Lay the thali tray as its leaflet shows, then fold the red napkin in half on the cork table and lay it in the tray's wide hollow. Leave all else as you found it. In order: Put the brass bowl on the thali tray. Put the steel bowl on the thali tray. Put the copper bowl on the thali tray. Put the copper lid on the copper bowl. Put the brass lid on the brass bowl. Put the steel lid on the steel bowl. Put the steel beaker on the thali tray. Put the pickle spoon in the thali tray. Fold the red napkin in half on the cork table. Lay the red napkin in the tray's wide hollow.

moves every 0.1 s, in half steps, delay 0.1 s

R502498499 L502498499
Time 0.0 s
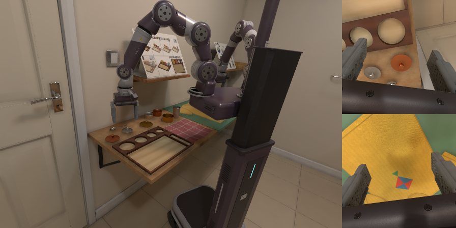C522 R601580584500600500412500452094e611466546 L451588436500600500412500452094e489472443

B498502505
B492508517
B484515533
B476522549
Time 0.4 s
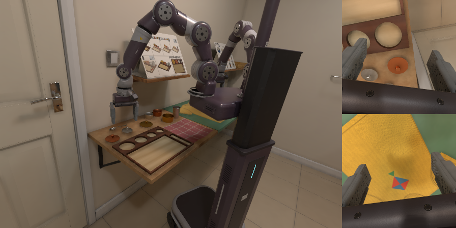C522 R596581583500600499414500449094e608466544 L451587430500600499414499449094e489472439

B471527561
R500496493 B467530567
B466530569
B467529567
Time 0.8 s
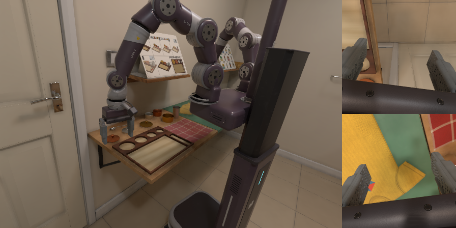C522 R571580564501600500425500434094e591465531 L456588387500600500425500434094e491472407

B471526560
B477521549
B484514534
B492507516
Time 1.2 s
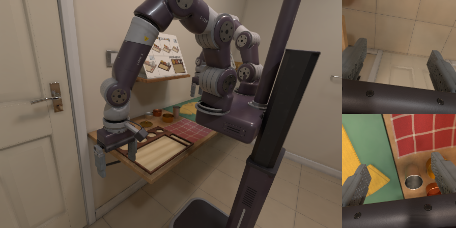C522 R551580544501600500437501423094e576466514 L467588351500600500436500423094e498472375

hold
hold
hold
hold
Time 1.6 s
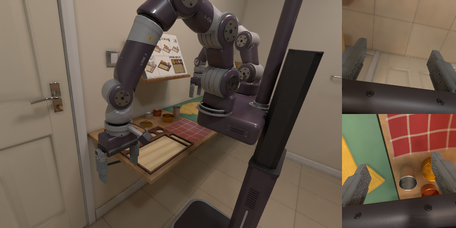C522 R550581544501600500438500422094e574466511 L468588349500600500438500422094e500472370

hold
hold
hold
hold
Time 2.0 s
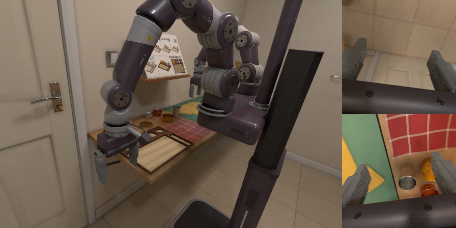C522 R550580543501600500438500422094e574466511 L468588349500600500438500422094e500472370

hold
L502502499
R502496499e504504495 L502508499e500510500
Re507506490 L503514500e501518502
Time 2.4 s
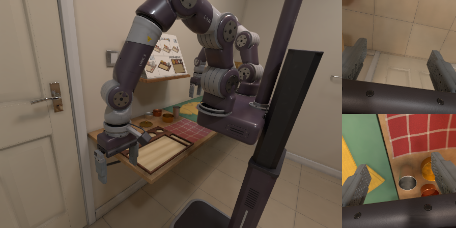C522 R550580543501600500438500422094e574466511 L468588349500600500438500422094e500472370

Re509510489 L503520500e501522502
Re511512488 L503524500e500526500
Re511514485 L503528500e500530500
Re513518484 L503532500e500534500
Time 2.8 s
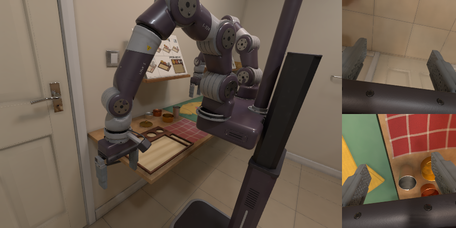C522 R550580543500600500438500422094e575467509 L468593349500600500438500422094e500477370

Re513520484 L502536499e500538500
Re513520484 L502540499e499540498
Re513520484 L503540500e497540500
Re511520485 L501540502e497540500
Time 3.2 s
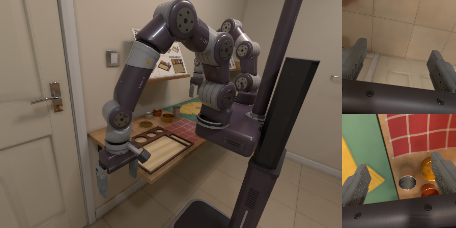C522 R550580543501600500438500422094e578471505 L468602349500600500438500422094e500485369

Re511520485 L501538502e497538500
Re511522485 L503534500e499536498
R503500500e511522485 L503534500e500536500
Re510522486 L502532499e500534500
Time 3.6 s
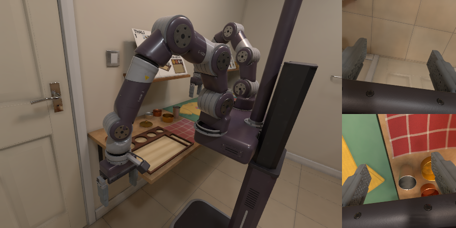C522 R550580543501600500438500422094e581476502 L468610349500600500438500422094e499493369

Re511522488 L502530499e500532500
Re509522489 L503530500e500532500
R502500499e509522489 L503528500e501530502
Re509522489 L500524500e501528502
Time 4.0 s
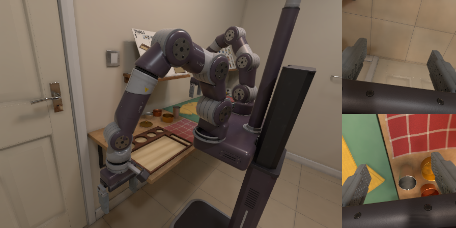C522 R550580543501600500438501422094e583480499 L468617349500600500438500422094e499500369

Re507524490 L501520502e504526502
R503500500e506522491 L503516500e505522504
Re504514495 L503510500e503514500
hold
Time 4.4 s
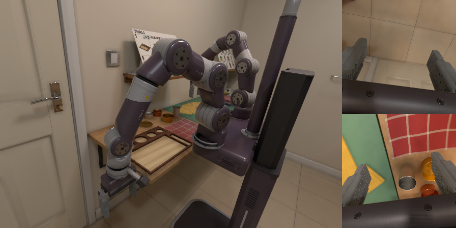C522 R550580543501600500438501422094e585485496 L468622349500600500438500422094e500506370

hold
hold
hold
R486516498504508502500
R467532494510516503500
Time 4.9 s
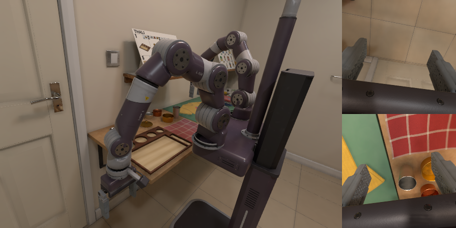C522 R549580543501600500437501422094e585486496 L468622349500600500438500422094e500506370

R445550492515526504500
R429564489519534506500
R420572488521538509500
R418572487522538514500
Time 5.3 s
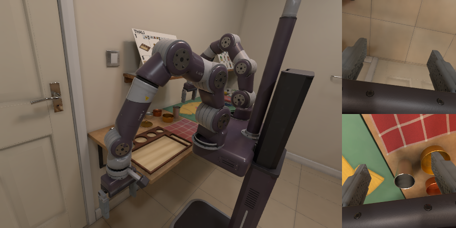C522 R537592541499599512422507437094e577489497 L468622349500600500438500422094e500506370

R418572487523538515500
R419572486522538517500
R419570486521538519500
R422566487521536519500
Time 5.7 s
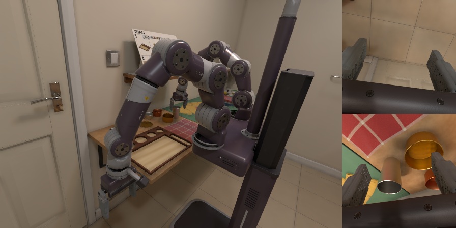C522 R519608539496596528407507463094e563499498 L468622349500600500438500422094e500506370

R436554489517528517500
R454538491512518514500
R477518495507510510500
hold
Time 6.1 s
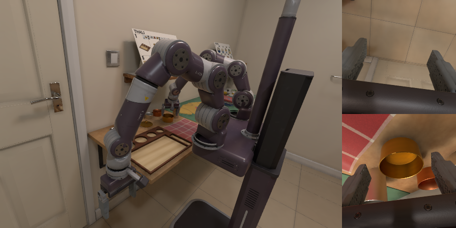C522 R507618536494592539402501481094e552511495 L468622349500600500438500422094e500506370

hold
hold
R501500502
hold
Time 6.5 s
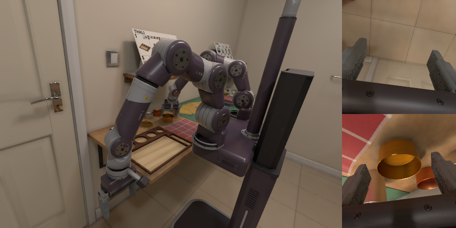C522 R506618536492591540402500482094e552512494 L468622349500600500438500422094e500506370

R502508510
R503520525
R503528535
R498528536
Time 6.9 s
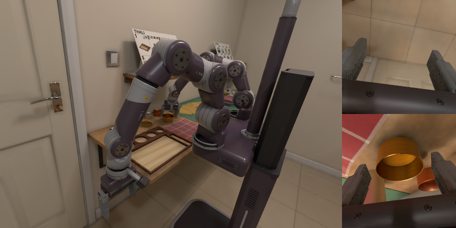C522 R506622540492591540402500482094e551514496 L468622349500600500438500422094e500506370

R496524532500500500500
R497520527
R498516521
R499510516
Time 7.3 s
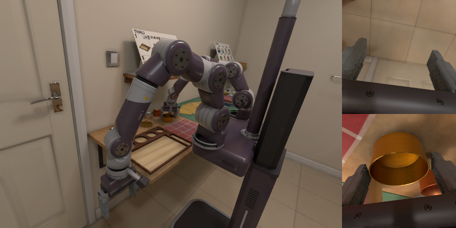C522 R506627546493591540402500482094e549520501 L468622349500600500438500422094e500506370

R501506512500498500480
hold
hold
R501500502
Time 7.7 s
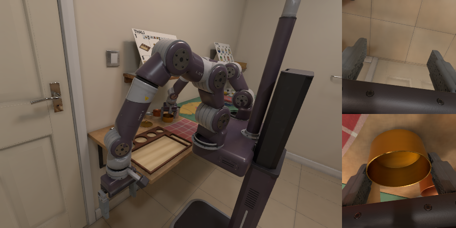C522 R505628548493591540402500481087e548522503 L468622349500600500438500422094e500506370

hold
hold
R503500500
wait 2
R500488497
R496476488500496500500
R479468463500484500500
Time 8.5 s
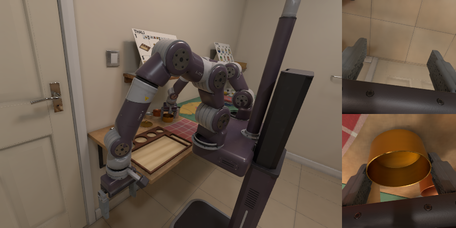C522 R505628548493591540402500481087e548521503 L468622349500600500438500422094e500506370

R463470438500472500500
R452474419500464500500
R447478408498460501500
R445480404498460501500
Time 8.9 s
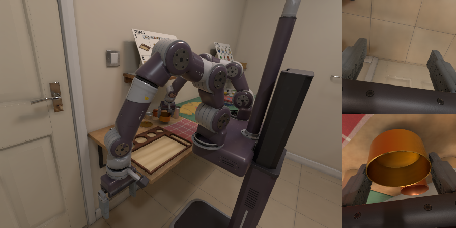C522 R498622536486591538407501464087e548516496 L468622349500600500438500422094e500506370

R446480403498460501500 L503498500
R445482402498458501500
R446484399498458501500
R449486399500458500500
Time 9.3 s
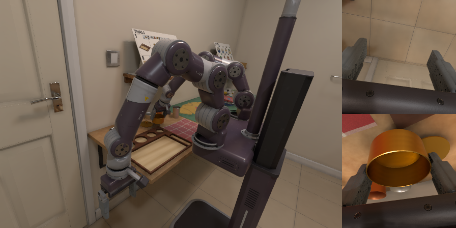C522 R486618516475591532421500438087e546513486 L468622349500600500438500422094e500506370

R450488398498458501500
R451492395498458501500
R451494395498458501500
R452498394498458501500
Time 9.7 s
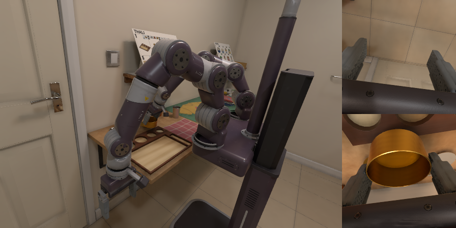C522 R475616494467591523443501418087e542513477 L468622349500600500438500422094e500506370

R455500395498460501500
R457502393498460501500
R457502393498458501500
R455502395500458503500
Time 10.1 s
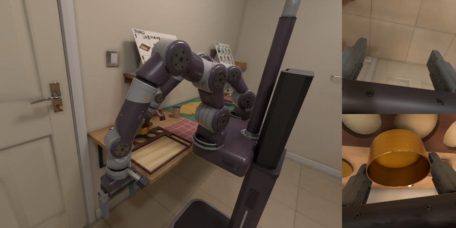C522 R465617472462592513470501405087e538516468 L468622349500600500438500422094e500506370

R458502400500460503500
R467502418498470501500
R476500441498480501500
R488498469498490501500
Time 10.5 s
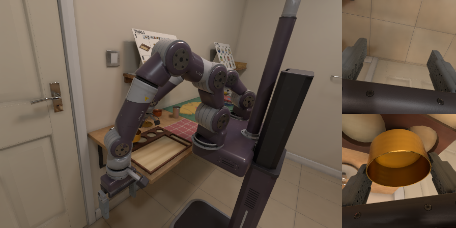C522 R456618452460592502496501400087e534522460 L468622349500600500438500422094e500506370

R498496490
hold
hold
hold
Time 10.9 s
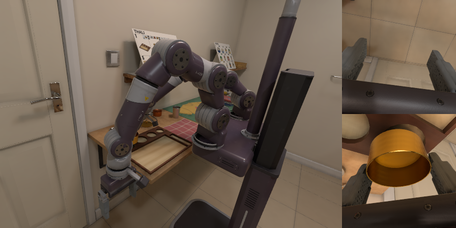C522 R454618448460591500501500400087e533524458 L468622349500600500438500422094e500506370

hold
hold
R504496502
hold
R503496500
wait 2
R493510493499500496500
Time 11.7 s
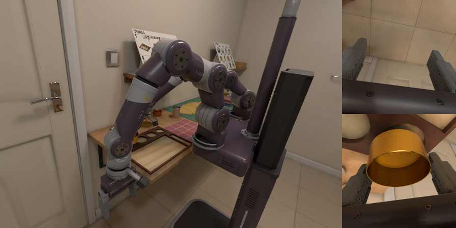C522 R454617448460591500501500400087e534524458 L468622349500600500438500422094e500506370

R484522487500500493500
R485522489500500493500
R491514494
R499510498
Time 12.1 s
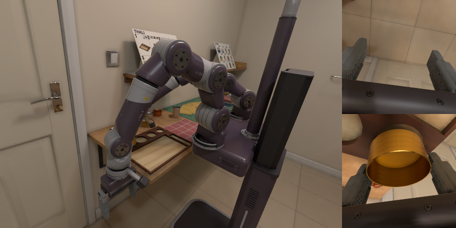C522 R451621446464593500500500400087e530530457 L468622349500600500438500422094e500506370

R502508499
R503508500
R503510500
R500508500
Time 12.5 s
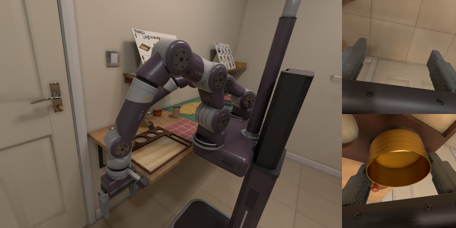C522 R451624446464593500500500400087e530533457 L468622349500600500438500422094e500506370

R500508500500500503500
R501506502500500507500
R506506501500500510500
R504502499
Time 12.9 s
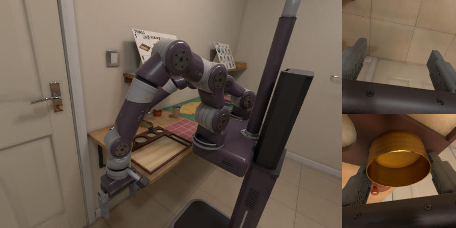C522 R450626446462593500500500400087e529534457 L468622349500600500438500422094e500506370

hold
R503498500
hold
hold
hold
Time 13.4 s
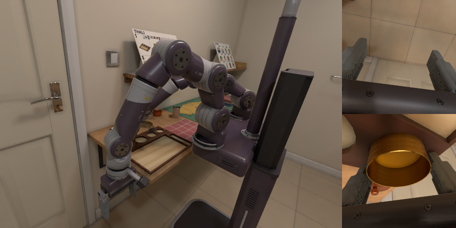C522 R451627446460591500501500400087e530533457 L468622349500600500438500422094e500506370

R503498500500500500510
hold
hold
hold
R507488500 L501496512
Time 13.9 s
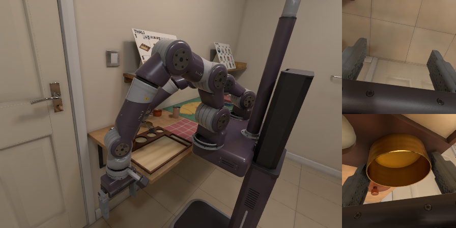C522 R451627446460592500501500400094e530533457 L468622349500600500438500422094e500506370

R516470501 L503494532
R523460505 L503490559500500500490
R528460512 L502488587
R538466530497502500500 L502486604503504500500
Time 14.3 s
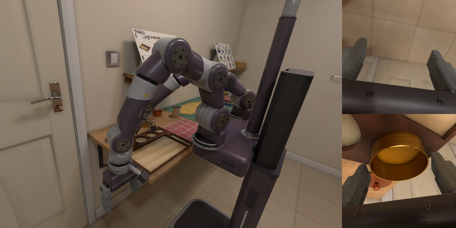C522 R453622446459591500501500400094e532528457 L468621355500600500438500422092e500504374

R554472555496508498500 L504484610508508501500
R567474575497514495500 L504484613513512501500
R575478582495518493500 L505484614514516500500
R577480585497520492500 L505486614516518501500
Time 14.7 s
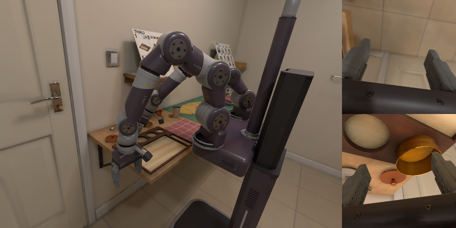C522 R463616456460592500495498400094e538516463 L468619378500600503434502425084e501500386

R577484585497522492500 L505486614517518503500
R579486584498522494500 L502488614517516503500
R582488584498522494500 L503488615517516503500
R582492584498522494500 L503490615517518503500
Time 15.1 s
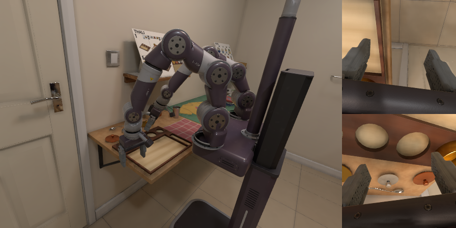C522 R479612474464593503480495402094e546506472 L468616402500599513425508434084e503498396

R583496583498522494500 L502490614517518503500
R585500582498522494500 L500492615518516505500
R586502581498522494500 L499494616516516506500
R590504579500524493500 L497496614516516506500
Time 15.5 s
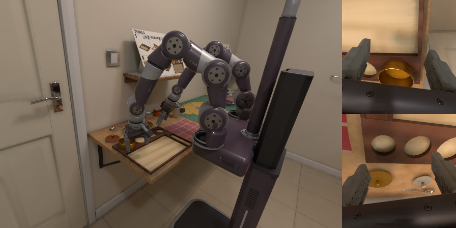C522 R496611491468594506465494406094e555500480 L468615427500597523417513445084e504499406

R589502577500524493500 L497496614516516506500
R580502568500520493500 L496498616516516506500
R562500554501514494500 L496500616517518507500
R541500534502510496500 L495500614517516507500
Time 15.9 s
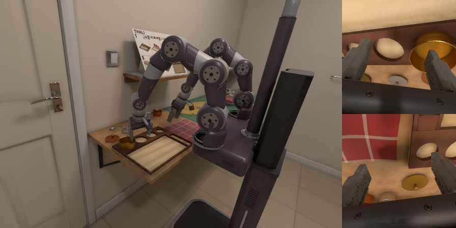C522 R514612506473596510451495413094e562496487 L468615451500595532411515457084e504503416

R522500517 L495502614517516507500
L496502616517516507500
L496504616516516508500
L496504616516516508500
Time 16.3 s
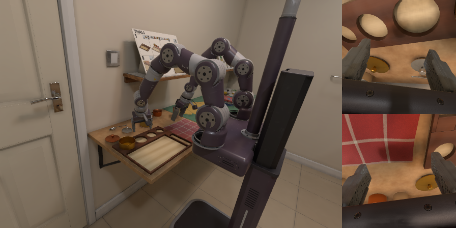C522 R519612510475596512447496415094e565495489 L467616475500591542406514469084e503509426

L497504614517514510500
L497504614517514510500
L500506615517514510500
L502508614517514510500
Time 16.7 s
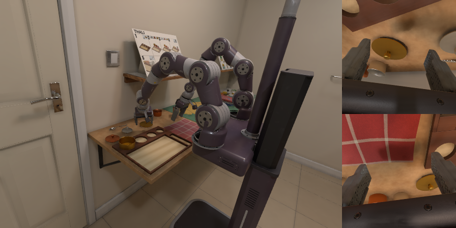C522 R519612511475596512447497415094e565495489 L466618500500586551402511481084e502518437

L502510614517514510500
L505510614517514510500
L508510612516512513500
L508510597515510511500
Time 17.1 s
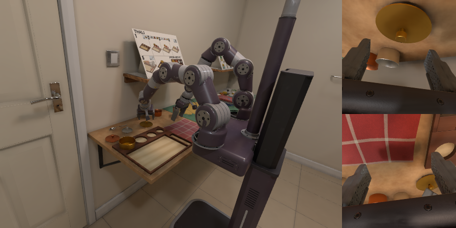C522 R519612511475596512447497415094e565495489 L467620524500581559400506493084e502530448

L509508575511508509500
L506504547508504504500
L502498520
hold
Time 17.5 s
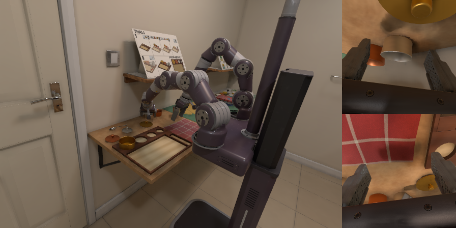C522 R519612511475596512447496415094e565495489 L469623540500576565400500499084e503539456

hold
L502498499501500502500
hold
hold
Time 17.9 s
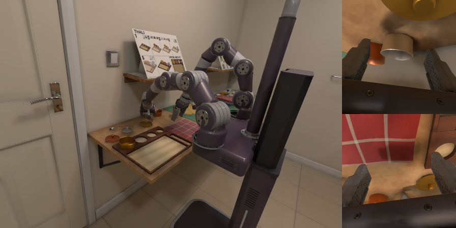C522 R519612511475596512447496415094e565495489 L469622541499576566400500499084e503540456

hold
hold
R500498497 L500498497
hold
L500496497
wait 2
L500502514
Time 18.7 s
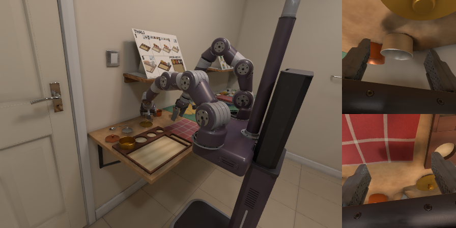C522 R519612510475596512447496415094e565495489 L469622541499575566400500499084e503539456

L497508531
L499512540
L499512537
L500510534
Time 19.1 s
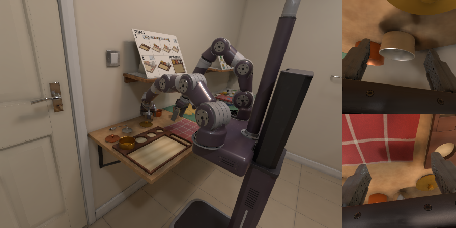C522 R519612511475596512447496415094e565495489 L468624546499576565400500499084e502544459

L501508529
L501506522
L500502514502500499466
L500500510
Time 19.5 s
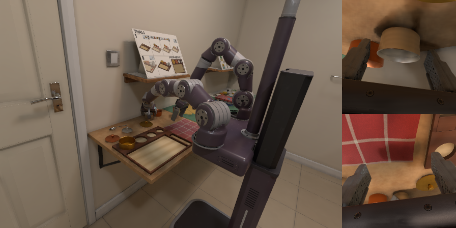C522 R519612511475596512447496415094e565495489 L468627552499576565400500499084e502550463

hold
L500498500501500502500
L502498499
hold
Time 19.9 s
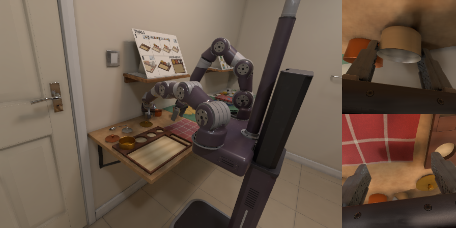C522 R519612510475596512447496415094e565495489 L468627554500576565400500499062e502552463

hold
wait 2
L503486493
L507474485
R500498497 L517468461500506500500
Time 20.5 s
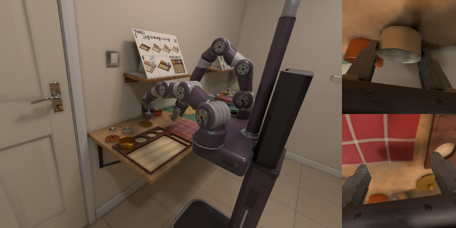C522 R519612511475596512447496415094e565495489 L468626554499575566400500499062e502551463

L530474432499514498500
L541478410499526498500
L546482399499536498500
L544484393499540498500
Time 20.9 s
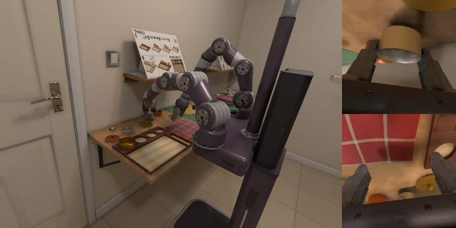C522 R519612510475596512447496415094e565495489 L474621541505575566400500509062e504539456

L540486391499542498500
L536488389499542498500
L531490388499540498500
L521492387499530498500
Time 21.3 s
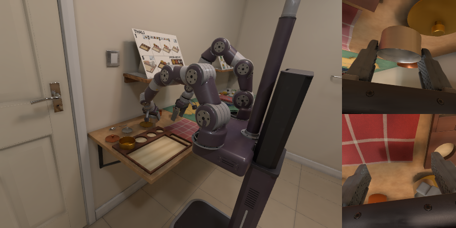C522 R519612510475596512447496415094e565496489 L482618519523575562407499536062e503530443

L511496387497518500500
L502498388
L498500394
L498502413
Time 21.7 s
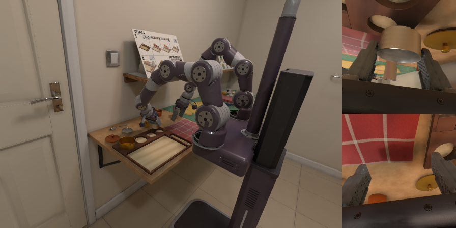C522 R519612510475596512447496415094e565496489 L484617495531575558413499549062e503523432

L498502438499502498500
L500502468
L502500489
hold
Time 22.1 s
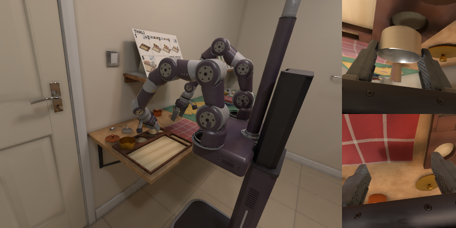C522 R519612510475596512447496415094e565496489 L483618482532575557413500549062e502521425

hold
L492506503495500503500
L486514508489500505500
L489514508489500505500
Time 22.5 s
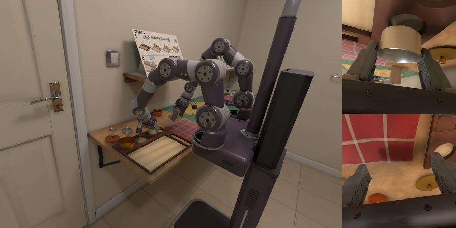C522 R519612510475596512447497415094e565496489 L482619482532577555413500550062e502521425

L495512503
L500510500
L502510499
L502510499
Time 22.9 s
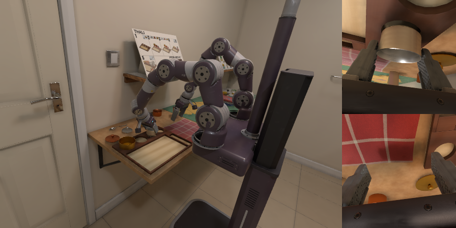C522 R519612510475596512447496415094e565496489 L481622483530580552413501550062e501523427

L500510500
L501508502
L504508502503500500500
L502510499508500497500
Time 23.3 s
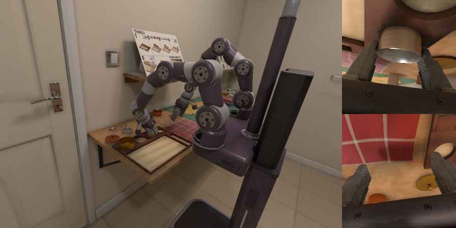C522 R519612510475596512447496415094e565496489 L481624483530580552413500549062e500525428

L499510496510500493500
L498506497508498494500
hold
hold
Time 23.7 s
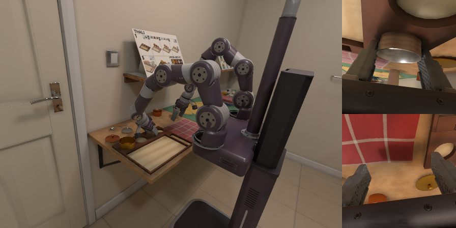C522 R519612510475596512447496415094e564496489 L481626483533575557413500549062e498528427

L500502497498500501500
hold
L502498499500500500500
hold
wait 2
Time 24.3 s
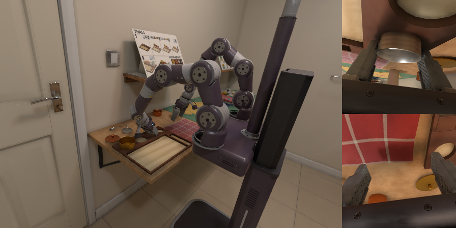C522 R519612510475596512447496415094e564496489 L481626483533575557413500549062e498528427

L500498500500500500510
L500498500500500500509
R500498500 L500498497
R492498516502500503500 L496486488
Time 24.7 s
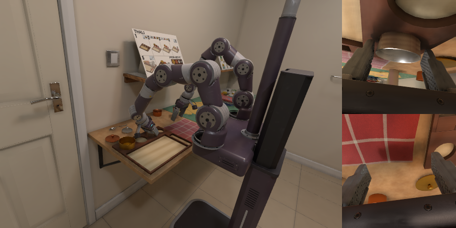C522 R519612510475596512447496415094e565496489 L480626483533575557413500549071e498528427

R478496535505502507500 L489472478
R458496559508504511500 L480464475497492502500
R440496579512506516500 L471464476493478505500
R431498590515508521500 L457462477490462507500
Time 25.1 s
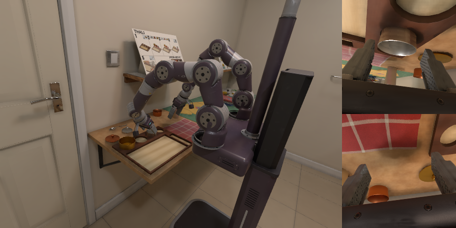C522 R512612519470594516446497416094e563497492 L477620479529576558411500545071e499524424

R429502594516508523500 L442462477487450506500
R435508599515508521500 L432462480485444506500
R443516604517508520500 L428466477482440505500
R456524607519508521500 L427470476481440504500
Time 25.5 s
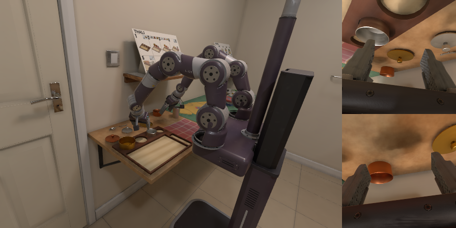C522 R498614539458587527442497419094e557505500 L464612474505583556401499510071e503515419

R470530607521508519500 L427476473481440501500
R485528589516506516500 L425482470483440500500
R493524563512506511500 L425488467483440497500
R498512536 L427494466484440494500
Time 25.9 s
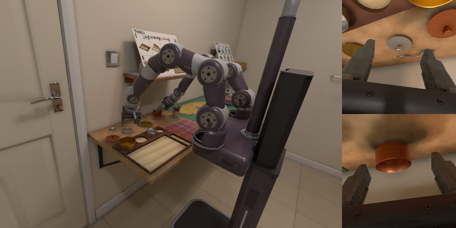C522 R491620559450578538438499421094e553518510 L448608468483589542406498467071e503508420

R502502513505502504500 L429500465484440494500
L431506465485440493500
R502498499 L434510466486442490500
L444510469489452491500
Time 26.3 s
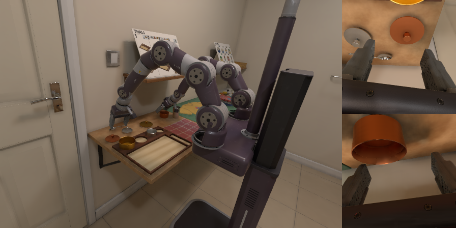C522 R491621562449575541437500422094e553521512 L433609460475594522428498430071e495507424

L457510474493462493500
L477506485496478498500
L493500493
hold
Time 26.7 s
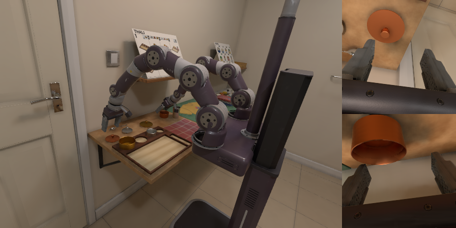C522 R491621562449575541437500422094e552521512 L426611456476596512446497416071e489511425

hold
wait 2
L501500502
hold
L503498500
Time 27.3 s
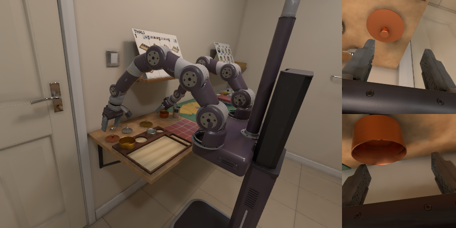C522 R491621562449575541437500422094e552521513 L425611456475596512446496416071e489512425

hold
hold
R504496517501496494500
R510494535504492488500
R521490554507486478500
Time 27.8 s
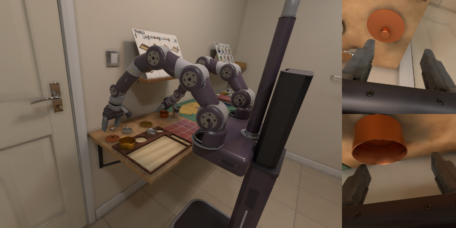C522 R491621563450576541438501422094e553521513 L426611456475596512446496416071e489512425

R537488562508482470500
R552490546506478467500
R563496519501476470500
R559500483495472476500
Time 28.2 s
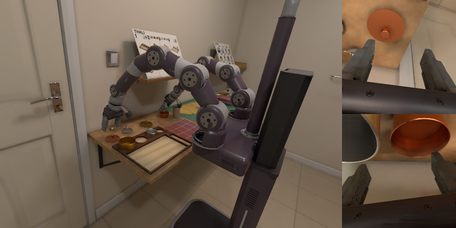C522 R498620574460583539450516415094e555520518 L426611456475596512446496416071e489512425

R549502455490466483500
R532502448484466499500 L502498499
R512500458480472517500
R501496463478476528500
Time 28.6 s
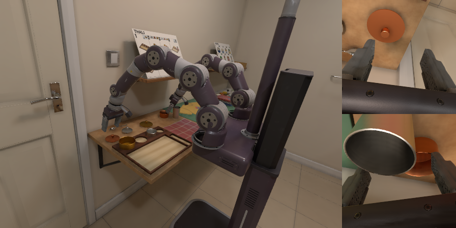C522 R508620568463590525473515405094e562518518 L426611456475596512446496416071e489512425

R499494474481482525500
R498494487490490514500
hold
R502498499
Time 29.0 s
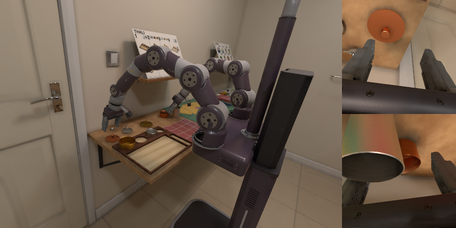C522 R508620562448585509484500401094e568522517 L426611456475596512446496416071e489512425

hold
hold
R486516500
R471532504
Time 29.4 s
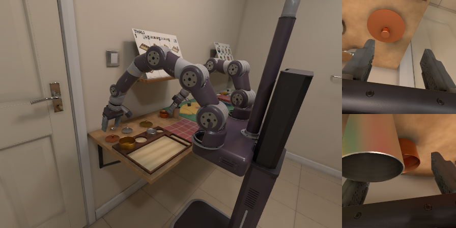C522 R508620562447585508485500401094e569522518 L426611456475596512446496416071e489512425

R465534505
R466524504
R471516504
R475514503
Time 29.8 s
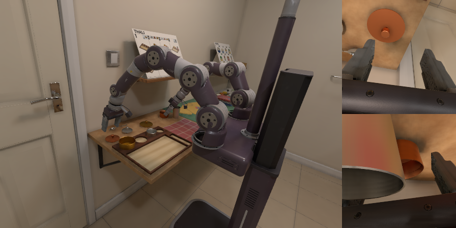C522 R501626564448585508485500401094e563529520 L425611456475596512446496416071e489512425

R480510502
R487512499500500500468
R492510499
R496510498
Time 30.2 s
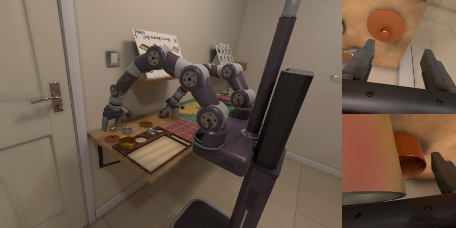C522 R496628564448585509485501401089e560532521 L426611456475596512446496416071e489512425

hold
hold
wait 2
R503496498506508491500
R503482493515514482500
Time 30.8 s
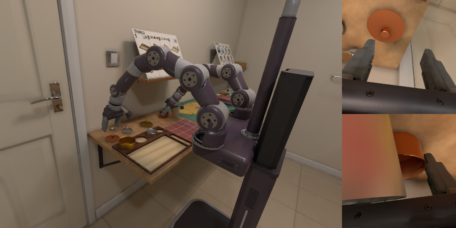C522 R496628565448585509485501401074e560532521 L426611456475596512446496416071e489512425

R491468470519514482500
R480462443518512485500
R470464419513508494500
R462468404506502501500
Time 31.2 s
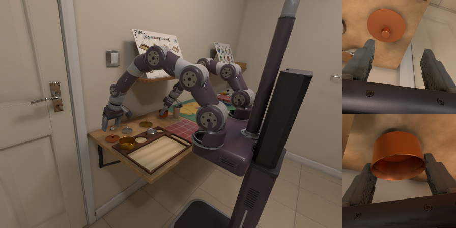C522 R494623559460589523476515404074e553521514 L426611456475596512446496416071e489512425

R462472397499498506500
R463476392494496509500
R465478388493494510500
R468478385493494510500e486476446 Le498504501
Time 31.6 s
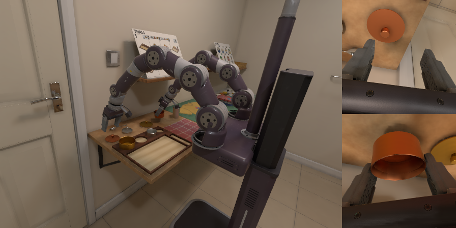C522 R486618538457587524476515404074e548512503 L426611456475596512446496416071e489512425

R473478382493492507500
R479480380492488506500
R486482380493486505500
R491480379495482503500
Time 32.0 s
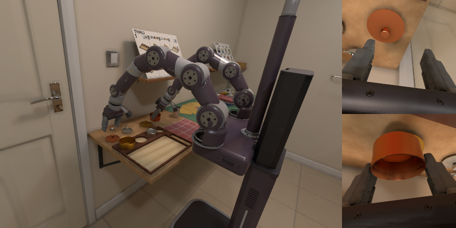C522 R480614515451586518481509402074e547507491 L426611456475596512446496416071e489512425

R495482379494480502500
R497486377494480502500
R497492377496480501500
R494500377496478501500
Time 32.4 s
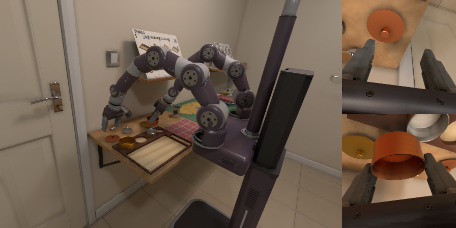C522 R479611491448585508493506400074e548504480 L426611456475596512446496416071e489512425

R485512381494482502500
R474526391493486500500
R468530417494490502500
R470528448496494501500
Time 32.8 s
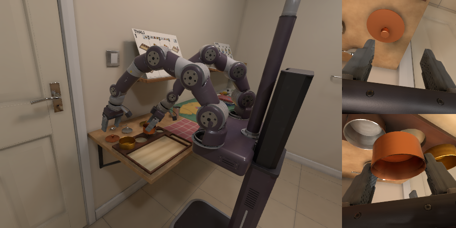C522 R475614467448585499505502400074e545507469 L426611456475596512446496416071e489512425

R483518473
R495506489
hold
hold
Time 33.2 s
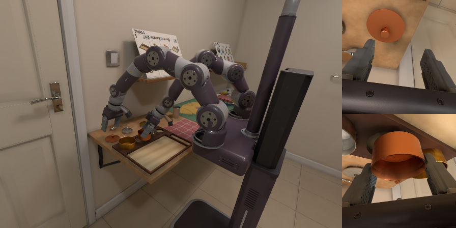C522 R470618460448585496508500400074e541512466 L425611456475596512446496416071e489512425

hold
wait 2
R504498502
hold
hold
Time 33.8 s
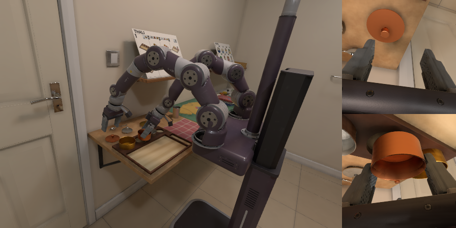C522 R471618461448585496508500400074e541512466 L425611456475596512446496416071e489512425

hold
R485506513501502494500
R471514525502502489500
R475516523503502490500
R488512514
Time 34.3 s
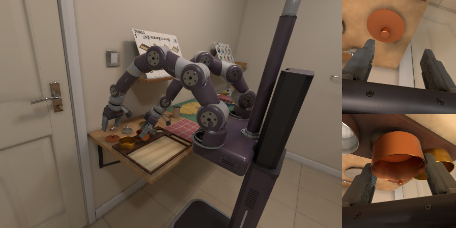C522 R467620463451587497507500400074e539514467 L426611456475596512446496416071e489512425

R496508505
R501508502500500500500
R503508500
R500508500
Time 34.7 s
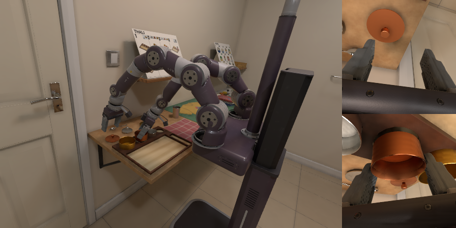C522 R465623465453588498507501400074e537517468 L426611456475596512446496416071e489512425

R500508500
R500508500500500503500
R504508499500500507500
R506508501499500513500
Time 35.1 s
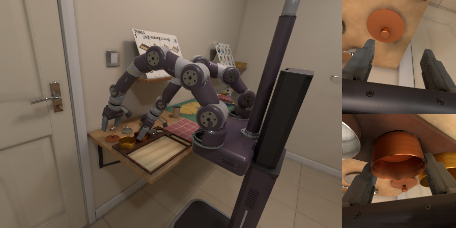C522 R465625465453588498507501400074e536519468 L425611456475596512446496416071e489512425

R504504499
hold
hold
R503498500500500500510
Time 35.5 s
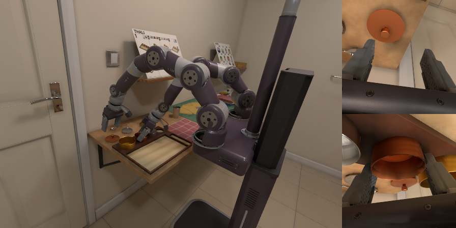C522 R465626465448585497507501400074e536520468 L426611456475596512446496416071e489512425

R503498500500500500509
hold
hold
R503496498 L504500502500500500487
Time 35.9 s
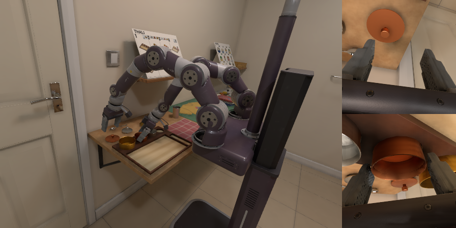C522 R465626465448585497507501400083e536520468 L425611456475596512446496416071e489512425

R513482498 L510510510502506499500
R523466501 L518520519503512498488
R524462510500502500500 L522526521503514498500
R523466523500506500500 L521526519503514498500
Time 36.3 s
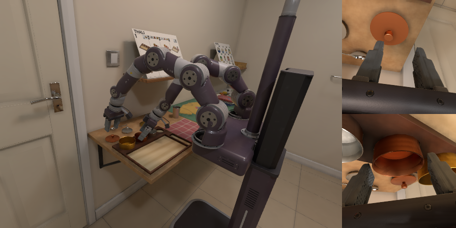C522 R468623465448585497507501400083e538516468 L427614458477596514442498418046e489513426

R523472550499512498500 L513516515
R521478578499518496481
R519484599499524496500
R517490611500526497480
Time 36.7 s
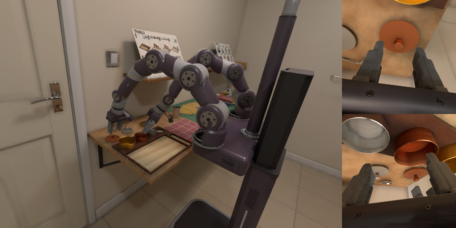C522 R472617475449586501499501400065e542510473 L429617461479596517437500422046e488515428

R515496614500526497500
R511502617500526497500e506514554 Le498500501
R506510616499524496500
R504514613499524496500
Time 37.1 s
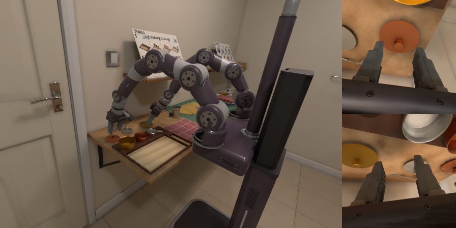C522 R474617497452587510480500402045e544510483 L430617461479596517437500422046e488515428

R501512592499520498500
R505510565500514500500
R505504535
hold
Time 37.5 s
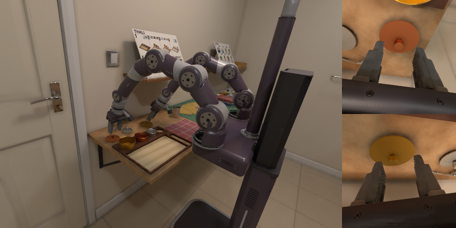C522 R475620516456588515467499406045e543515492 L430617461479596517437500422046e488515428

R502498503
hold
hold
L497512502500502500500
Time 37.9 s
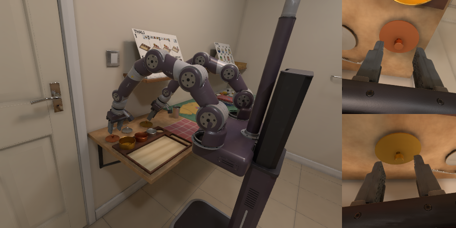C522 R475620517456588516466500406045e543515493 L430617461479596517437500422046e488515428

L493526505500502500484
L490532507
L490530510
L493526510
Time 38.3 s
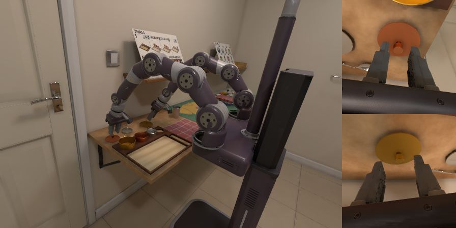C522 R475620518456588516466500406045e543515493 L428622462479596517437500423030e486519429

L493522507
L495516506
L498512504501500502478
L500506503
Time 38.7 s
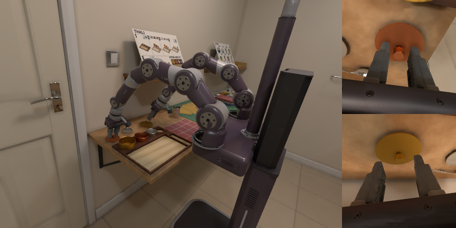C522 R475620518456588516466500406045e543515493 L426628464479596517437500423030e483524430

L500502500
hold
hold
hold
hold
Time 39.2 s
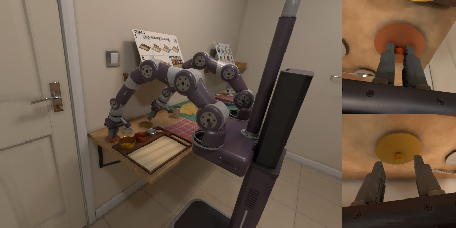C522 R475620518456588516466500406045e543515493 L426628464478596517437500423016e483525431

L503488500
L506474501
L524460503
L545452505
L565448508
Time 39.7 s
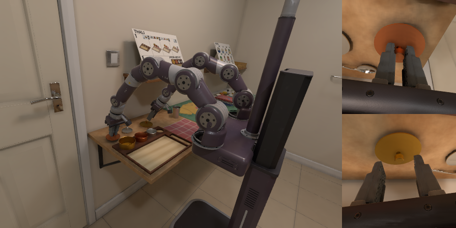C522 R475620518456588516466500406045e543515493 L427624465478596518437500423016e485521430

L579448511
L587456509
L593468508500502497500
L596482504
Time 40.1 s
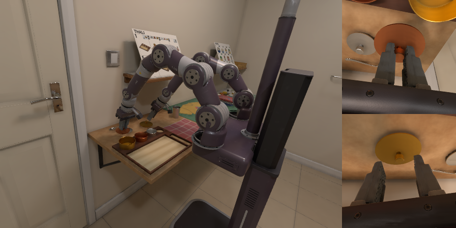C522 R475620518456588516466500406045e543515493 L442614467478596518437500423016e496509430

L593492500
L575498499
L553498499
L529500499
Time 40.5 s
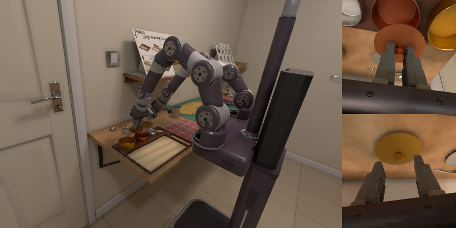C522 R475620518456588516466500406045e543515493 L460612467478596518436500423016e506502430

L512498499
hold
hold
R493512505 L507504495
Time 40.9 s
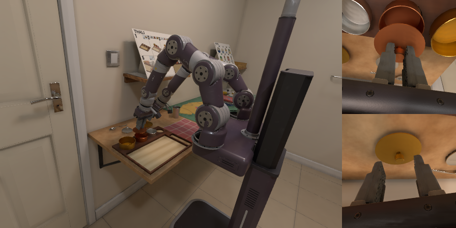C522 R475620518456588516466500406045e543515493 L464612467479596518436501423016e508501430

R484524509500502500485 L511510492500502500500
R480528509 L513514491
R480526507 L512512489
R485524506 L510516493
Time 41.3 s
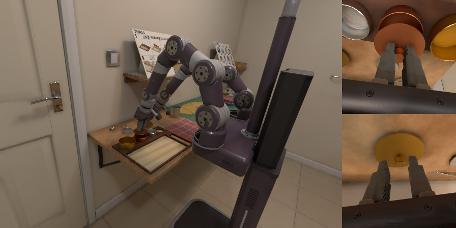C522 R472624519456588516465500406030e540520494 L465614466479596518435501424016e508501430

R486520505 L505518497
R488516504 L502516499
R492510503500500500478 L502512499
R497504502 L503506500
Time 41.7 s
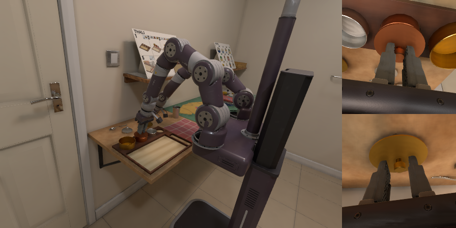C522 R468629520456588516466500406030e537525495 L466618465480596518435501424016e506503431

hold
hold
R502500499
hold
hold
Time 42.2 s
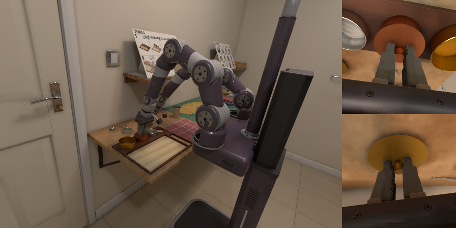C522 R468630521456588516465500406016e537526495 L466619465479596518435501424016e506504431

L502500499500500500518
hold
hold
hold
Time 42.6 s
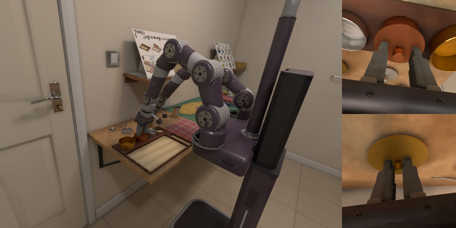C522 R468630521456588516465500406016e537526495 L466619465479596518435501424034e506504431

R500492497501498502500 L503488498
R500478493 L507472495
R496462473502492499500 L505466487498500501500
R490452441502484499500 L498468472497498500500
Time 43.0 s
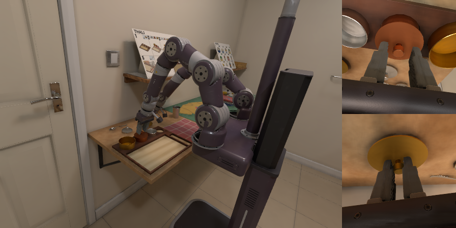C522 R467627520456588516467500406016e537525495 L467616464479596518435501424034e507502430

R484450416502476499500 L483474451496494498500
R478450400500472500500 L465478429494490499500
R477452391500470500500 L456480413492488499500
R479454387498468501500 L454484407490486497500
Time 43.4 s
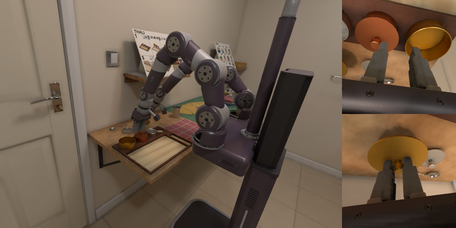C522 R463617502454588509484502401016e539518487 L462611452479597514439499421034e508498424

R480460385496466501500 L451486407490486497500
R478466386497468500500 L450490405491488494500
R477476384498468501500 L449496406491488494500
R480486382498468501500 L445502409492486496500
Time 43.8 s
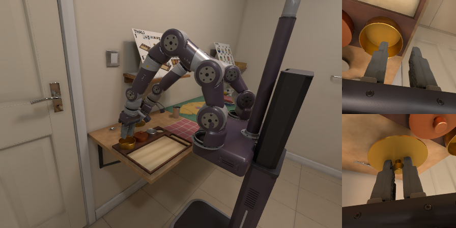C522 R459610478453588498507501400016e539514477 L451608433483598507446497416034e503497415

R482498381498468501500 L447506410492488496500
R483510382498470501500 L449508411495490496500
R486516397498474501500 L456508423496492498500
R491514421498480501500 L467506443
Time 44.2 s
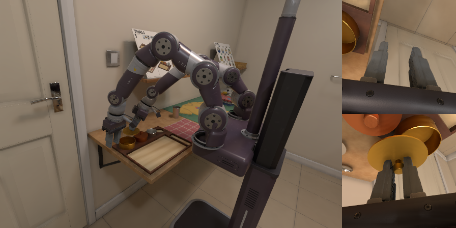C522 R454611453455588487528501404016e537517467 L440610414486599503453496412034e495501407

R496508449498488501500 L480502465
L493500483
L499498496
R503496500500498500500
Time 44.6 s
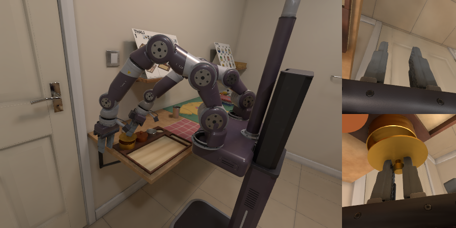C522 R453613445456588484535500406016e535521462 L436611407486599502454495411034e492503403

hold
hold
R500504503
R496510508
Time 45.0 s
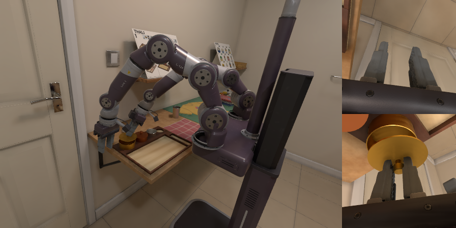C522 R453613444456588483536500407016e535521462 L436611407486599501454495411034e492503403

R494514509
R496514508
R498514504
R501518502
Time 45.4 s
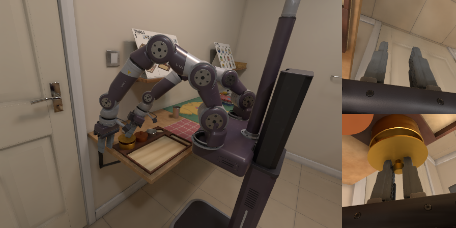C522 R452616446457589483536500407016e534524463 L436611407486599501454495411034e492503403

R503516500
R503512500
R503506500
hold
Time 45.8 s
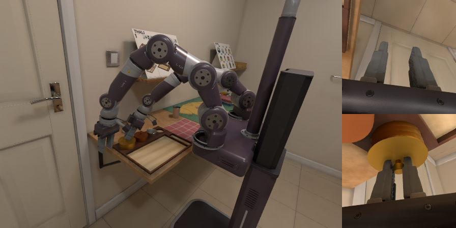C522 R451619446456588483536500407016e533526463 L436611407486599501454495411034e492503403

hold
R503500500500500500518
hold
hold
hold
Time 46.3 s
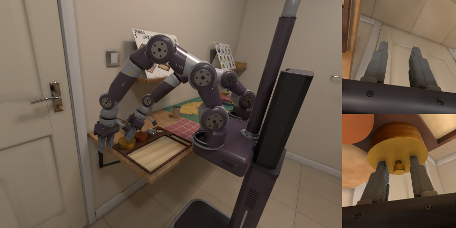C522 R452620446457589483536500407034e532527463 L436611407486599501454495411034e492503403

R507488503
R515474504
R523466515500504500500 L504498512
R529466534503512500500 L503498532500504500500
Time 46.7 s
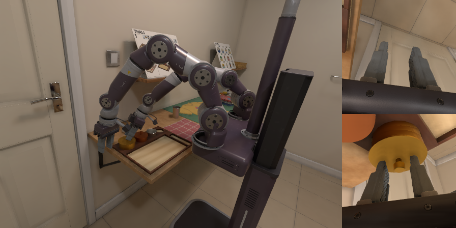C522 R453617446456588483536500407034e534524463 L436611407486599501454495411034e492503403

R538470557503520500523 L504498561501508502512
R548470581503526500500 L506500589502512503500
R555472596504530499536 L508502605504514502500
R559474601504532499500 L510504611504516502500
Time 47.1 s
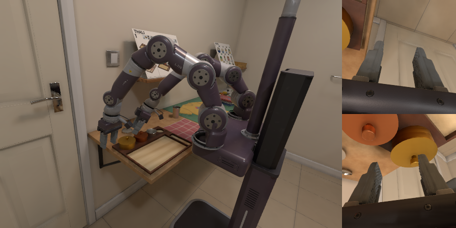C522 R460611457454588490524502403057e540514467 L436611419485599503450495414046e492503409

R560480599502532499500 L510504611504516502500
R560482599500530500500 L511506610504516502500
R560484599499530498500 L512508611506516501500
R561486601499530498500 L514508613506516501500
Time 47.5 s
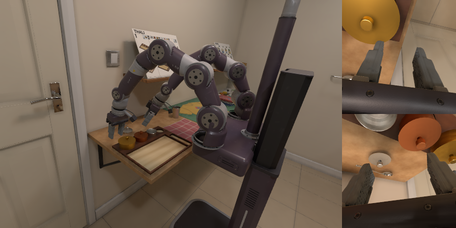C522 R472606478453588502501503400082e548505474 L438613442485599506440495420046e492506420

R563488603499530498500 L514508613506516501500
R564492602500530500500 L512510611507516503500
R566496600500530500500 L512510611507516503500
R569498601500530500500 L514508610506516501500
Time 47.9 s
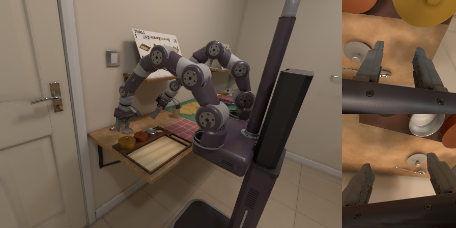C522 R485604498454588510480501402082e555499482 L440615466485598510432497427046e493512432

R570500602499532498500 L515506597504514499500
R567500602500532500500 L513504574504510499500
R569502601500530500500 L508500546
R571504601502530499500 L504498519
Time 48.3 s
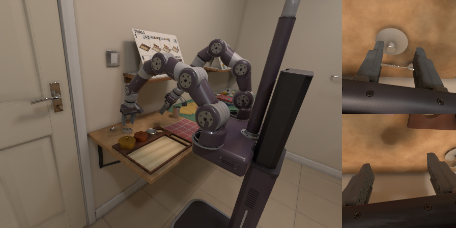C522 R498604518457588519459500409082e562497490 L443617486486598514425499434046e493519442

R573506600502532499500 L502498503503500500500
R574508602500532500500
R576508601500532500500
R575510599502530499500
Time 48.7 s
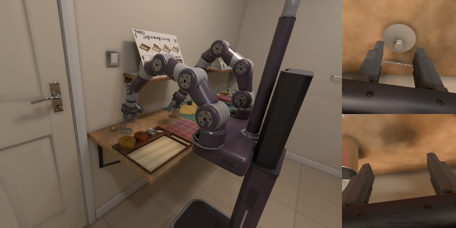C522 R512606538462588528440499420082e567498498 L443617489486598515425500434046e494519443

R568508586502526499500
R556506568502520499500
R538502544502514499500
R521500522
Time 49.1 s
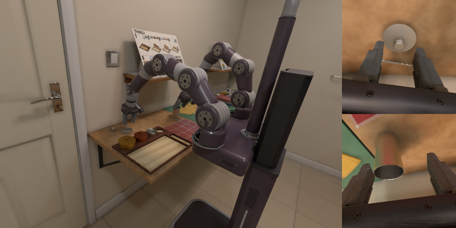C522 R525609554468588534427499432082e571500505 L443617489486598515425500434046e494519443

hold
hold
hold
hold
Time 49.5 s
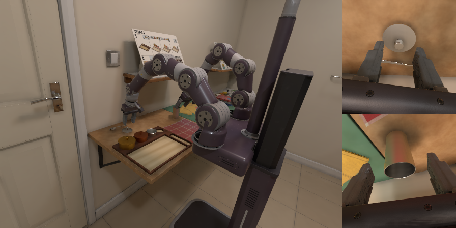C522 R527609557469588535425500434082e573501506 L443617489486598515425500434046e494519443

hold
L500498497
hold
hold
hold
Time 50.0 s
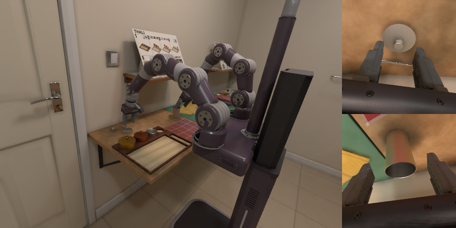C522 R528609557469588535425500434082e573501506 L443617489486598515425500434046e494519443

L497512502
L492528506500502500484
L490534507
R502498499 L491532509
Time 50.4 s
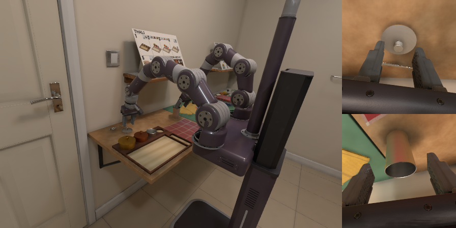C522 R528609557469588535425500434082e573502505 L442621490487598515424500435031e492522444

L493528507
L495524506
L496518505
L496512505501500502478
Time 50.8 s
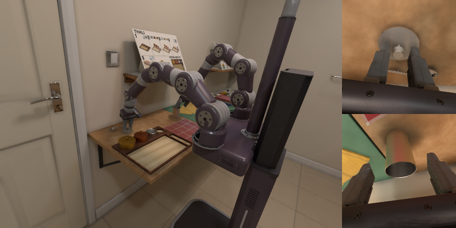C522 R528609557469588536425500434082e573502505 L440627491487598515424500435030e490528446

L498506501
L500502500
hold
hold
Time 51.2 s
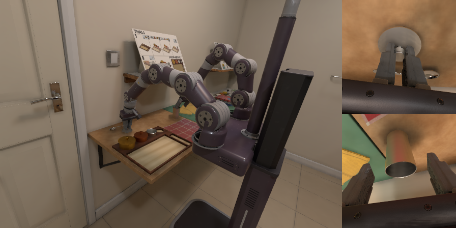C522 R528609557469588536425500434082e573502505 L440628492486598516424500435016e490530446

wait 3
L503488498
L507474495
L522460489
L541454481
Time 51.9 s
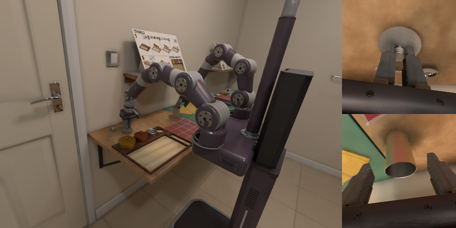C522 R528609557469588535425500434082e573502505 L440626492486598516424500435016e490528446

L560452475
L577452470
L586460473
L593472479
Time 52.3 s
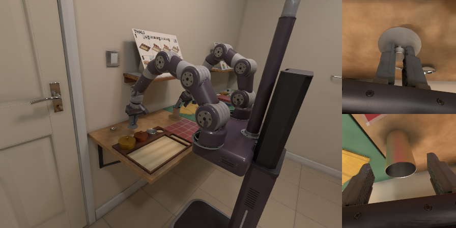C522 R528609557469588535425500434082e573502505 L452617487485598516424499435016e498515442

L593484483
L590492488
L573498493
L553500495
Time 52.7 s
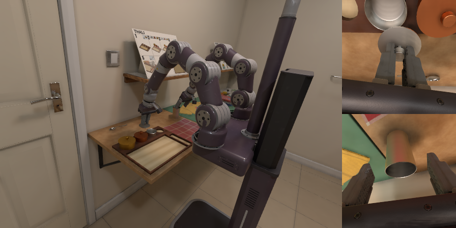C522 R528609557469588535425500434082e573502505 L471613484485598516424499435016e509505439

L527498496
hold
L502498499
hold
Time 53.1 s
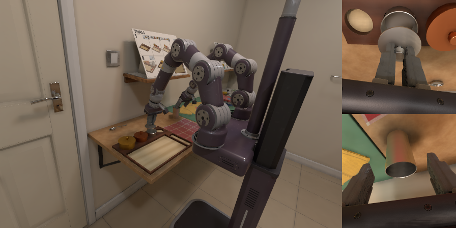C522 R528609557469588535425500434082e573502505 L477613484486598516424500435016e513503439

R500500500 L503500498
R494512509e485508518 L507504495
R486524522e476520532 L511510492501504502500
R478532531e470528538 L511514492e501500502
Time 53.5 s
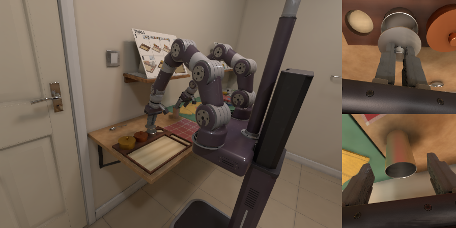C522 R527610558469588535425500434082e572503506 L478614483486598516424500435016e513503439

R474534533e471534535 L511516492503504500500e503510498
R475528530e475534530 L507516493
R477524526e477530526 L504518495500502500500
R482518520e482522523 L502516496e496506508
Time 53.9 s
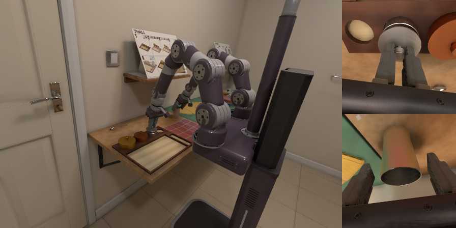C522 R522617565470589535425500434082e566509514 L480617482486597517422500437016e513504440

R489512515501500502466e489516515 L502514499e497514507
R494506509e494510509 L502508499e500510503
Re495506503 Le500504500
hold
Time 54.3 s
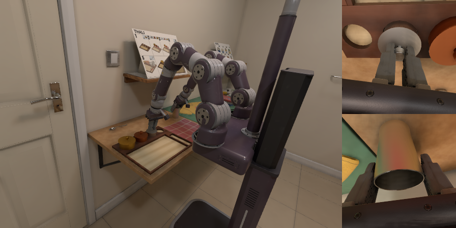C522 R519621568469588535425500434061e563512517 L480620482486598517422500437016e512506441

hold
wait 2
L500500497500500500518
hold
hold
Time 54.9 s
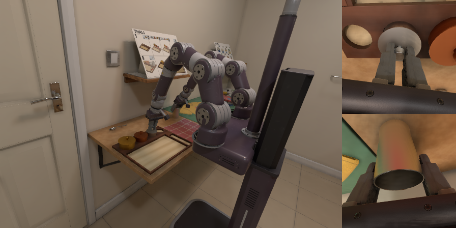C522 R519621568469588536425500434061e563513517 L480620482486597517422500437016e512507441

hold
hold
hold
R499492498 L502488499
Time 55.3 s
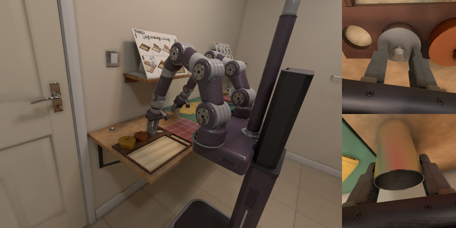C522 R519621568469588536425500434061e563512517 L480621482486598517422500437034e512507441

R497478495 L504472495
R488462479497502502500 L501460494502492499500
R475452451492506506500 L490456497505478497500
R462448429489508508500 L473456504510462493500
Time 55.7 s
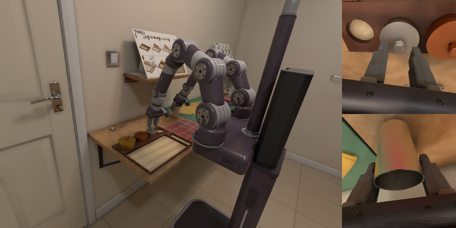C522 R517616566469588535424498435061e564509515 L480615481486597517425501434034e514503438

R455450412486510508500 L458456513513452491500
R451456403483510507500 L447460515514446488510
R455464395483512504500 L441466520514444488500
R460474388483514500500 L436476521512444486500
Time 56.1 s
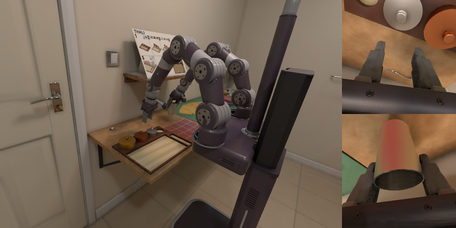C522 R508606548466590528419488442061e563501505 L470606484486597521453513412044e512501435

R466486387485516496500 L435490522512444486500
R474498386488518494500 L435502522514444485500
R481508386493520490500 L436510523514444485500
R488516386498522490500 L436518523514444485500
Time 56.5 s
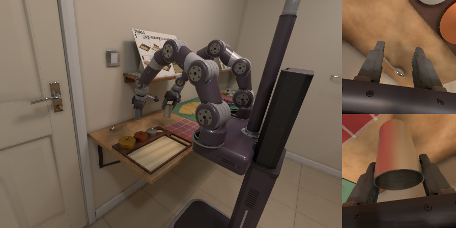C522 R502604525473593524412486454061e561498493 L456605489488596525495524403044e504505437

R492520388504524488500 L437524522514446485500
R496524393509526489500 L439528521513446484500
R496526397519526492500 L442530522513446484500
R497522409521522495500 L443532523512444482500
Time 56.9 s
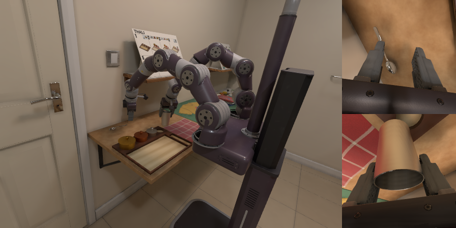C522 R500608502486593533404496471061e556502479 L443610494490595528537530412044e495515440

R498512431519516499500 L443534523512446482500
R499506457513508501500 L451530520511452485500
R502502482507504500500 L461524518509464489500
L476514512507478493500
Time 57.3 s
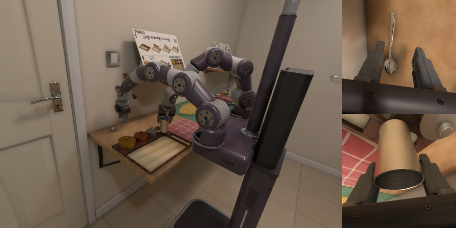C522 R499611489491588546402500480061e551508467 L431617498491594532570529434044e486528443

L492506506
L500500503501498502500
hold
hold
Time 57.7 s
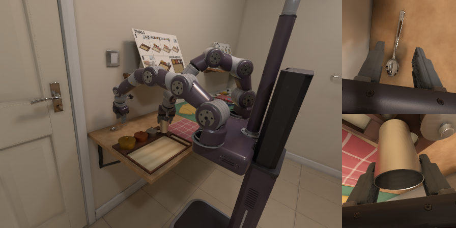C522 R499611489491588546402500481061e551509466 L429618499491594533575528440044e484533443

R494500509498500501500e501510509 L489510505500498500500
R488504521496500501500 L476524507500496500478
R481506535493500500500 L475536506500496500500
R477504541492500499500 L480536502
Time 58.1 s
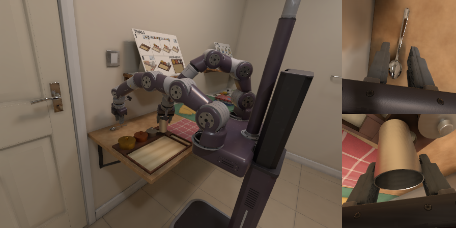C522 R497612492491589544402500481061e551510468 L425622500491594533576528441022e483539444

R481506535493500497500 L489536498
R487504526 L493530497
R491506519496500501500 L498524497
R495510513 L502516499
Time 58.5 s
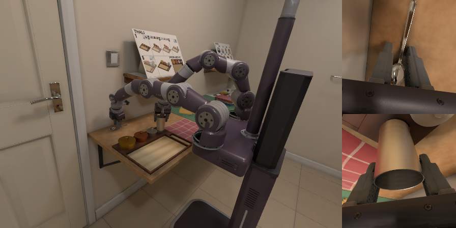C522 R493614499493591540402501481061e547512473 L423630500491594533576528442022e480548444

R499510508 L505508497
R501510502 L507502495500500500493
R502510499 L508502494
R502510499 L508504494500500500490
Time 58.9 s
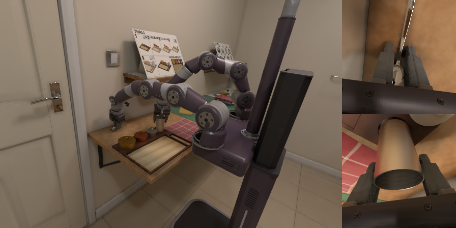C522 R492616501493592539402500481061e546514475 L423632500491594533576528442015e480549444

R501508502
R501508502501498502500 L506500498500500500490
R502508496510498503500
R503506493515500504500
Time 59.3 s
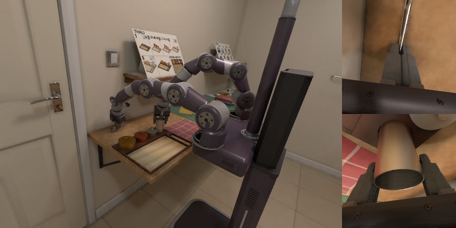C522 R492619501492591540402500480061e545515475 L424632499490594533576529442005e481548444

R503500493512502504500
R500500497
R500500500498500501500
hold
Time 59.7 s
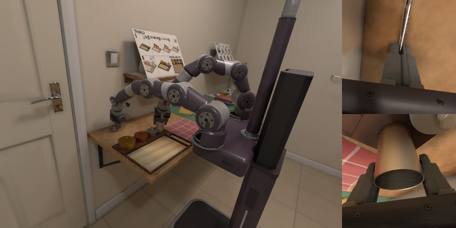C522 R492619500491588547402500481061e545517472 L424632499490594533576529442005e481548444

hold
R502498499500500500500
hold
hold
hold
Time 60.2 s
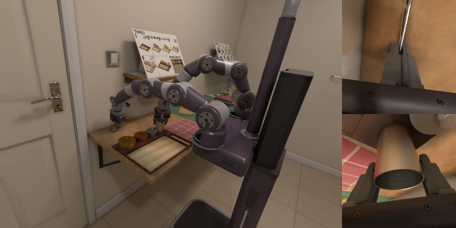C522 R492619500491588547402501481061e545517472 L424632499490594533576528442005e481548444

R503498500498500501510
R503498500498500501508
R502498499500500500500 L502498499
R503486493 L503488498
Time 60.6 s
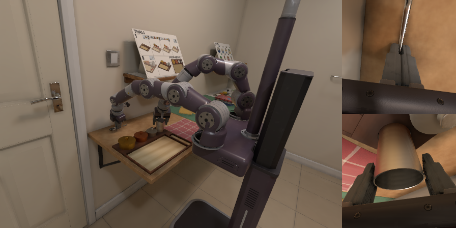C522 R492619500491588546402500481069e545517472 L424632499490594533576529442005e481548444

R505468482 L508474497498504501500
R509452474 L528458488492516503500
R512446472 L552450473486530505500
R520454483498490494500 L574446463482540505500
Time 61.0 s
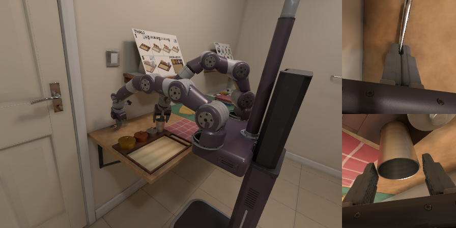C522 R493612496491588547402500480069e547513470 L427626497491595531571528435005e482542443

R535464497495476486487 L586446459481548504500
R550470511493462480500 L592448457480552502500
R564470521492452474476 L597452456480552502500
R572470525493446473500 L599456457478552501500
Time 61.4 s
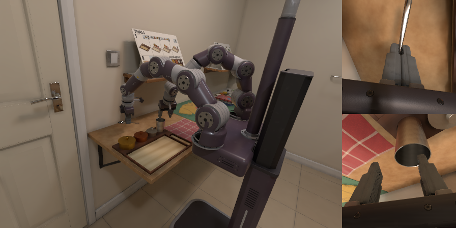C522 R501604496491590542409509460044e555505471 L445616489496598521543520412005e491522441

R576472527493444473500 L602462457479552498500
R575478530492444474500 L604472461482552495500
R573484534491444477500 L608482466484554494500
R573488537491444477500 L609496470483554493500
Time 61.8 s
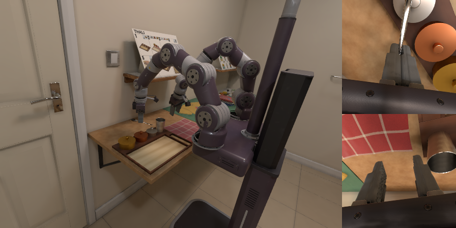C522 R516599502492594533435520427043e566495476 L466609480501600508507508401005e502509438

R572492540492444479500 L609510474483554493500
R572500542493442480500 L608524480484554492500
R568508545492442481500 L606532484488552489500
R563514548490442483500 L603538486488552486500
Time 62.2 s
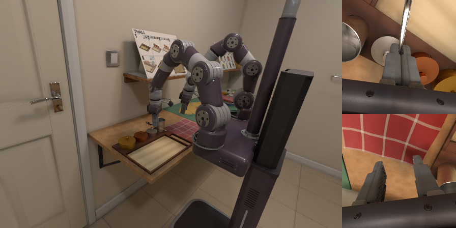C522 R531598510494597524475521406043e575489481 L488612476507600495468497405005e512504440

R560520551491442484500 L600540488488550486500
R557526550492442486500 L584536490491540487500
R556528551491440487500 L561526493496526491500
R553532551490440490500 L535514495498514494500
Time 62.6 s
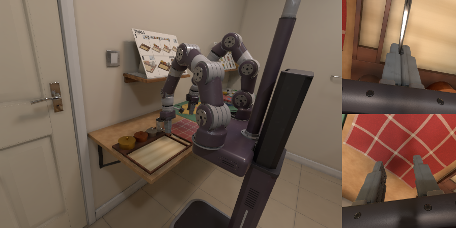C522 R543603521497599514519514403043e577489488 L507620474512598484440495420005e519507446

R551534552490440490500
R550534550491442491500
R549534549491442494500
R544530542492452496500
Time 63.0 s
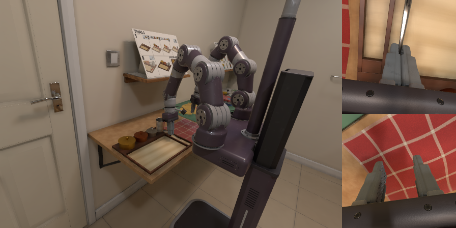C522 R553611532498600504559504419043e577492500 L510622473513598484437495423005e520508448

R536522533495464496500
R521512519499480498500
R509504506500492500500
hold
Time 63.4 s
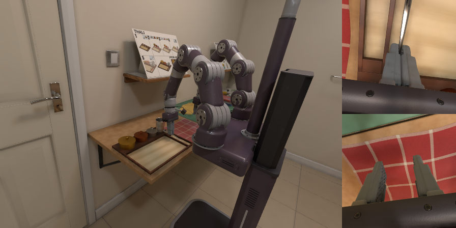C522 R560615538499600500576500434043e579496509 L510622474513598483437495423005e520508448

hold
hold
hold
R499498498
R498498497
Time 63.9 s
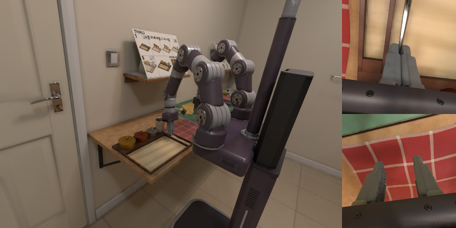C522 R560615538499600500576500435043e579496509 L510622474513598483437495423005e520508448

hold
hold
hold
L514502500
L531506503
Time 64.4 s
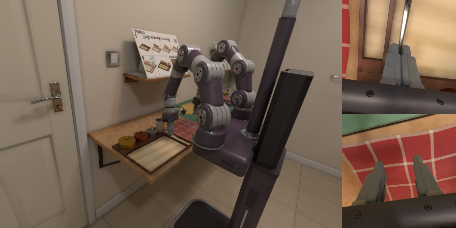C522 R559615538499600500576500435043e578496509 L510622473513598484437495423005e520508448

L545510508
L552510508
L546510507500500500500
L536508506
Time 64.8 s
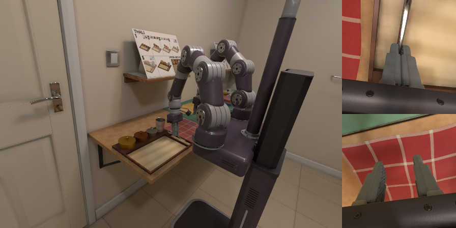C522 R559615538499600500576500435043e578496509 L518624475512598483437495423005e525509450

L521514502
L507522500
L499522498
L499518498
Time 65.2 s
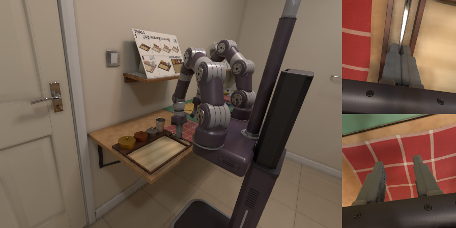C522 R559615538499600500576500435043e578496509 L523627476513598483437495423005e527511452

L500512497
L502510496
hold
L500502497500500500510
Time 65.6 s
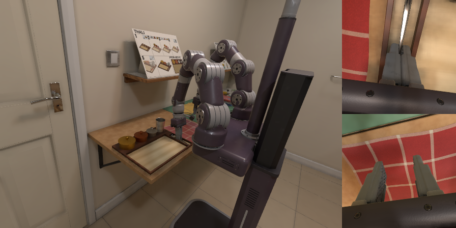C522 R559615538499600500576500435043e578496509 L523631476512598483437495423005e526513454

L499502498500500500505
L500500500
L500492500
R500498497 L500484500
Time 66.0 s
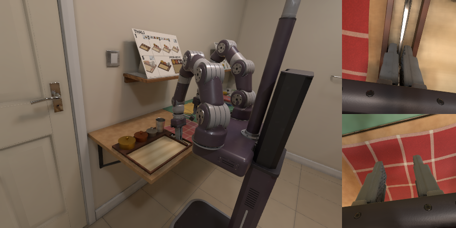C522 R559615538499600500576500435043e578496509 L523631476513598483437495423009e526514454

L498476501
L497470502500500500505
L495466503
L495466503500500500525
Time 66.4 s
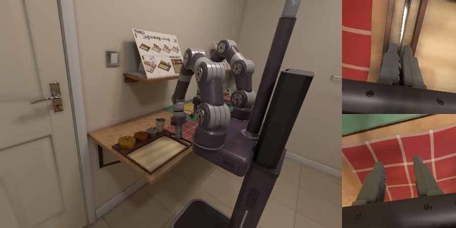C522 R559615538499600500576500435043e578496509 L523627477512598483437495423015e527511452

L497474502
L498484501
hold
hold
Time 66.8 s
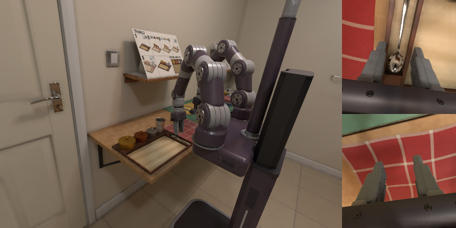C522 R559615538499600500576500435043e578496509 L522621478512598483437495423040e527508450

hold
L501498502502510499500
L502496506506522498500
L502492513508536497500
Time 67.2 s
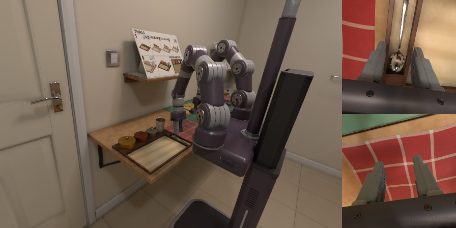C522 R559615538499600500576500435043e578496509 L522621478512598483433496426040e527508450

L500490517510546498500
L501490519512552496500
L502490520512554496500
L501490522510554498500
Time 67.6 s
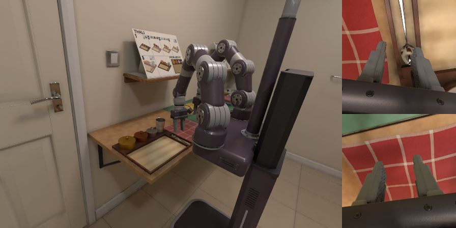C522 R559615538499600500576500435043e578496509 L522619482510599487412502453040e529507450

L501490522510554498503
L502490520510554500500
L502490520510554500500
L502490520510554500500
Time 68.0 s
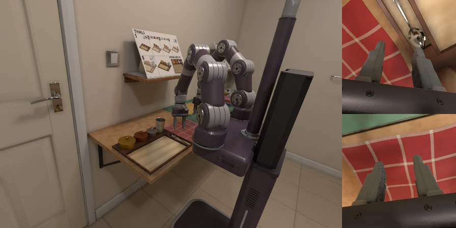C522 R559615538499600500576500435043e578496509 L523618488506599491400505492043e530506450

L502490520510556500500
L502490520508556501500
L501490519507554503500
L501490519507554503500
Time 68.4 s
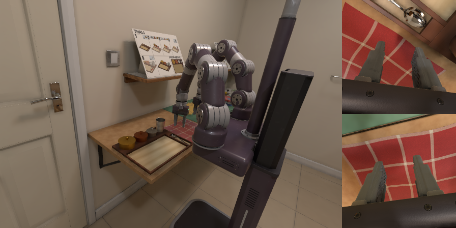C522 R559615538499600500576500435043e578496509 L523616492503600496406504533043e532506450

L501490519507552503500
L502492516506540501500
L502494510504528502500
L501496504503514500500
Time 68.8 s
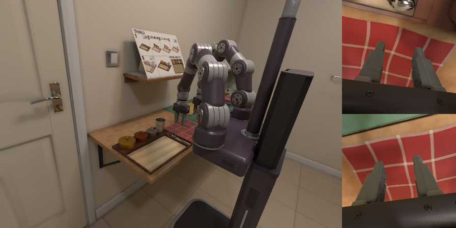C522 R559615538499600500576500435043e578496509 L523614496501600499422501562043e533506450

hold
L500498497500500500500
L500498497
hold
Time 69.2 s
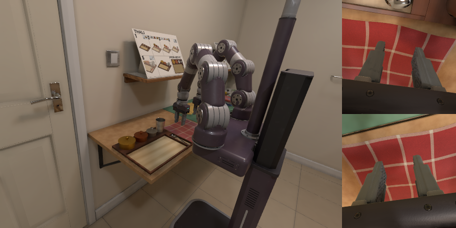C522 R559615538499600500576500435043e578496509 L523614497500600500425500566043e533506450

R500502497 L500502497
R500516497502498499500 L502518499500502500500
R500536497502494499500 L506538501
R500558497500490500500 L507558503501504502500
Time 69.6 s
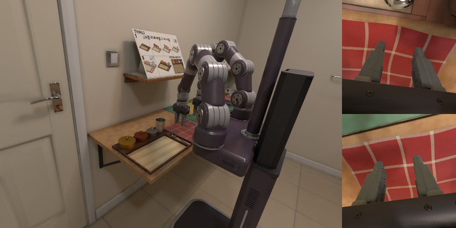C522 R559618537500600500576500435043e578497510 L523617497500600499425501566043e533507451

R502570496500490500500 L508570504503506500500
R504560495 L507562503
R502544496 L503546500
R500528497 L502530499
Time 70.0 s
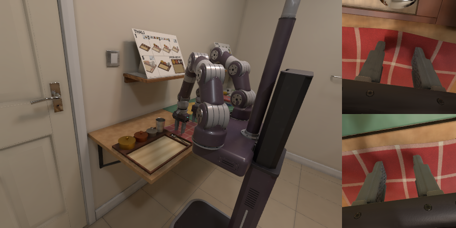C522 R560631537500600500580500440043e573506517 L525630498500600500427500568043e533515458

R500518497 L500518497
R500508497 L500508497
R500504497 L500504497500502500500
hold
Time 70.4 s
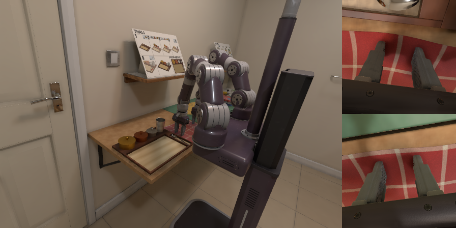C522 R560634537500600500580500440043e571510519 L525633498500600500427500568043e533519459

R500504497500500500500
hold
hold
hold
R500502497500500500490 L500504497500500500490
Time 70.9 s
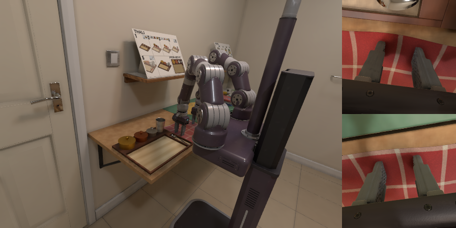C522 R560634537500600500580500440043e571510519 L525633498500600500427500569043e533519459

R497502500 L499504498
R496502501500500500490 L496504501500500500490
R491502504500500500490 L492504506500500500490
R489502508500500500490 L489504508500500500490
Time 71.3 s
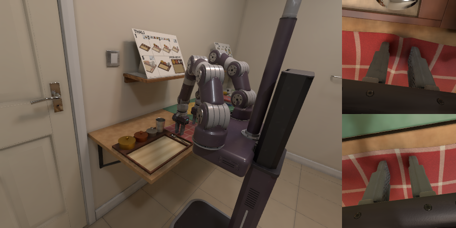C522 R559634537501600500580500440023e571510519 L525633499500600500427500568023e532519460

R487502509500500500490 L487504509502500499490
R486502508500500500490 L487504509502500499490
R486502508501500502493 L487504509501500502494
R486502508501500502494 L487504509501502502495
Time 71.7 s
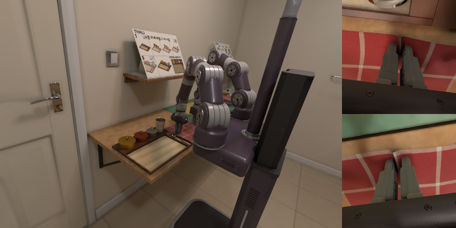C522 R557634539501600500580499440002e570511520 L523633501500600500427500568004e531520460

hold
hold
L497504502
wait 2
R491482504501500502500 L493482505503498500500
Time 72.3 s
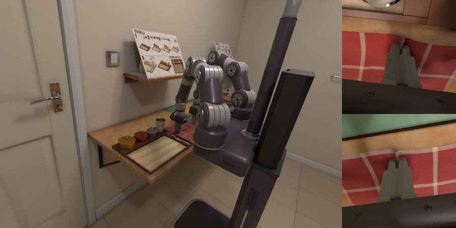C522 R556634540501600500580499440002e569511520 L522633501500600500427500569003e531520461

R486460508503502505500 L490458507504496502500
R486430508505502507500 L490428507505494507495
R486408508506502508500 L492408506506494508500
R486398508505502507500 L492398506505494507500
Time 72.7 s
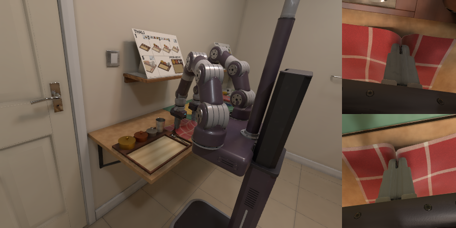C522 R553624542497600503579504439002e572505516 L520623503497600502425496566002e531515457

R487400506505502507500 L492400506505494507500
R496414501503502505500 L500416500503494505500
R505436494503502505500 L510438493503496505500
R522486479 L525486480501498502500
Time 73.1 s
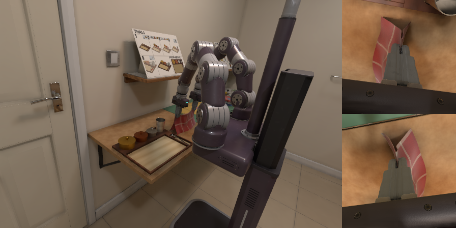C522 R552605543493600506578510438002e579493505 L519604504493600506423490563002e534503449

R534534471498500497500 L535534470499498498500
R539560468495500493500 L537558466497500495500
R539562468495500493500 L537562466495500493500
R540560467497500495500 L539560465495500493500
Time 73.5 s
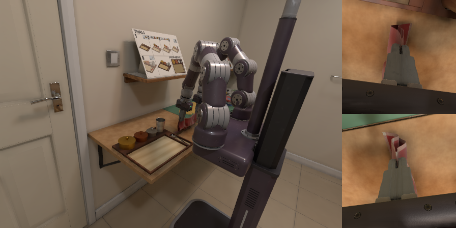C522 R558612537495600505578507438002e581493505 L526611498494600505422492563002e537503448

R542558466497500495500 L539558465495500493500
R540554467497500495500 L537554466497500495500
R539550468497500495500 L537550466497500495500
R535546470497500495500 L536546467
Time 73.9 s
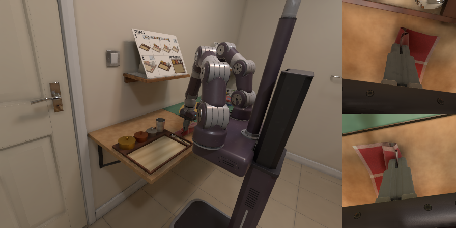C522 R567625531498600502578502438002e579500511 L534624492497600501422497563002e539508452

R534540471 L534540471499500496500
R529532475 L527532476
R522522479e507520503 L522524479e506508505
R514514488 L514516485
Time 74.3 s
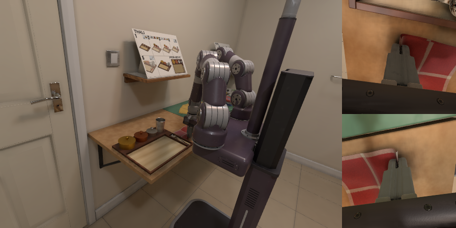C522 R573633526500600500578500437002e578506516 L541631487500600500422500563002e542512454

R505506494500500500516 L504512492500500500516
L499502498
R500502500
hold
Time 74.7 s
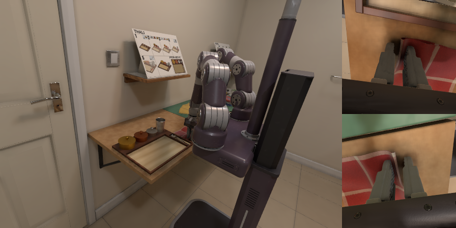C522 R575634524500600500578500438018e579507516 L542633485500600500422500563018e543513455

R500500500 L500498500
R500490500 L502488499
R500478500500500500510e503480493 L502476499500500500510
R500466497e503470490 L500466497e499480478
R499464496 L500466497
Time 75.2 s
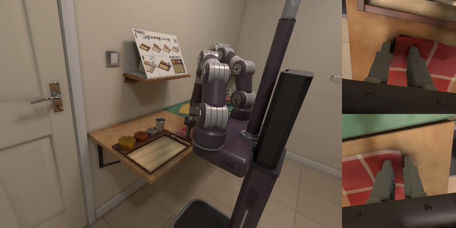C522 R575632525500600500578500438018e580505515 L542631486500600500422500563028e543511454

R499476496 L500476497
Re498492504 Le498494494
hold
hold
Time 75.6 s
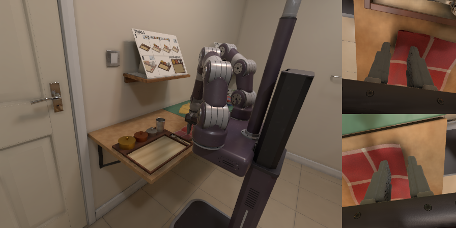C522 R575627524500600500578500438028e580501513 L542626485500600500422500563028e543509450

hold
hold
hold
hold
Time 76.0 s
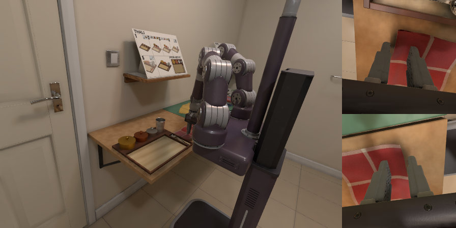C522 R574627524500600500578500438028e580501514 L542626485500600500422500563028e543509450

R500512497500500500497 L499514498500500500497
R502524496 L499526498
R503528498 L499528498
R502522499 L500522497
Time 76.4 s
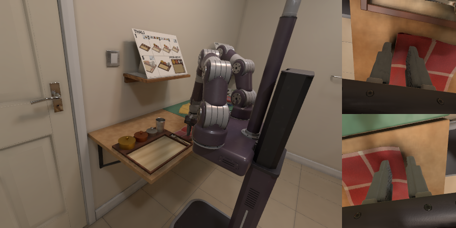C522 R575631524500600500578500438025e579503516 L542630485500600500422500563025e543511452

R500514497 L500514497
R500506497500502500475 L500506497502500499475
R499500498 L499502498
hold
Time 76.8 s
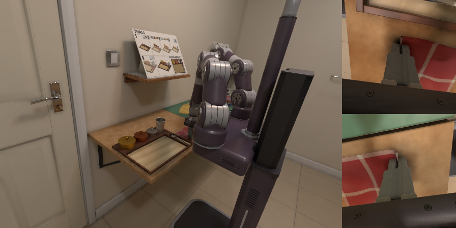C522 R575634524500600500578500437002e578507518 L542633485500600500422500563002e543513454

hold
hold
R491478504 L491480504501500502500
R483456510504500502500 L483458510502500503500
R473432514505500504500 L474432516503500505500
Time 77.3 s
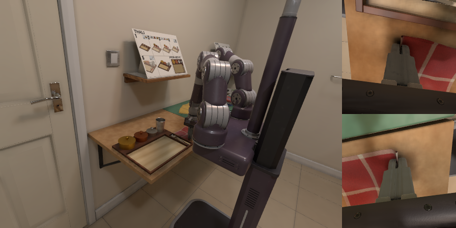C522 R574632525500600500578500437002e578505517 L541632486500600500422500563002e542512453

R467414519505500507500 L468414520505500507500
R461404520502500506500 L463404524505500507500
R455404520503498505500 L458406520503500508500
R441414507503498505500 L444414508502500506500
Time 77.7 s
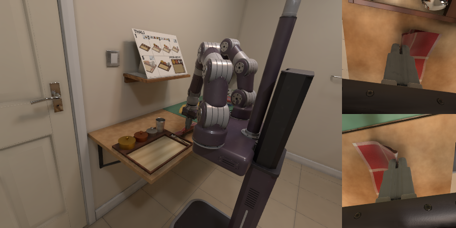C522 R568616529496600503577505437002e582493506 L535615490497600504422495563002e540502446

R429428489502500506500 L430426491503500505500
R415444470502500506500 L416444471
R406460454 L409462454501500504500
R405474442 L408474443501500504500
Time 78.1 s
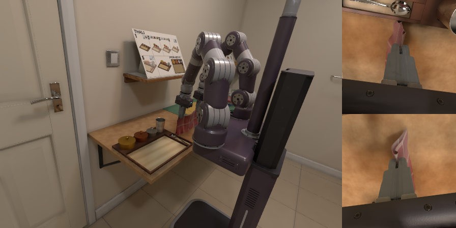C522 R553600528493600506578509438002e583486494 L521599489494600506422491563002e536494436

R409482434500500503500 L411482436
R415490425 L415490428
R419496420 L419496423
R420500417 L422498421
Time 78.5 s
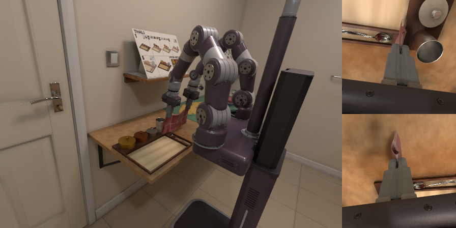C522 R534596515493599508578510438002e577486487 L502595476493600507423490563002e529491427

R422502418 L424500419
R422502418 L425502418
R424502417 L422502418
R424502417 L422502418
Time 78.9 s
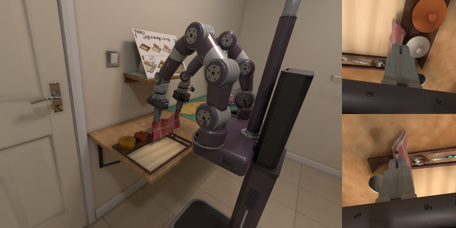C522 R517597499493599508578510438002e567488481 L485596459493599507423490563002e523489420

R424504417 L425504418
R431512419 L432510421
R445524422 L443520426
R477542433496500501500 L474540435
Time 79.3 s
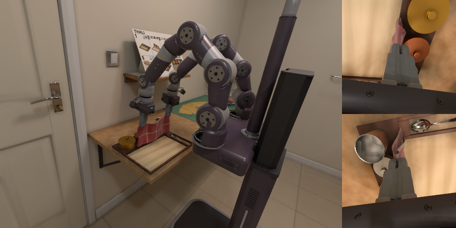C522 R501598482493599508578510438002e557494474 L469597442493599507423490563002e516491414

R510560444494502499500 L508558448497500500500
R535568456496502498500 L535566456496500498500
R547566459495500496500 L549564458495500496500
R553562460494500495500 L553560460494500495500
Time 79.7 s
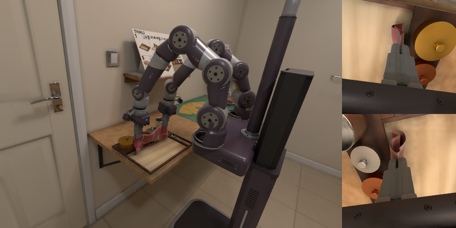C522 R501609469494600506577508437002e551500468 L468608431494600506423492563002e510495412

R553560460494500495500 L551556461494500495500
R550556463494500495500 L550554463495500496500
R546550465497500495500 L548550464495500496500
R544544469498500497500 L543542467
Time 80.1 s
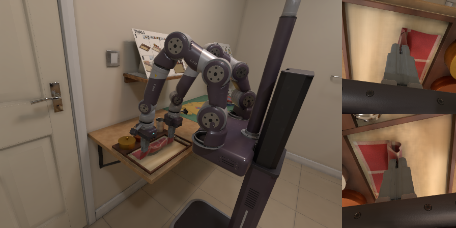C522 R511622461498600502577503437002e548505464 L478621422498600502422497563002e506500412

R541536471496500498500 L540534470498500497500
R534528476 L534526476
R528518480 L528518480
R516508488 L516510488
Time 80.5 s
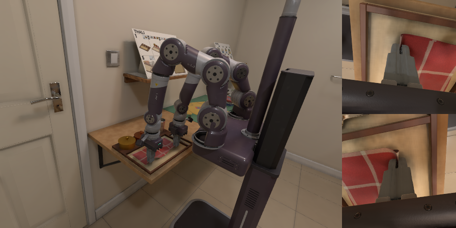C522 R519631455500600500577500437002e546509460 L486630416500600500423500563002e503505411

L508502497
R503500500
hold
hold
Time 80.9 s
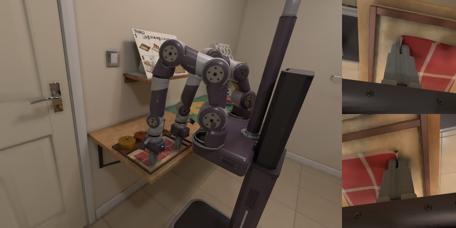C522 R521632453500600500577500437002e546509459 L488631414500600500423500563002e502505410

hold
R504498502
hold
hold
hold
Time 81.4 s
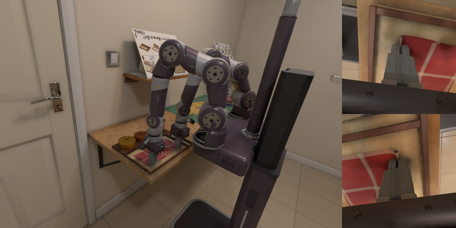C522 R521632453500600500577500437002e546509459 L488631414500600500423500563002e502505410

R503498500500498500512 L503498500500500500512
R504498499500498500518 L504498499500498500518
R508496497 L506496498
R509494496500500500503 L508492497500500500503
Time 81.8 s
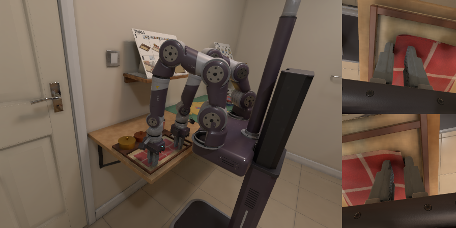C522 R521632453500600500578500437020e546509459 L488631414500600500422500563020e502505410

R508482497 L508482497
R504472499500500500509 L506472498498500501509
R502466499 L504466499
R503462500500500500516 L503462500500500500516
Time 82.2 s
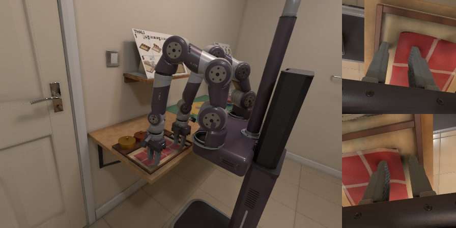C522 R522628453500600500578500437032e548506459 L489627414500600500422500563032e505503410

R502446503 L497446500
R505432507500500500516 L495430496500500500516
R505424511 L492424496
R505424514500500500506 L489426495500500500506
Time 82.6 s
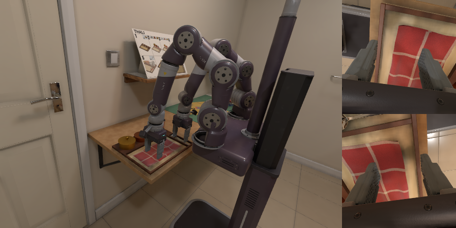C522 R523616453500600500578500437064e555499460 L488615413499600500422500563064e513494407

R505440514e527478510 L490440497e529464489
R504460509e527480510 L493460497e514476492
R502478506e513490505 L496480498
hold
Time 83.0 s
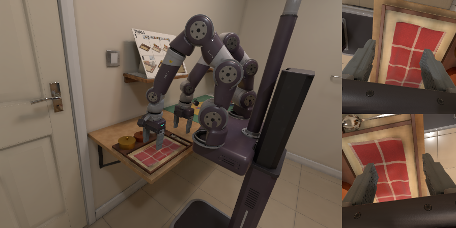C522 R523605456500600500578500437070e564491464 L487604412499600500422499563070e521487404

hold
hold
hold
hold
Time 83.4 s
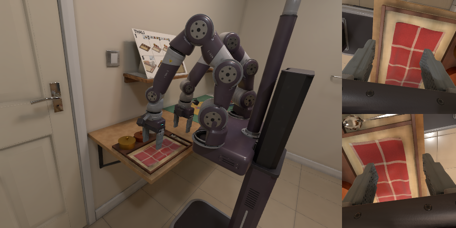C522 R523604456500600500578500437070e564491464 L486603412500600500422500563070e521486404

hold
hold
hold
hold
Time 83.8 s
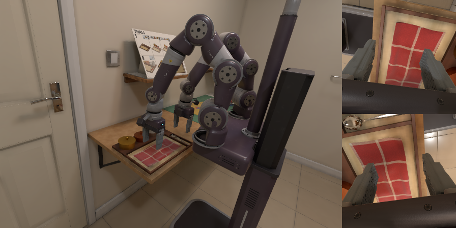C522 R523604456500600500578500437070e564491464 L486603412500600500422500563070e521486404

done
